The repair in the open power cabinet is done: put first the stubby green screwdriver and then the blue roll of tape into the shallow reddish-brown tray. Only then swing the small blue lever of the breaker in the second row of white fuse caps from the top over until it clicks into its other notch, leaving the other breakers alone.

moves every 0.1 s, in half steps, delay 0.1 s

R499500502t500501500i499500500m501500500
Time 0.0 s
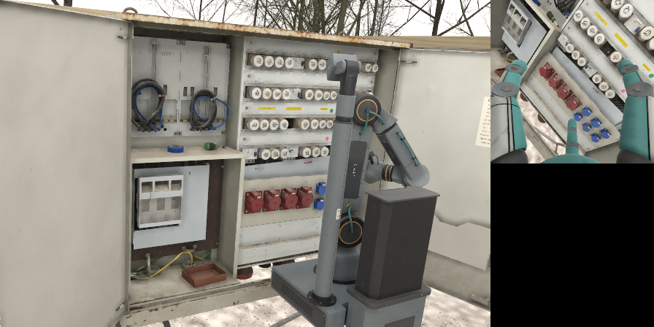C513 R594596657421507560558478579142t500418647i571541647m429541647e588537609

R489496503493498496500t500512500i490494500m510494500
R469492505483496488500
R441488509472488483500t500511500i491495500m509495500
R416486514460478479500t500507499i491495499m509495499
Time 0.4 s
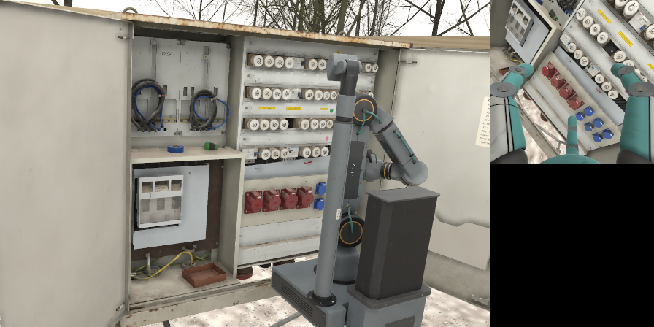C513 R592596658420513559556481581126t500429647i562535647m438535647e585537608

R403486516452468481500t500506500i491495500m509495500
R399484517447458483500t500505500i491495500m509495500
R400486519445454483500t500506500i490494500m510494500
R399488521445450481500t500507500i490494500m510494500
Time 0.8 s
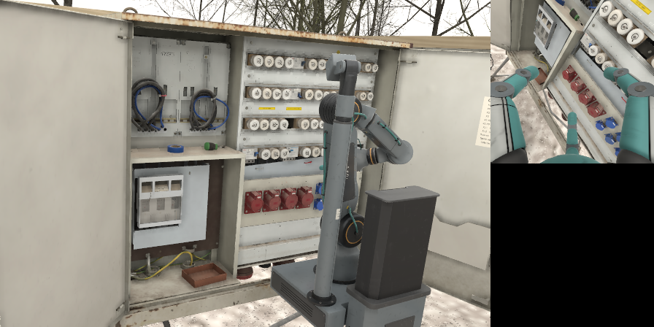C513 R576594659414534537539499592107t500436647i552530647m448530647e571539599

R399488521450452472500t500508500i490494500m510494500
R400486519455456463500t500508500i490494500m510494500
R399484517466466454500t500508500i496498500m504498500
R400480513477474447500t500508500i496498500m504498500
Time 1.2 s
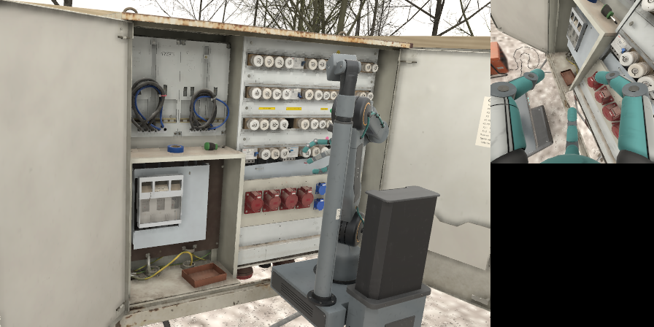C513 R561593661416554502515521597082t500445647i540523647m460523647e578539593

R403478510487484446500t500508500
R406478505496494446500t500501500i495497499m505497499
R409478503505502449500t500509499i485491497m515491497
R410476501512510455500t500504499i495497499m505497499
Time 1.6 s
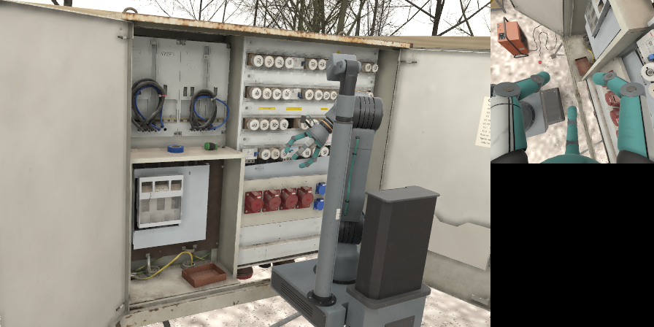C513 R546591662436576489514525596072t500452647i537521646m463521646e586539590

R409478503516516461500t500513498i490494498m510494498
R406480505517520465500t500499500i508505501m492505501
R403482508520524470500t500498501
R398484510520526475500
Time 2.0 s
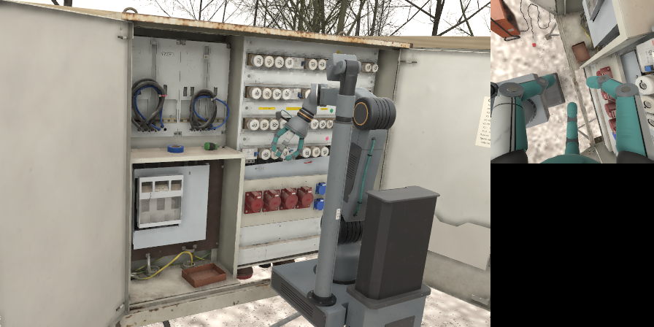C513 R532588662455589500526513596058t500460646i531518646m469518646e594539592

R395486509522530482500
R391486508526532485500
R385486506528536490500
R377484506530538492500
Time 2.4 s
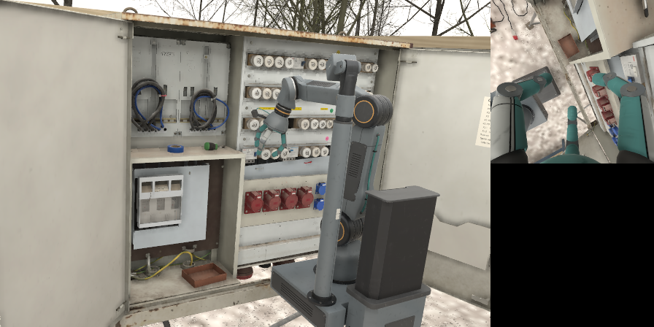C513 R516587664468593517541497591070t500457647i537522646m463522646e595538601

R364484506535544496500
R351484508540548498500
R343482508546552500500
R341480507550556501500
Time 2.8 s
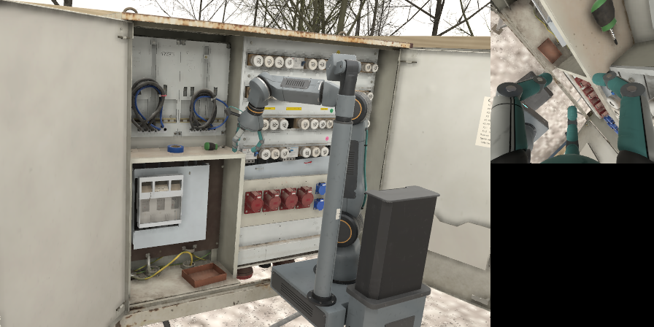C513 R495584666479589541561479576071t500457647i537522646m463522646e583537610

R354482505553558506500
R374484503556558507500
R403490501554556508500
R432496502552552508500
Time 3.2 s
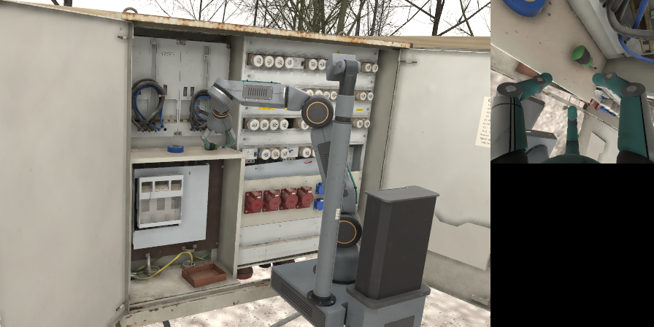C513 R475581668493576565579464550071t500457647i537522646m463522646e556542614

R458500502542542507500
R476502503530530505500
R491500503518518503500
R497500503510510501500
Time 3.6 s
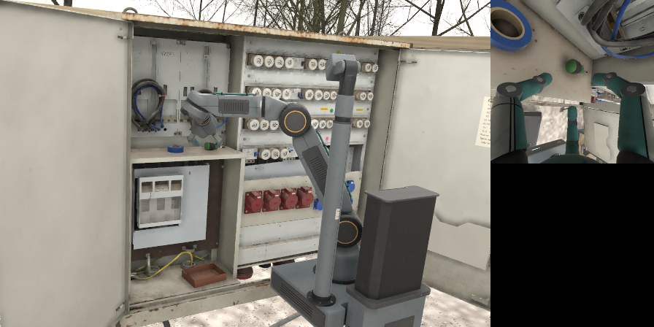C513 R466581668509558581589458520071t500457647i537522646m463522646e539550612

hold
hold
R504498501
hold
hold
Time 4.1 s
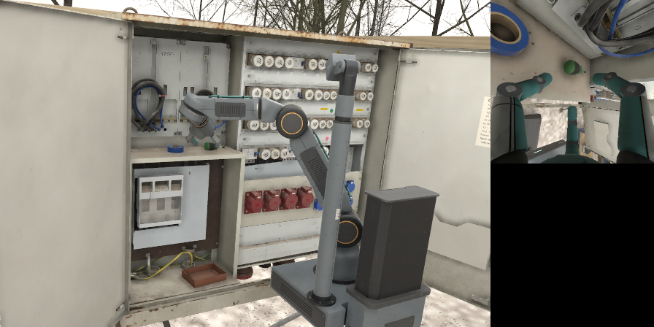C513 R465581668512554583590458514071t500457647i537522646m463522646e536552611

hold
hold
R503498503
R505498504
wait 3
R503498503
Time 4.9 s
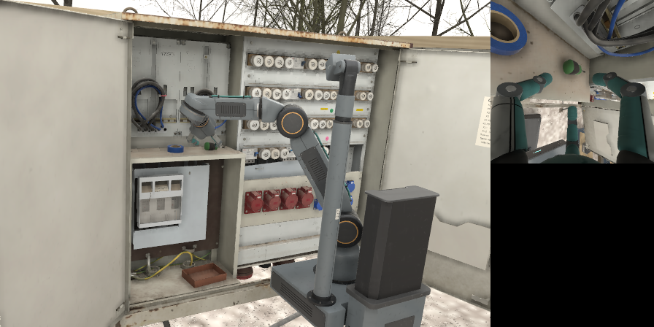C513 R465581669512554583590458514071t500457647i537522646m463522646e536551612

R503502518
R504506535
R506510554
R507514565
R509516572
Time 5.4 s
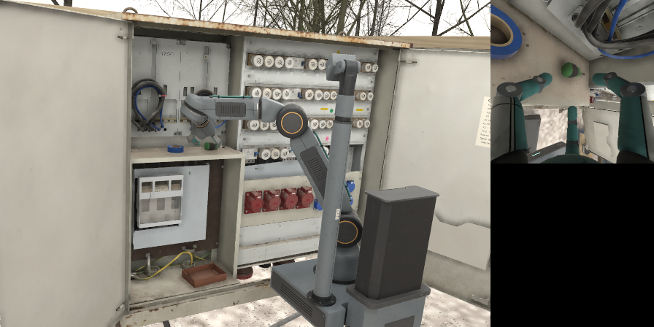C513 R466582673512554583590458514071t500457647i537522646m463522646e536551613

R508520569
R510520564
R508522557
R508522549
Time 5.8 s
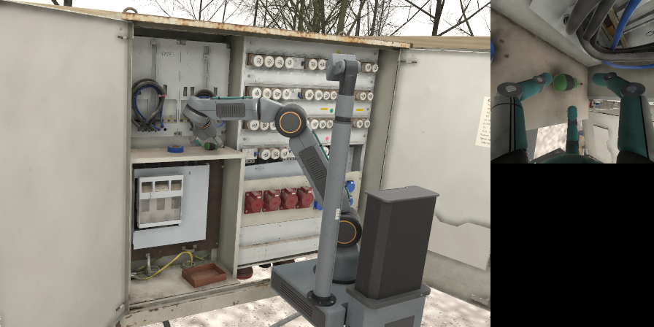C513 R467585684513554583590458514071t500457647i537522646m463522646e536552618

R507520538
R507512525
hold
hold
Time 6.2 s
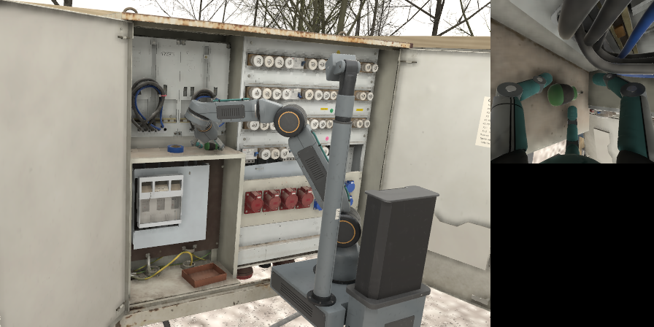C513 R467588690512554583590458514071t500457647i537522646m463522646e536552620

Rt500506500i495497501m505497501
Rt500512500i490494501m510494501
Rt500512500i490494500m510494500
Rt500513500i489494500m511494500
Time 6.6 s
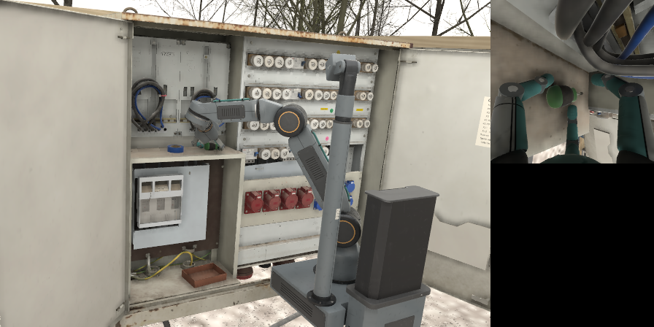C513 R468588691512554583590458514062t500462647i534520647m466520647e537552620

Rt500504500i489493500m511493500
Rt500498500i489494500m500499500
Rt500503499i494497500m502497499
Rt500512497i495497497m508494496
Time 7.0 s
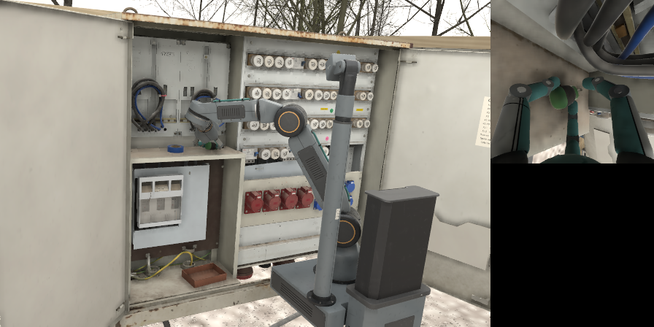C513 R468588691512554583590458514042t500468647i521512647m474516648e537552620

Rt500518494i490494492m517490492
Rt500519493i485491490m523486489
R503496499t500515494i488493493m522483489
R502484494t500513496m518482490
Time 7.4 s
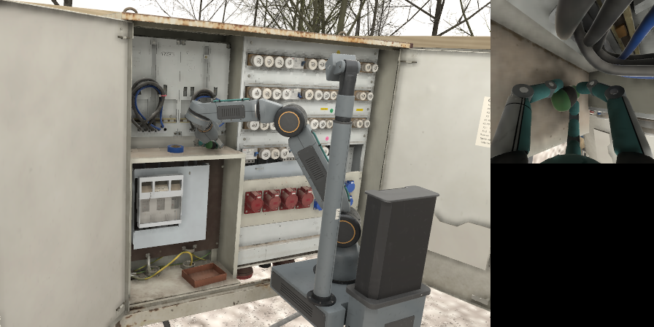C513 R468588691512554583590458514026t500477645i511507641m478518646e537552620

R500470485t500511497i499500501m513482492
R497464468t500509497i502502502m510483494
R496466453
R494472446t500511496i498500499m512481492
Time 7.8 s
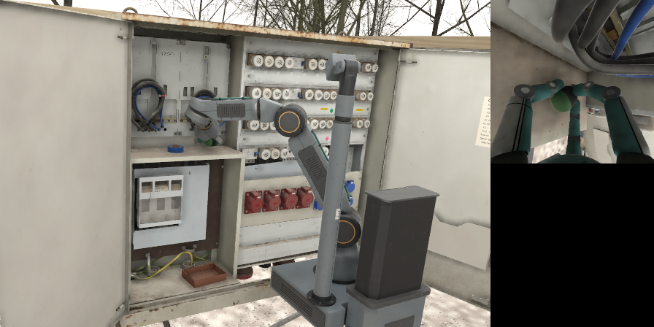C513 R467585689512554583590458514024t500477646i509505641m479518646e537552620

R495478448t500512495i496497498m515481491
R499486464t500514494i494496496m517480489
Ri496497497
Rm517480489
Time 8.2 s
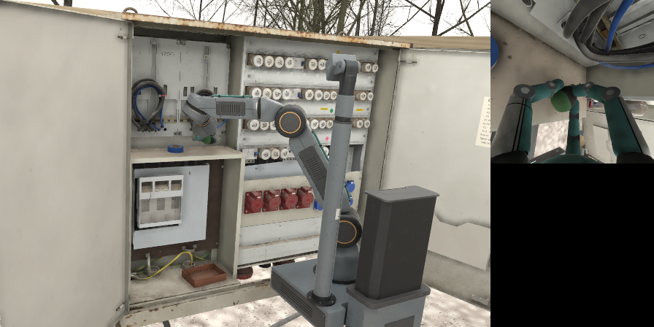C513 R466582680512554583590458514023t500477646i507504640m479517647e536552616

R503498499i497499498m517479489
hold
hold
Rm516479489
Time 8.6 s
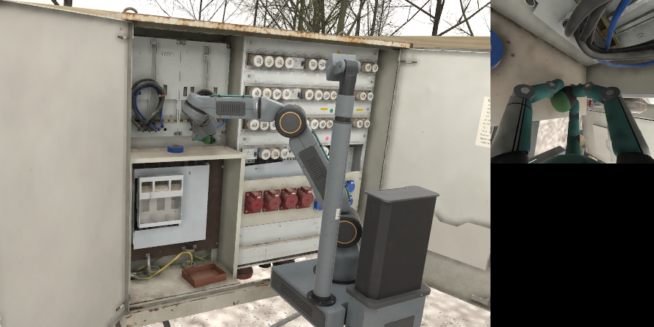C513 R466581679512554583590458514023t500477646i507505640m478516647e536552616

R504498499500498500500
R510496482498490499500
R520496462498482499500
R530494438498472499500m515478489
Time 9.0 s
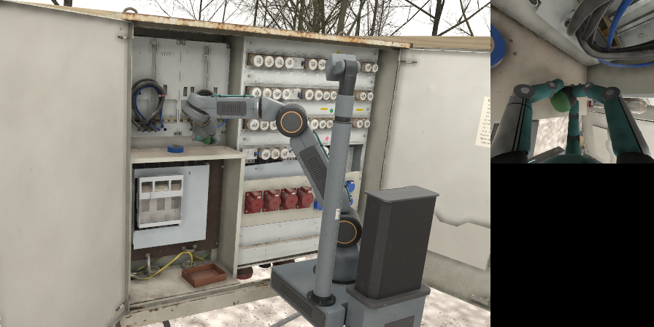C513 R466581678510554583589458517023t500477646i507505640m478516647e537551616

R536496423496462499500
R542498419496456501500
R544502417491454501500i497500499
R547510416489452501500
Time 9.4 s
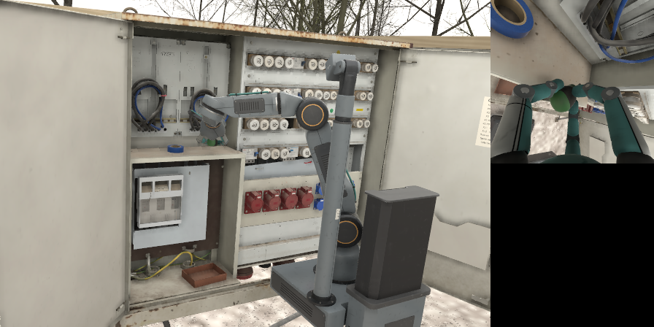C513 R471581667493555583584458535023t500476646i507504639m478515647e551544611

R546520418485452500500
R543540428482454497500
R535560442479456493500
R523588465476458490500
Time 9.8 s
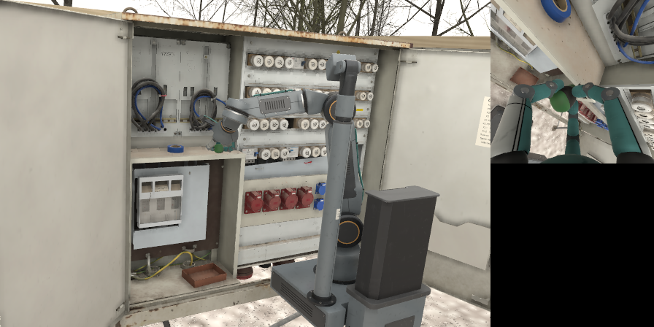C513 R477585654473561574571460558023t500476646i506505640m477515647e570539608

R514608488474458490500
R510620501469460492500
R508626507466464496500
R508630509462468501500
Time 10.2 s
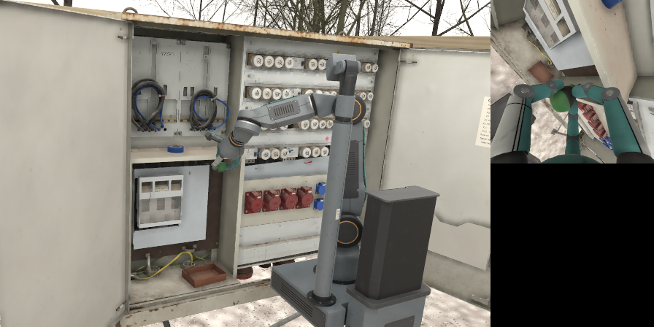C513 R479603650462572557554467578023t500476646i506505640m477515647e579538609

R507634511463472505500m516478488
R507636513466476508500
R506638514472480510500
R507638517481478507500
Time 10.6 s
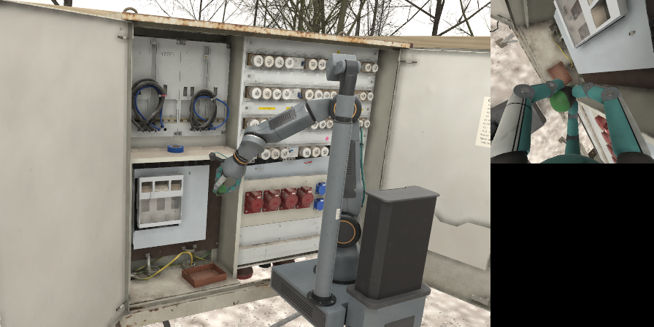C513 R479625651453581536541484590023t500476646i506505640m477515647e577538611

R506636521491474501500
R508622521498472499500
R506606523503474499500
R506594521501478498500
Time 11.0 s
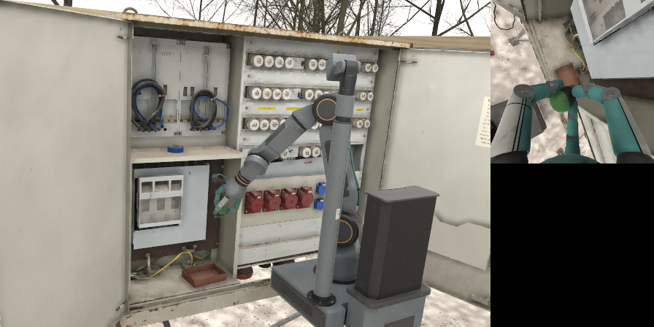C513 R480646654448582525529490595023t500476646i506505639m477515647e567540616

R505600525501478498500
R506614529496478499500
R506628535492488504500i498501499
R507634540491504508500
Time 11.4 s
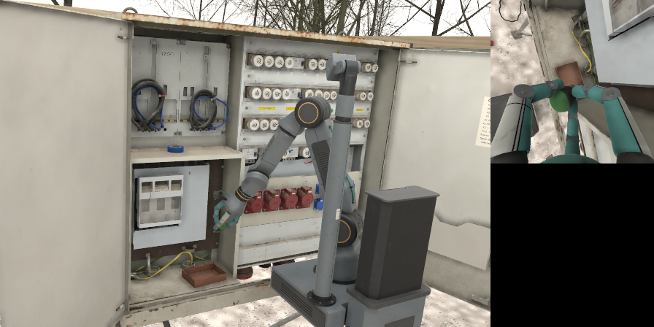C513 R480663658446582518517489598023t500476646i506505639m477515647e554544625

R503634543495520511500
R503634543501532511500
R504626541510538507500
R505616537520540502500
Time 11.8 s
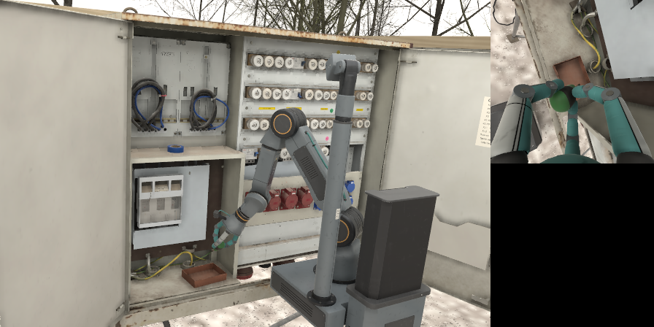C513 R480685664444580521527494596023t500476646i506506639m476515647e537557639

R508598530530536499500i499500499m517478488
R507580523537532497500
R506558514542526494500
R506538508540522493500
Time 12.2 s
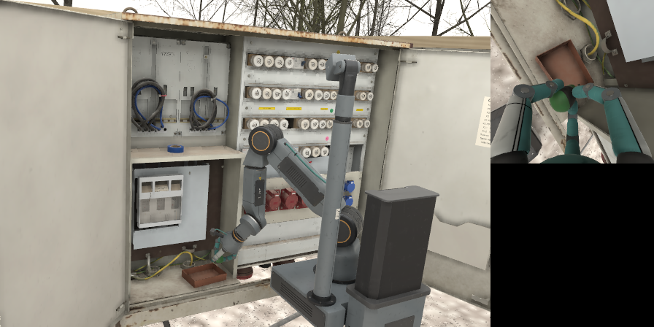C513 R481701670450575543545480587024t500476646i506506639m476515647e519573642

R503522503533516494500i500499500
R502510501524510497500
hold
hold
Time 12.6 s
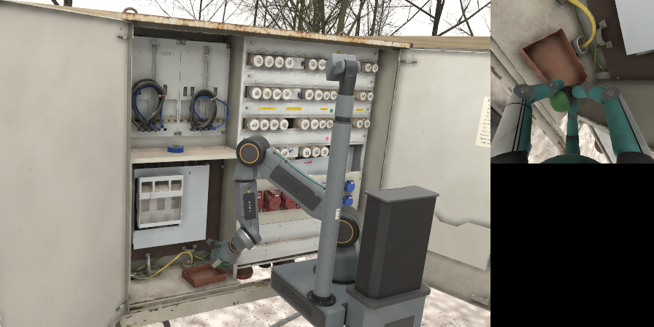C513 R482705671456568559551465579024t500476646i506505639m476515647e508583635

R503498499503502499500
hold
hold
hold
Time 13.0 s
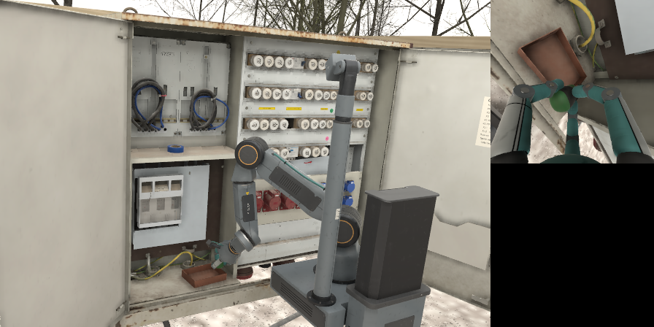C513 R482705671457567560551463578024t500476646i506505639m476515647e507584634

Rt499513495
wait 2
Rt499514494
Ri498497498m519481488
R500498500
Rt499514494i501500500m518479488
hold
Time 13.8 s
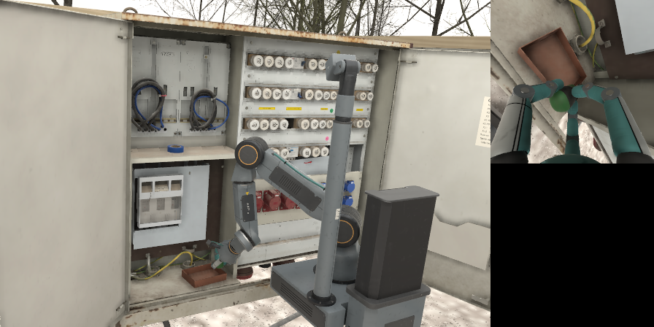C513 R482705671457567561551463577023t500476646i506504639m477515647e507584633

hold
R492506512496500499500i497498499m519480488
R479514527491500495500
R465524546486502491500
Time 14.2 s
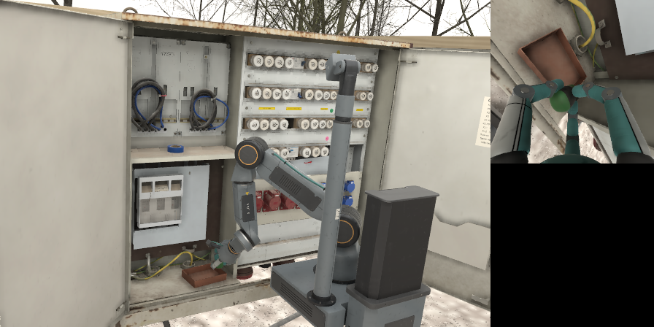C513 R481705671457567560551463578024t500476646i507505639m477515647e507584634

R458532556481502488500i501500501m518479488
R461544553483502488500
R471552541486500491500
R482554524
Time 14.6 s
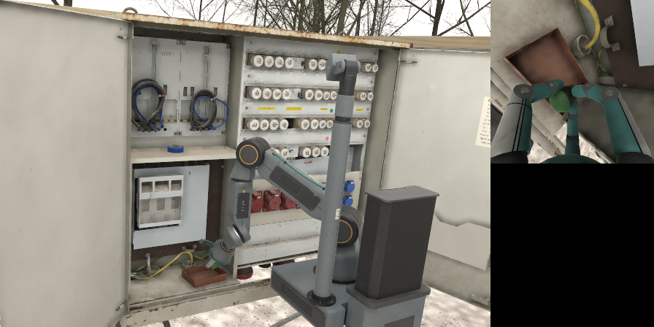C513 R475710679462575555550467580023t500476646i507504640m477515647e509585640

R492552512t499514495i499500499
R499542504498500499500
R502534501
R502522501
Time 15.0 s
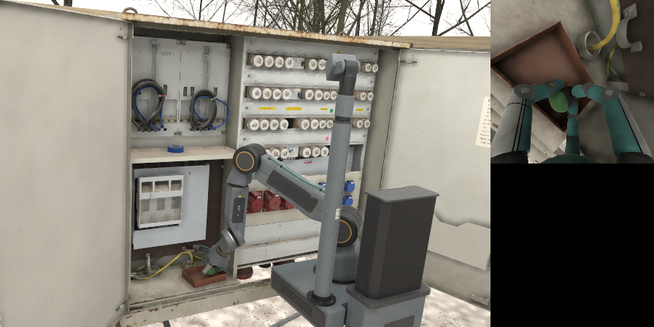C513 R473719681464577552549468581023t500476646i506504639m477515647e506593644

Rt499511496m515488492
Rt500504499m504494498
Rt500499500i501501501m498500501
Rt500497500i503502501m495500501
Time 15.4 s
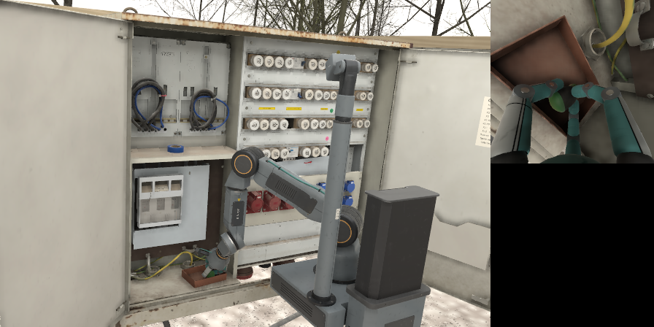C513 R473722681464577552549468581023t500476646i507504639m479516646e505595645

Rt500495500i505503501m494501500
Rt500492500i515509505m492502500
Ri516509506m495501500
Rt500497500i515508506m499499500
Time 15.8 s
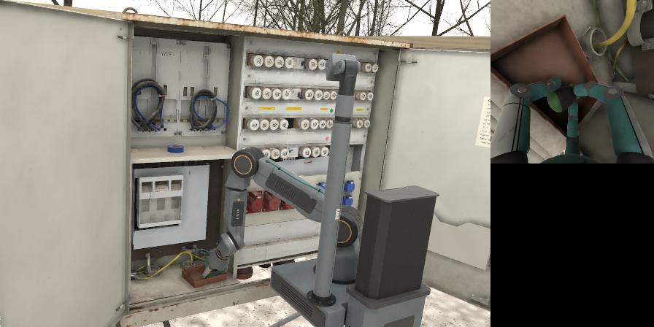C513 R473722682464577552549469581034t500470647i512507640m473517647e505595645

Ri509505503
Ri505503502
Ri503502501
hold
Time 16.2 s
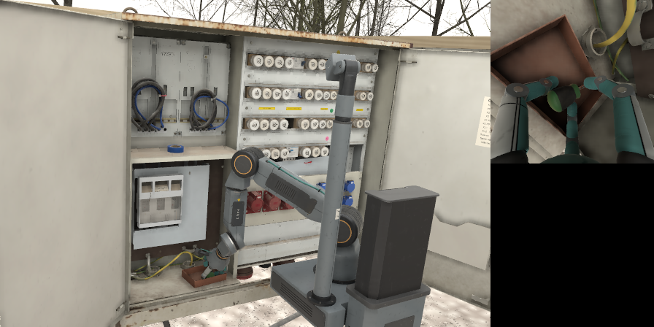C513 R473722682464577552549469581048t500467647i526515646m471516647e505595645

hold
R503482499
R503462497
R504438493502498501500
R505420489t500494500i506503500m495503500
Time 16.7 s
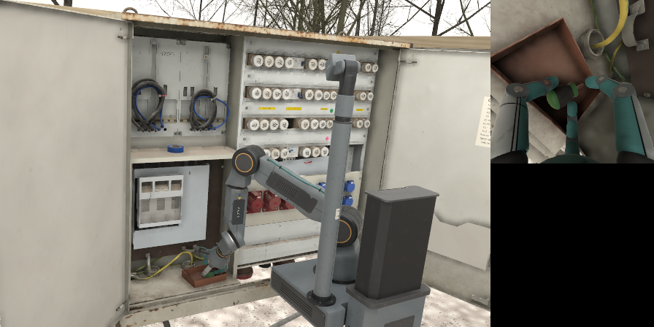C513 R473719681464577552549469581049t500467647i528516647m471516647e506593644

R509402478504494501500t500482500i516509500m485509500
R511388466504490501500t500481500i517510500m484510500
R514378454504486501500
R514374448503482503500
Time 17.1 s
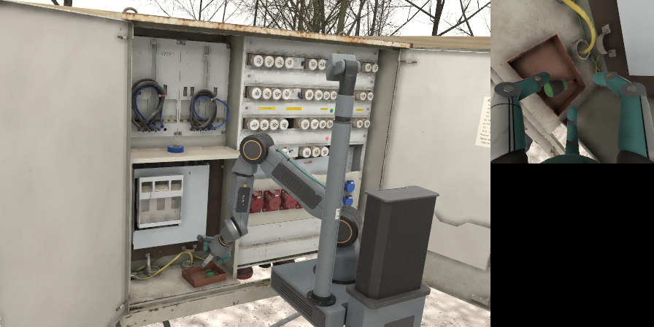C513 R474704677461576552546467582080t500451647i541524647m459524647e512581640

R515372444503480503500
R516372442503480503500
R516372442503480505500m499500500
R513372443500478506500
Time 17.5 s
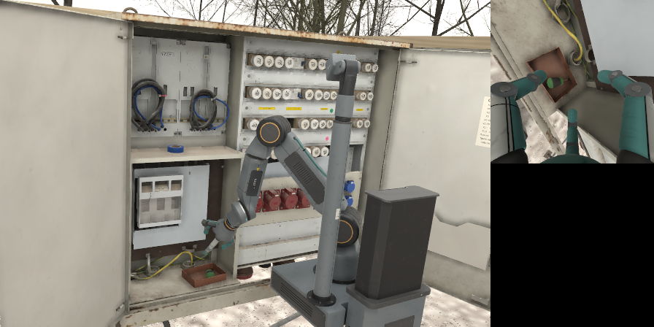C513 R476683668455575549538466586088t500448647i545526647m455526647e524563631

R512372447500478508500
R509372450500476508500
R507370456501476509500
R504368459503474511500
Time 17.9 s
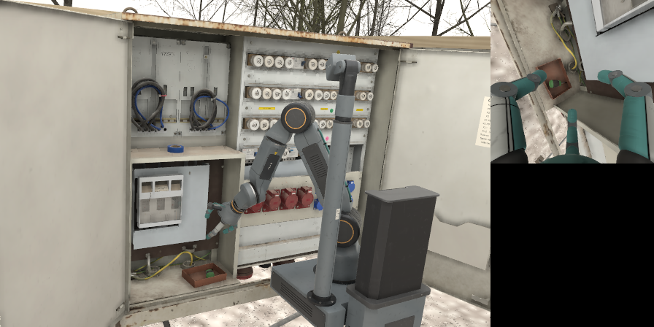C513 R477663660446572543528468590088t500447647i545526647m455526647e543549623

R505366464505474512500
R504364468507474513500
R502362473506476514500
R498362479508478515500
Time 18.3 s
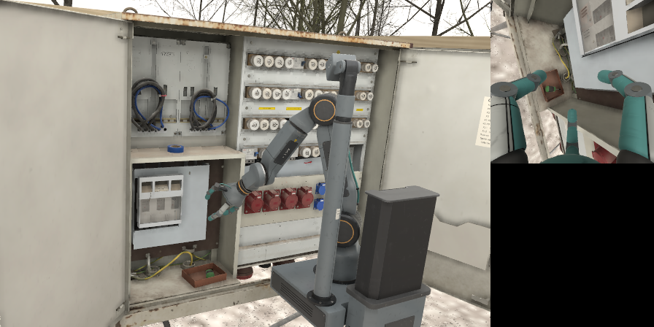C513 R477642654436567537518466593088t500447647i545526647m455526647e564540616

R497362482507480517500
R492362485507480517500
R491362487505482516500
R488362490505482516500
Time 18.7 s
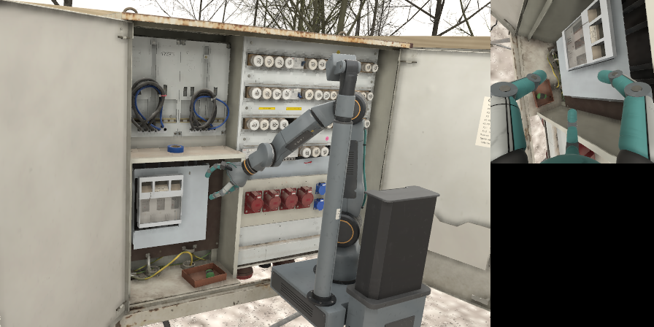C513 R476620650426560531510464593089t500447647i545526647m455526647e581537610

R488360492505482516500
R483362495505482516500
R475364507504482514500
R463374524505484512500
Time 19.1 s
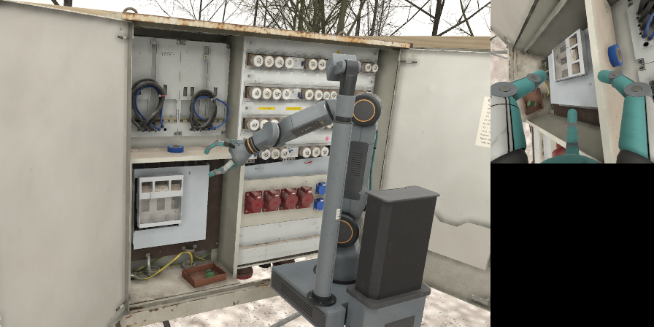C513 R474598649419553526504462592089t500447647i545526647m455526647e592537606

R446392552506488506500
R434418578508490502500
R430448589508492496500
R435470589504492493500
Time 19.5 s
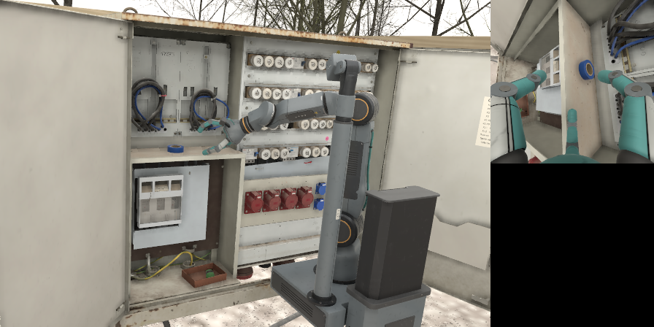C513 R465582657416550522499459591089t500447647i545526647m455526647e588537608

R449486570503490490500
R465492552501490490500
R479496533
R490498520499496496500
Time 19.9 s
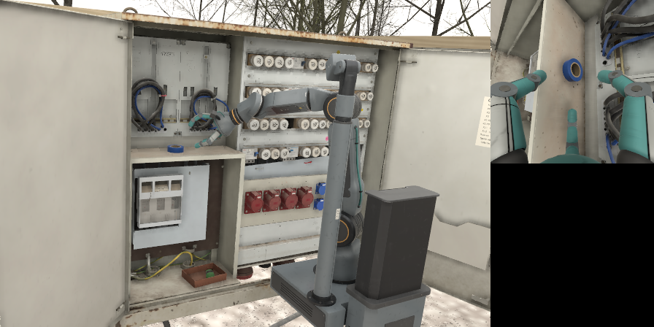C513 R457580668418554518492458590089t500447647i545526647m455526647e576538615

R495500511499498497500
hold
R501498503
hold
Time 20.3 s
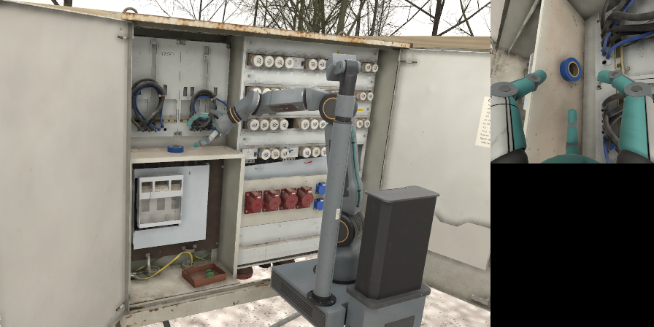C513 R456580670418555517490458590089t500447647i545526647m455526647e573539617

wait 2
R484502504
R469506507
R446512511
R435516513
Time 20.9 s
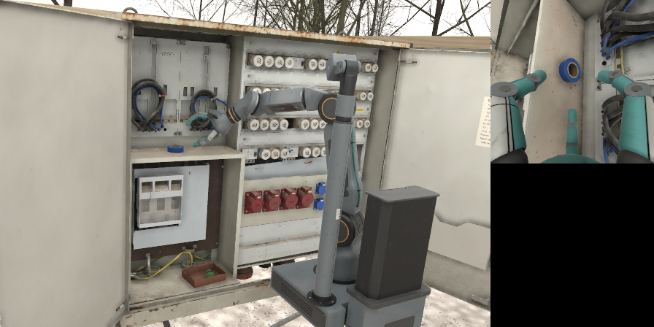C513 R454580670418555516490458590089t500447647i545526647m455526647e571539618

R431518514
R431520514
R437520514
R446522513
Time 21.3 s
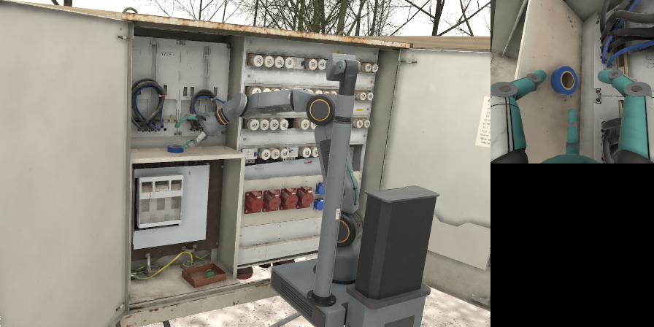C513 R443583672419556516490459590089t500447647i545526647m455526647e562541623

R455520509
R465518506
R478514504
R491506503
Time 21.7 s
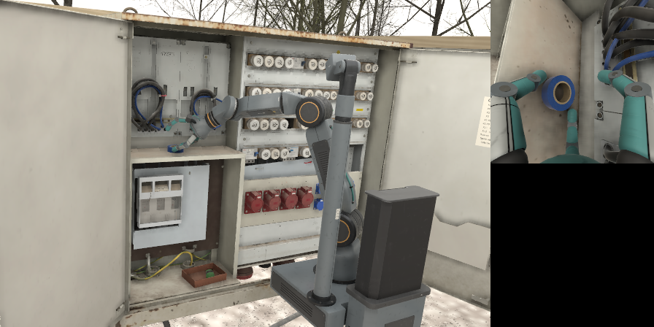C513 R435587674419556516490459590089t500447647i545526647m455526647e555544626

hold
Rt500506500i495497500m505497500
Rt500512500i490494500m510494500
Rt500512500i490494500m510494500
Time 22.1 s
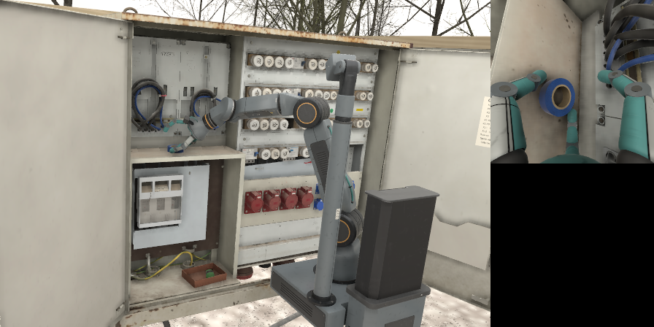C513 R433588674418555517490458590087t500448647i545526647m455526647e554545627

R502498501t500507500i494496500m506496500
Rt500504499i494497499m506497499
Rt500510498i488493497m514492497
Rt500516496i481489494m521487493
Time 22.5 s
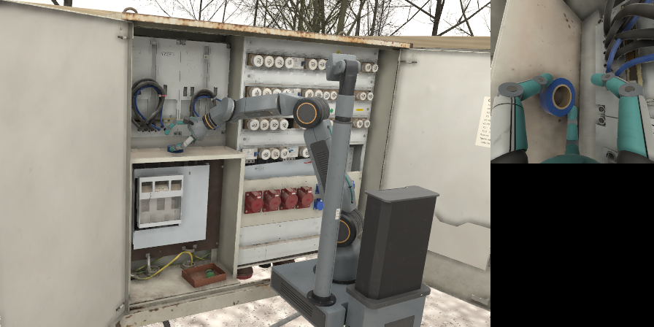C513 R433588674418555517490458590068t500458647i535520647m463522647e554545627

Rt500516496i483490494m519486493
R504496501t500520495i486492495m519482493
R509484499t500517496i495497499m513481495
R518470497t500514497i502501502m508482497
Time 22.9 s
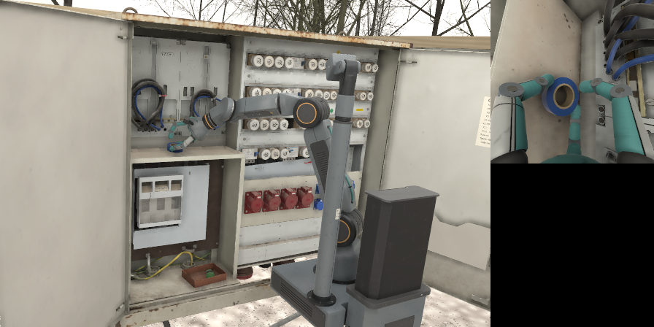C513 R433588674418555516490458590049t500460646i517510641m471524645e554545627

R535464494t500510498i508505504m504483498
R550466493t500508499i510506504m502485499
R557472491t500507499i510506503m502489499
R554478489t500506499i508504502m503491499
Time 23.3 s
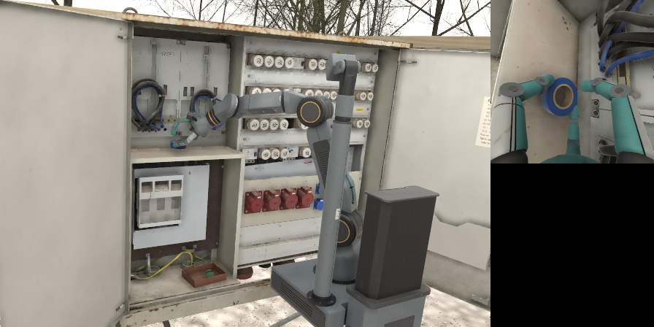C513 R437583673418555517490458590054t500460647i521512644m466522647e557543625

R538486491t500507499i504502501m506491498
Rt500510498i498499499m510489497
R511496499t500513497i493496498m514487496
hold
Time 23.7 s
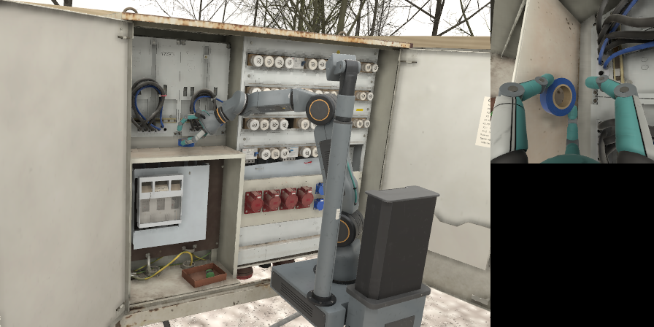C513 R444581672418555517490458590060t500459647i527516645m464521647e563541622

Rm514486496
Rt500511498i499500500m511486496
R505498497t500509498i503502501m508488497
R517494478t500508499i505503502m506489498
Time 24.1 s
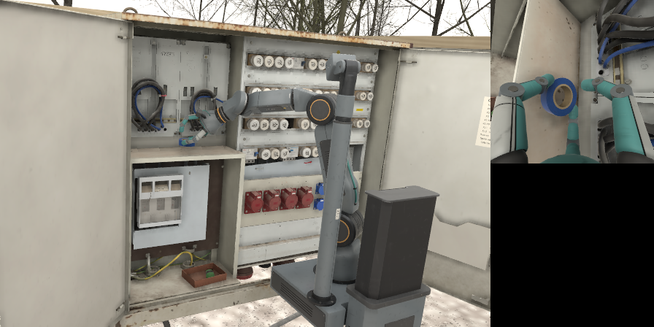C513 R444581672418555517490458590054t500460647i521512644m466522647e564541622

R535490454m505490498
R555490429499502502500t500507499i504502501
R570496411t500508498i501501500
R576514398497502501500m507490498
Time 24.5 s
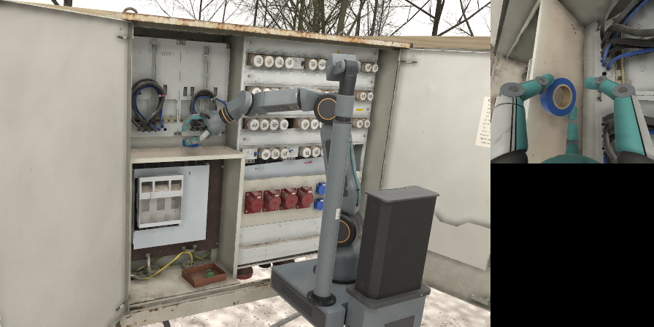C513 R450580664418555517491458590059t500460647i526515645m464522647e569539618

R576536396496502501500t500510498i498499499m509489497
R572564409494504498500t500511498i497498499m511488497
R564590428493506496500i496497498m512487496
R552612453494508494500i497498499
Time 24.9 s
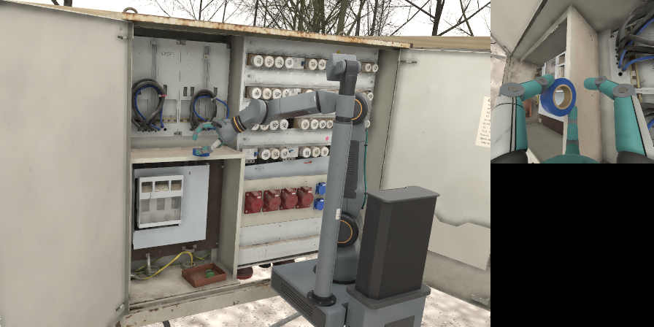C513 R461586649418555518493460591057t500460647i524514644m464522647e583537610

R541626475496512492500i499499500m511487497
R530634492499514491500t500510498i501501501m510488498
R524636505499514491500i502501501m509489498
R520638510499514489500t500509498m508489498
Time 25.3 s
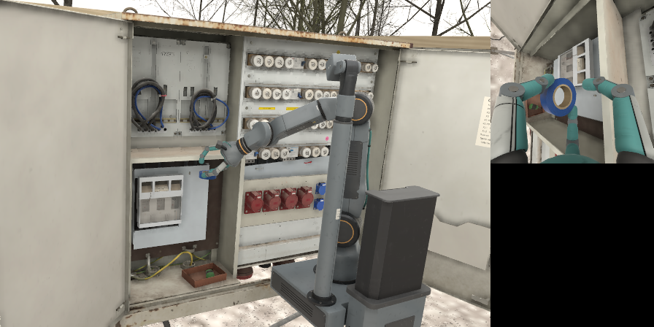C513 R468606644422558522497462592056t500460647i523513644m464522647e586537609

R519638514499514489500t500508498i502501500
R516640517499512489500i502501500
R515640519499512489500m508490498
R511638524497514489500t500509498m509489497
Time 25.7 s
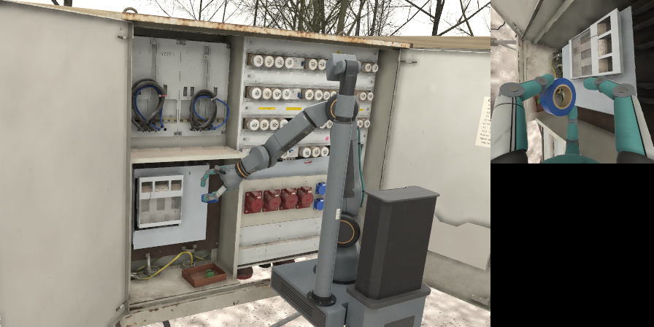C513 R470628647427563527502462593058t500460647i525514644m464521647e576538612

R508636530497516491500t500511498i498499500m511488497
R503636537497516491500t500512497i496498499m512487496
R502636542497518491500
R500634546498516493500i498499499
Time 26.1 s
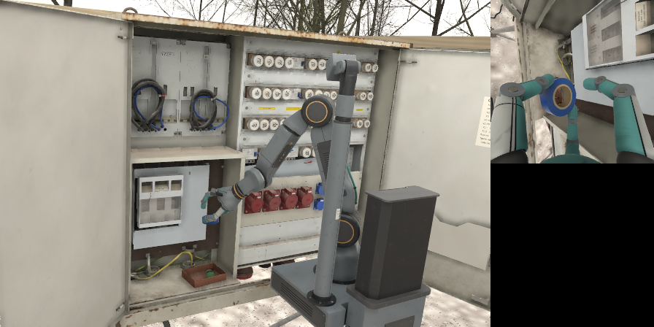C513 R471650651433567532508464593056t500460647i523514644m464522647e558542618

R501632551499516496500t500510498i501500500m510487497
R500630554503516497500t500509498m509488497
R499626558503514499500i502501501
R498624562504514501500i502501501
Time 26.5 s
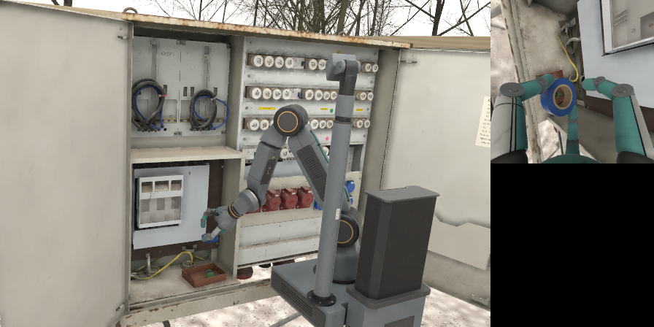C513 R471672660438569537515464592056t500460647i523513644m464522647e537553626

R498622562503512503500m508488497
R497616558505512504500
R497604551505510506500
R498580539504508508500
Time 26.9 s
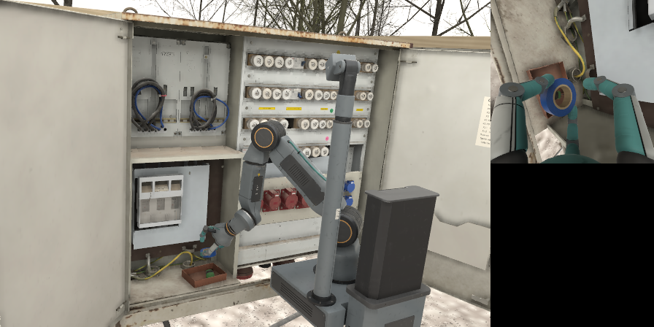C513 R470691669440567543522462590057t500460647i524514645m464522647e520569637

R499556529504506508500i499500499m510488497
R501534517502504507500
R501520511503502505500
Rt500510498m511487497
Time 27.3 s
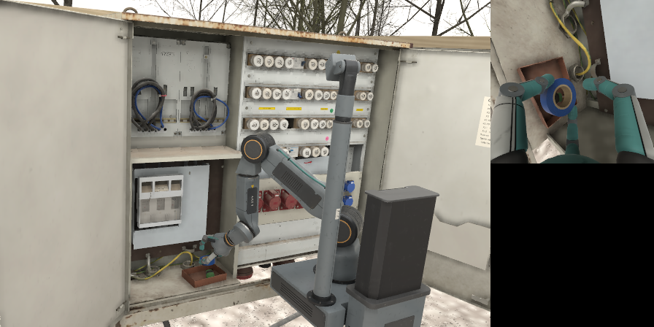C513 R469700674439564546526461588057t500460647i523514644m464522647e513581643

Rt500511498i499499500
Rm512487497
hold
hold
R491506510498500499500t500510498i501501501m510488497
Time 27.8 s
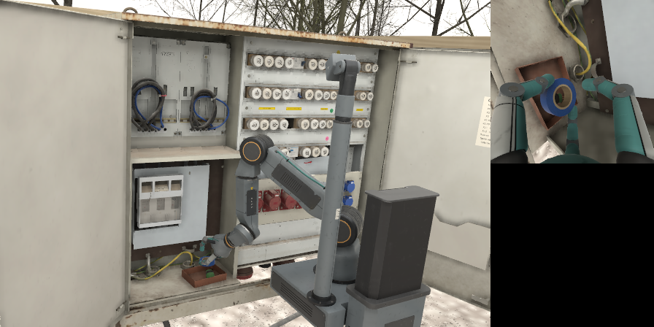C513 R469701675438563547526461588056t500460647i523513644m464522647e512583644

R475514520495500496500t500509498i502501501m509488497
R458526533492500491500
R448536540491500489500m508489497
R453548536491500489500i501501500
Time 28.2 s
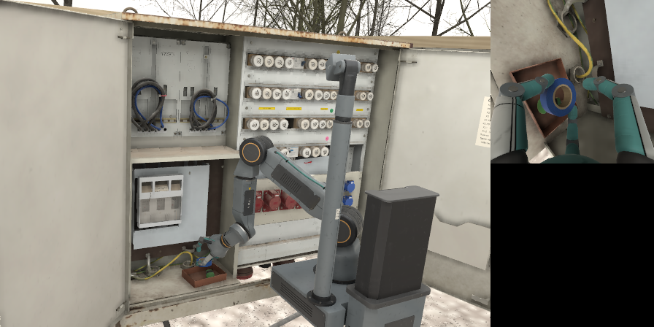C513 R465704678440566545526462589057t500460647i524514645m464522647e512584645

R466554527
R481554515
R491550508i499499500m510488497
R499544502t500510498m511487497
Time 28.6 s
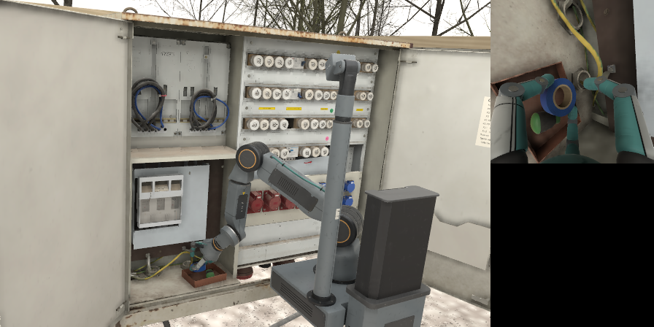C513 R459713682443570543524464590058t500460647i525514645m464522647e509591648

R502534501i498499499
R503522499
Rt500508499m508491498
Rt500503500i501500501m503497500
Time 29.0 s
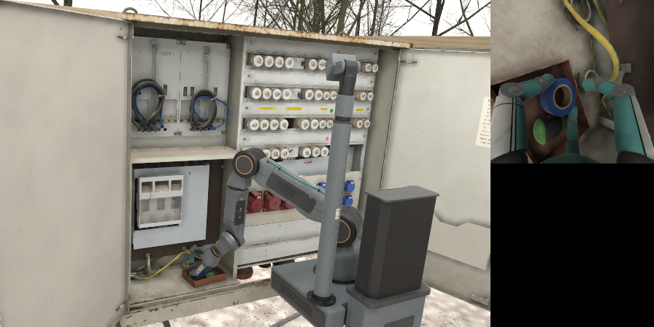C513 R459719682443570543524465590056t500460647i523513644m464522647e507597649

R502498501t500499500i502501501m499501500
Rt500497500i504502501m497501500
Rt500495500i505503501m495502500
Rt500492499i514508501m492503499
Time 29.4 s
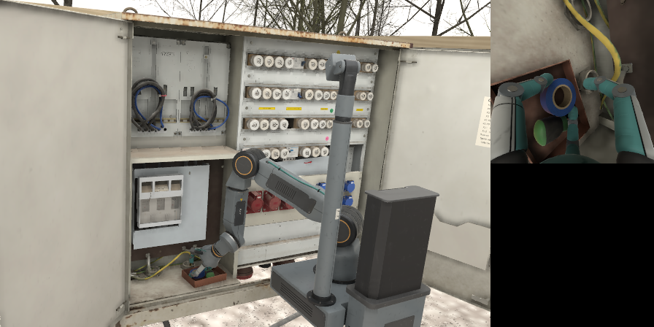C513 R459719682443570543524464590061t500458647i525514645m462523647e506597650

Rt500495500i514508502m494502500
Rt500498500m499500500
Rt500501500i506504501
hold
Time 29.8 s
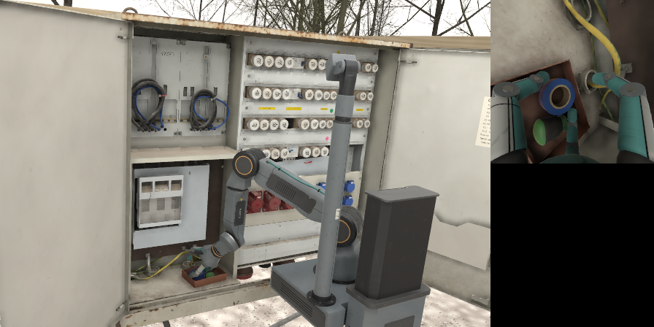C513 R459719682443570543524465590079t500452647i539522647m457525647e506597650

Rm502499500
hold
Ri501500500
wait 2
R503480497
R506460495498498499500
R509434497
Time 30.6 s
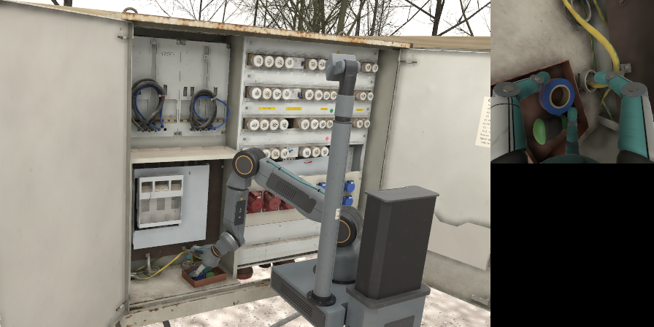C513 R459718682443570543524465590078t500453647i540523647m459524647e507597649

R514416496494498500500t500494500i505503500m495503500
R525400487487498502500t500482500i516509500m485509500
R539390474481496500500t500471500i525515500m475514500
R550380465477496499500t500471500i529517499m475514500
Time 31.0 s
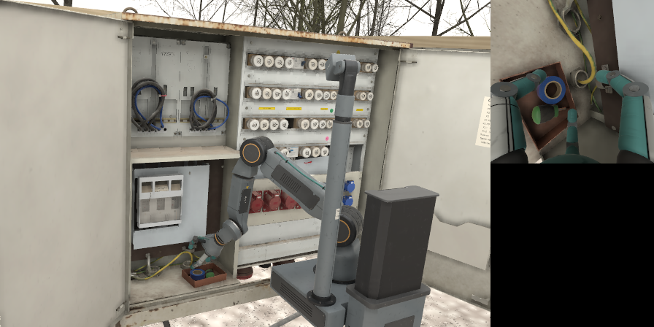C513 R462705680442572539523469592096t500442647i547525648m451529647e512585648

R558376461473494498500t500482500i527518496m482510499
R561374458476492495500i524518493
R564376455480492492500t500498499i516512492
R566376456486492490500i501501499
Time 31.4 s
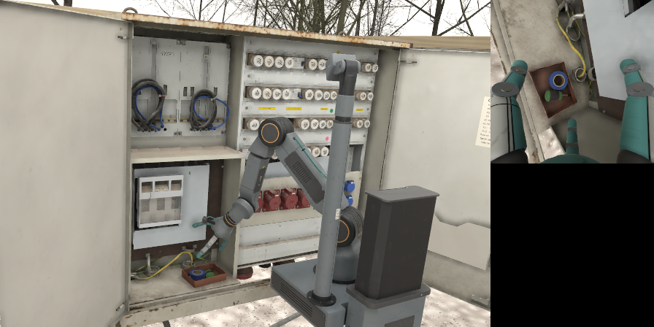C513 R470686674442577527519480596142t500419647i576545644m429541647e527566644

R567376458491494487500i494496503
R570376463497502489500i492495504
R573376468499512489500
R575378475502518494500
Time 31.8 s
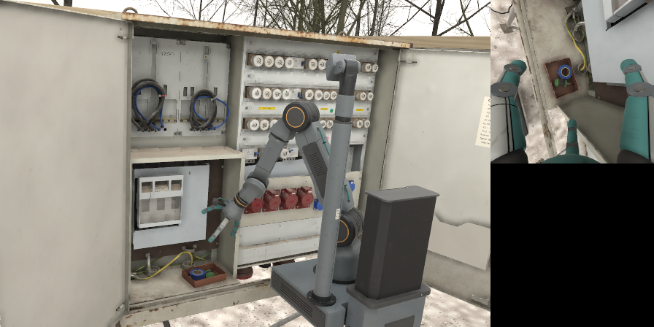C513 R480667667446581523516484597142t500418646i573543646m429541647e546550634

R576380484503522497500
R581382494506522500500
R583384503508520500500
R580388504510516501500
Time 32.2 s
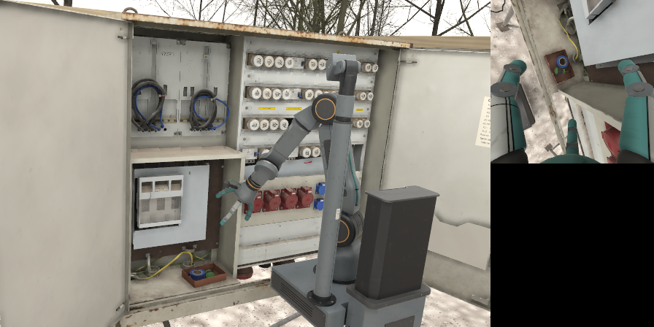C513 R493648665450581530527481595142t500418646i571542646m429541647e567540620

R577390503513512500500
R578390497517506499500
R585388497521506498500
R591394511525512495500
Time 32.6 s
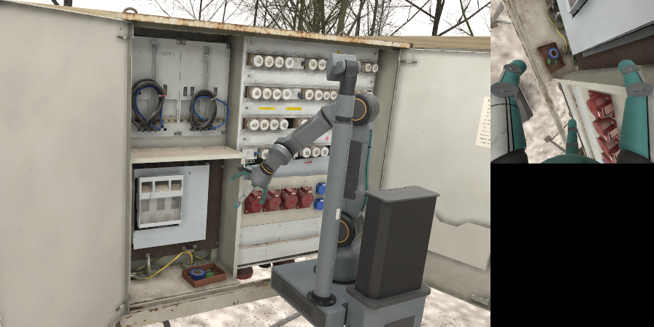C513 R505630665452578539532474591142t500418646i571542646m429541647e588537608

R592402533523522493500
R586416554518534489500
R578422566514542488500
R573420560515544486500
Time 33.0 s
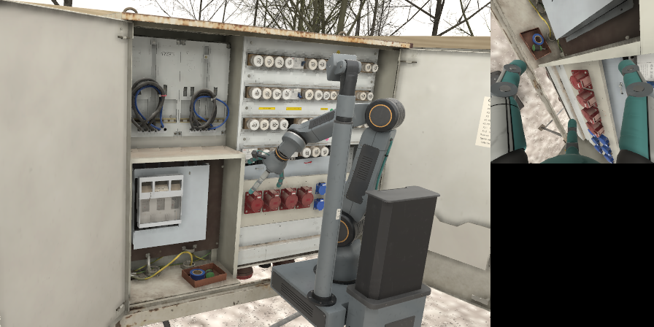C513 R519615670460575553541463583142t500418646i571542646m429541647e605539597

R572410552519544487500
R574400546521544488500
R574394544522544490500
R576392546520542489500
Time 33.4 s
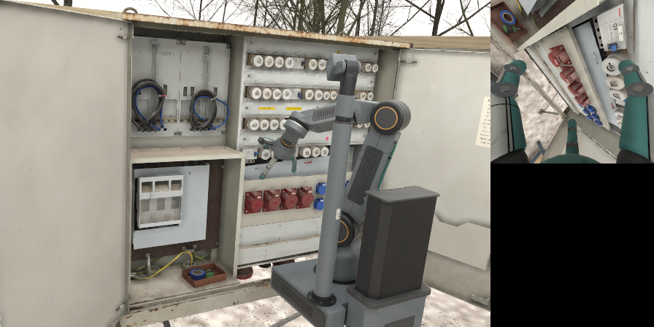C513 R532601678479571567556453568142t500418646i571542646m429541647e608541594

R574392546518538491500
R575392548515536492500
R575390548512532495500
R574390550509526497500
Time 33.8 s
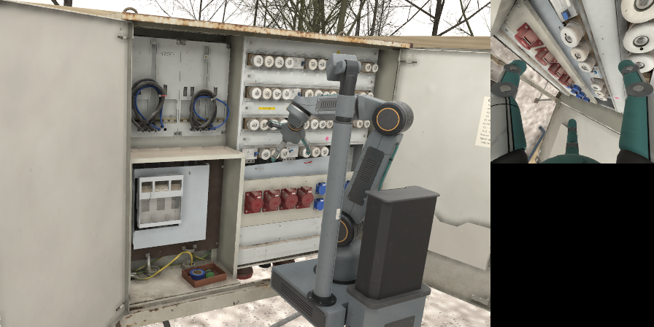C513 R544584686497565576566445551142t500418646i571542646m429541647e610541592

R573390550509520499500
R567398548507514498500
R560408544
R548430536503500497500
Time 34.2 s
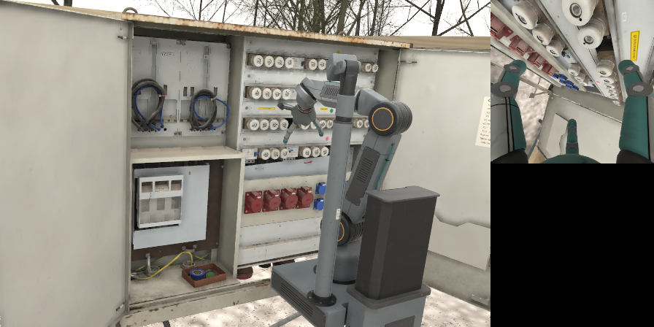C513 R555567693505563578571442541142t500418646i571542646m429541647e607541589

R534450525503494497500
R522468517
R514478510501494498500
hold
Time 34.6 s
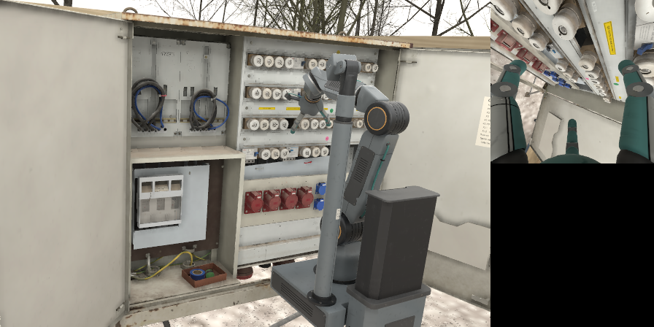C513 R561559697505562579569441542142t500418646i571542646m429541647e603541587

hold
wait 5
R499502502
hold
hold
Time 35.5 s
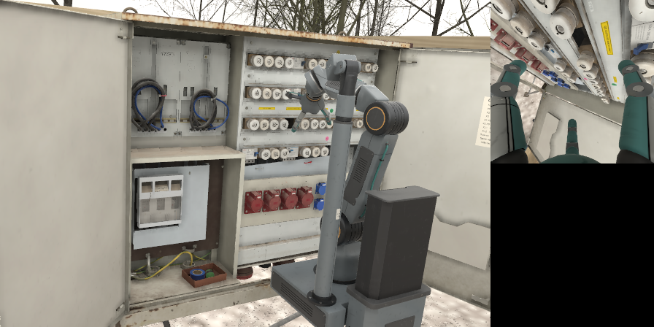C513 R561558697504562579568441543142t500418646i571542646m429541647e603541587

hold
R504504514506496500500
R507510525513490500500
R513518540519484500500
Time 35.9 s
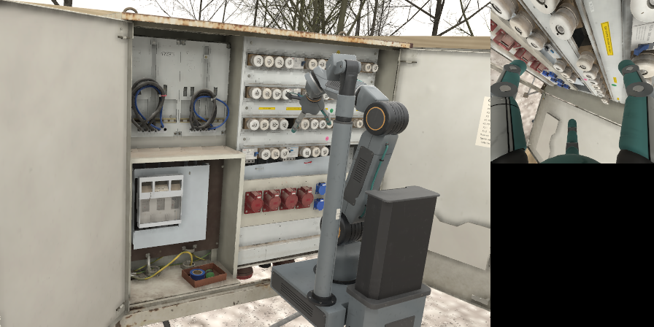C513 R561558698503561580568440543142t500418646i571542646m429541647e603541586

R516524551525478499500
R518526558529476501500
R517524562531476501500
R510518562524482503500
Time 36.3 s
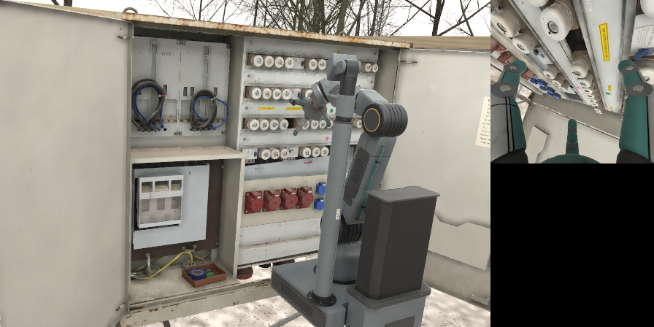C513 R563562706494550587563434542142t500418646i571542646m429541647e600542582

R500510561518488503500
R494504555
R488502545
R491500529
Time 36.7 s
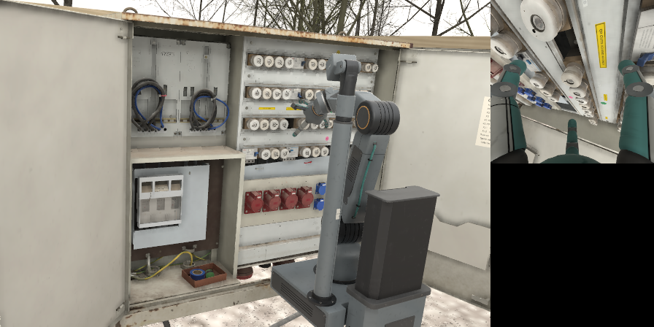C513 R563563715487541590561432540142t500418646i571542646m429541647e595541583

R495498515
R498490506
R499482502
R499474502
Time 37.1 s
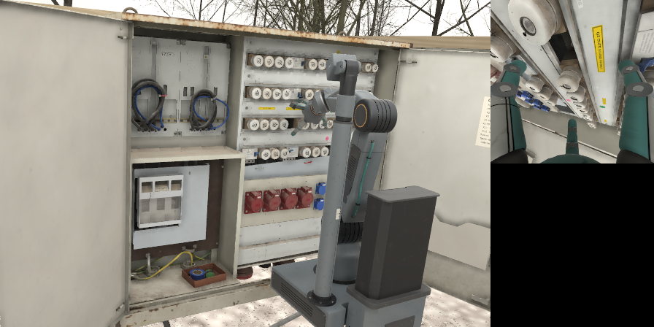C513 R562563718487541590561431540142t500418646i571541647m429541647e594540586

R499470502
R499466502
R502466501i506506497
R502466501i510509495
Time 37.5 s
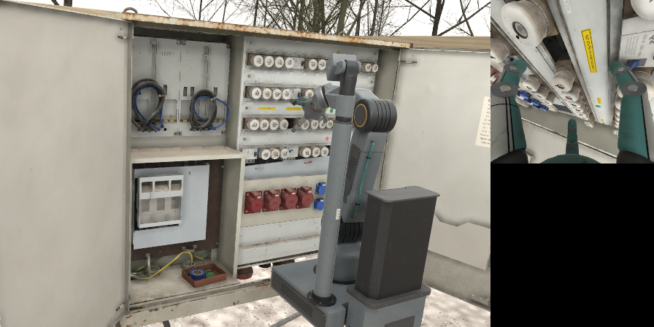C513 R562559718487541590561431540140t500418646i562533651m429541647e594540587

R502466501502500501500i515514493
R502470501i519517491
Ri525521489
Ri530525486
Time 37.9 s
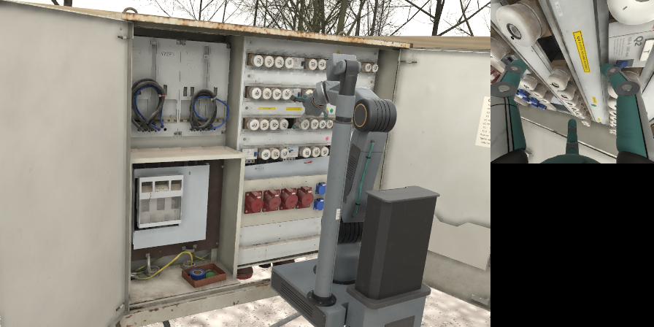C513 R562556718487542590560431541133t500418646i554525652m429541647e594540587

Ri534528483
R503486497i537530480
R505486491i540532477
R509486486i542534474
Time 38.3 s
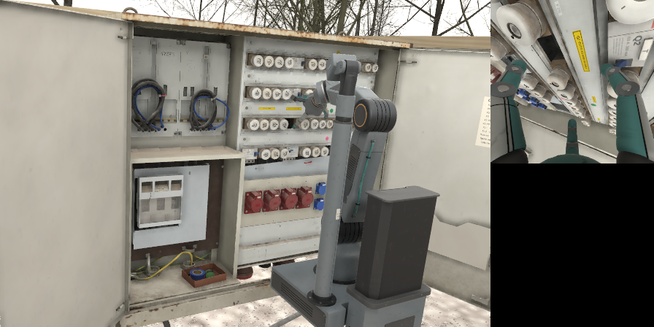C513 R563556717487542590560431541134t500418646i555526652m429541647e594540587

R510486482i543535471
R513484477i544535468
R513490477i536527470
hold
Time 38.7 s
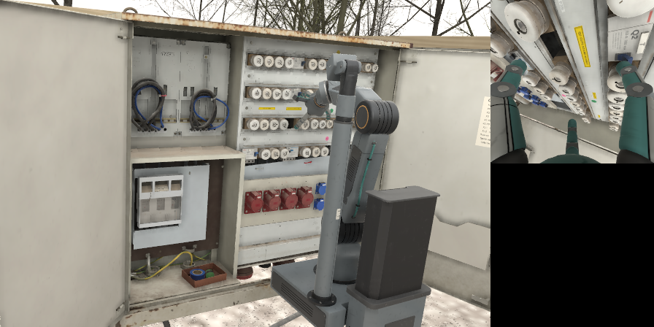C513 R565556714487542590560431541142t500418646i569542647m429541647e594540584

Ri526518477
Ri486488513
Ri477481520
Ri477482519
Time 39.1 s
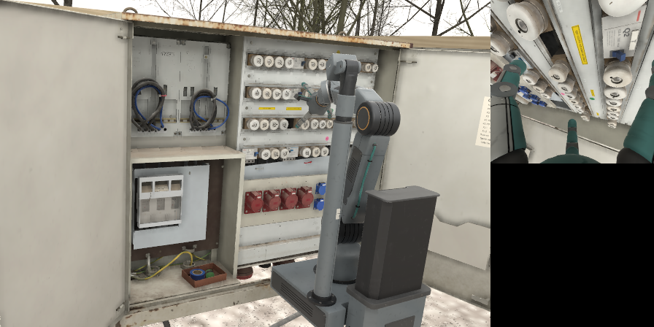C513 R565554712487541590561431540142t500418646i590557632m429541647e595541581

R500500500i486489510
Rt500500501i493495504
hold
R501500498
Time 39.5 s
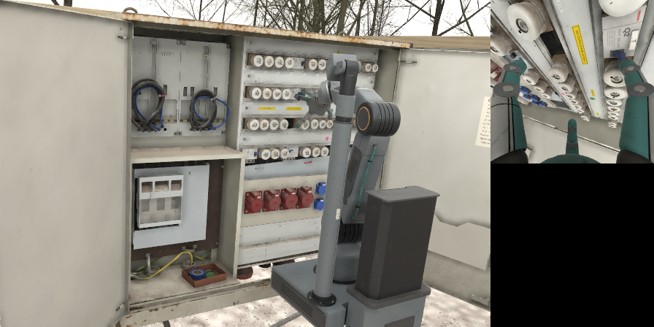C513 R565554712487541590561431540142t500418646i572542646m429541647e595541581

R500500487494502498500
R499500470488506498500
R498502451480512498500
R499502435473516498500
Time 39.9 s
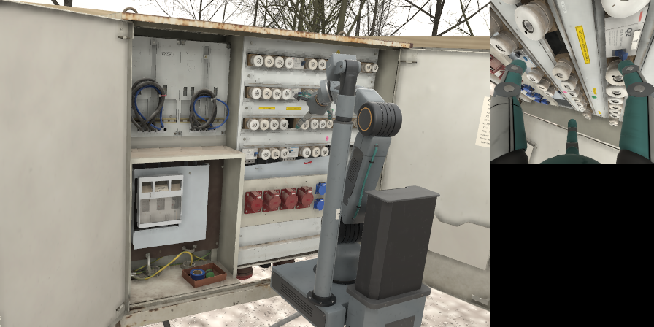C513 R565554709489544589561432541142t500417647i571542646m429541647e596542581

R499502422467520498500
R501500416465522498500
R500502420467520498500
R499502429471518499500
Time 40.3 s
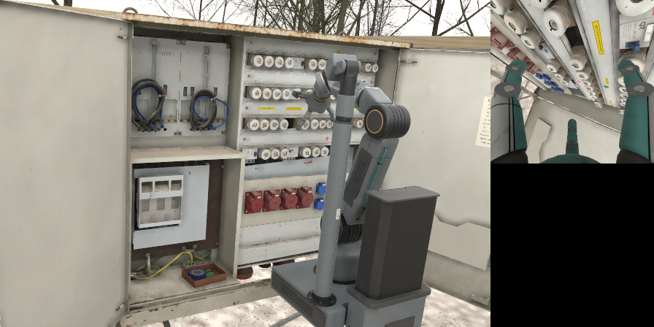C513 R565555697498558581565439546142t500417647i571542646m429541647e602542580

R498502445477516501500
R498502460481512500500
R499502477
hold
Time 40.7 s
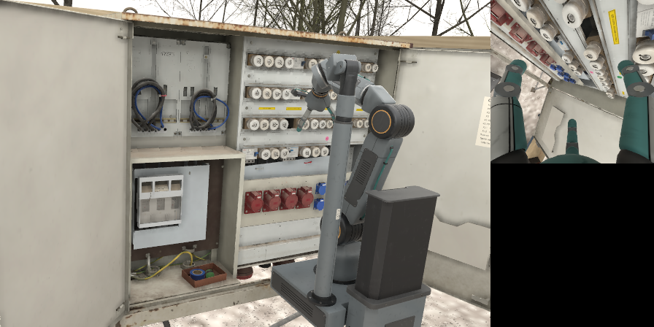C513 R565556688504568573569445547142t500417647i571542646m429541647e606542583

hold
hold
hold
hold
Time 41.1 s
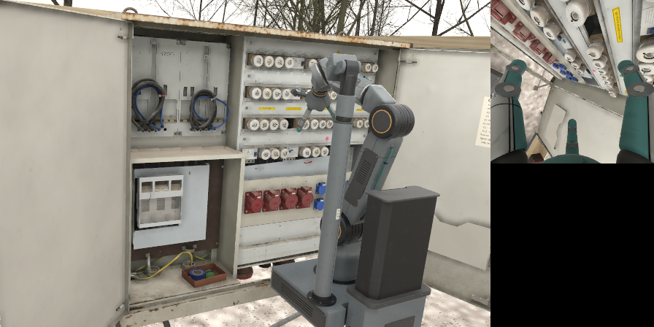C513 R565556687505569572569445548142t500417647i571542646m429541647e606542583

hold
hold
hold
hold
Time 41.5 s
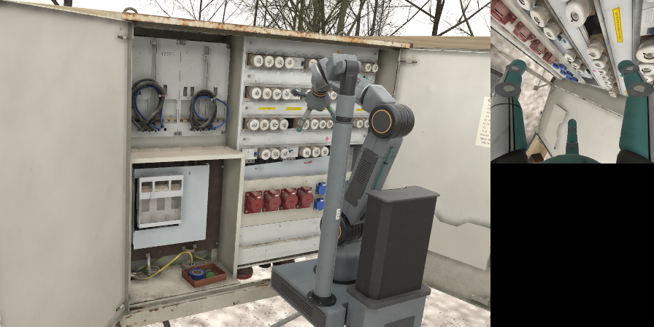C513 R565556687505569572569445548142t500417647i571542646m429541647e606542583

hold
hold
hold
hold
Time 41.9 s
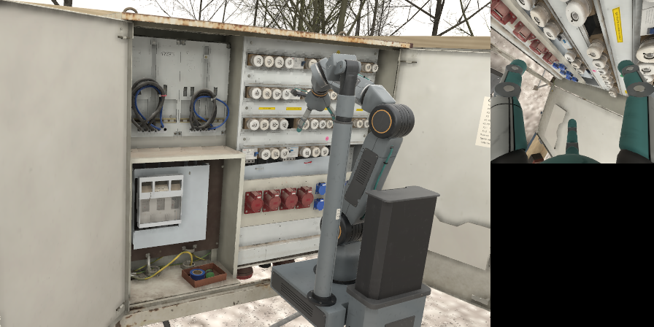C513 R565556687505569572569445548142t500417647i571542646m429541647e606542583

done
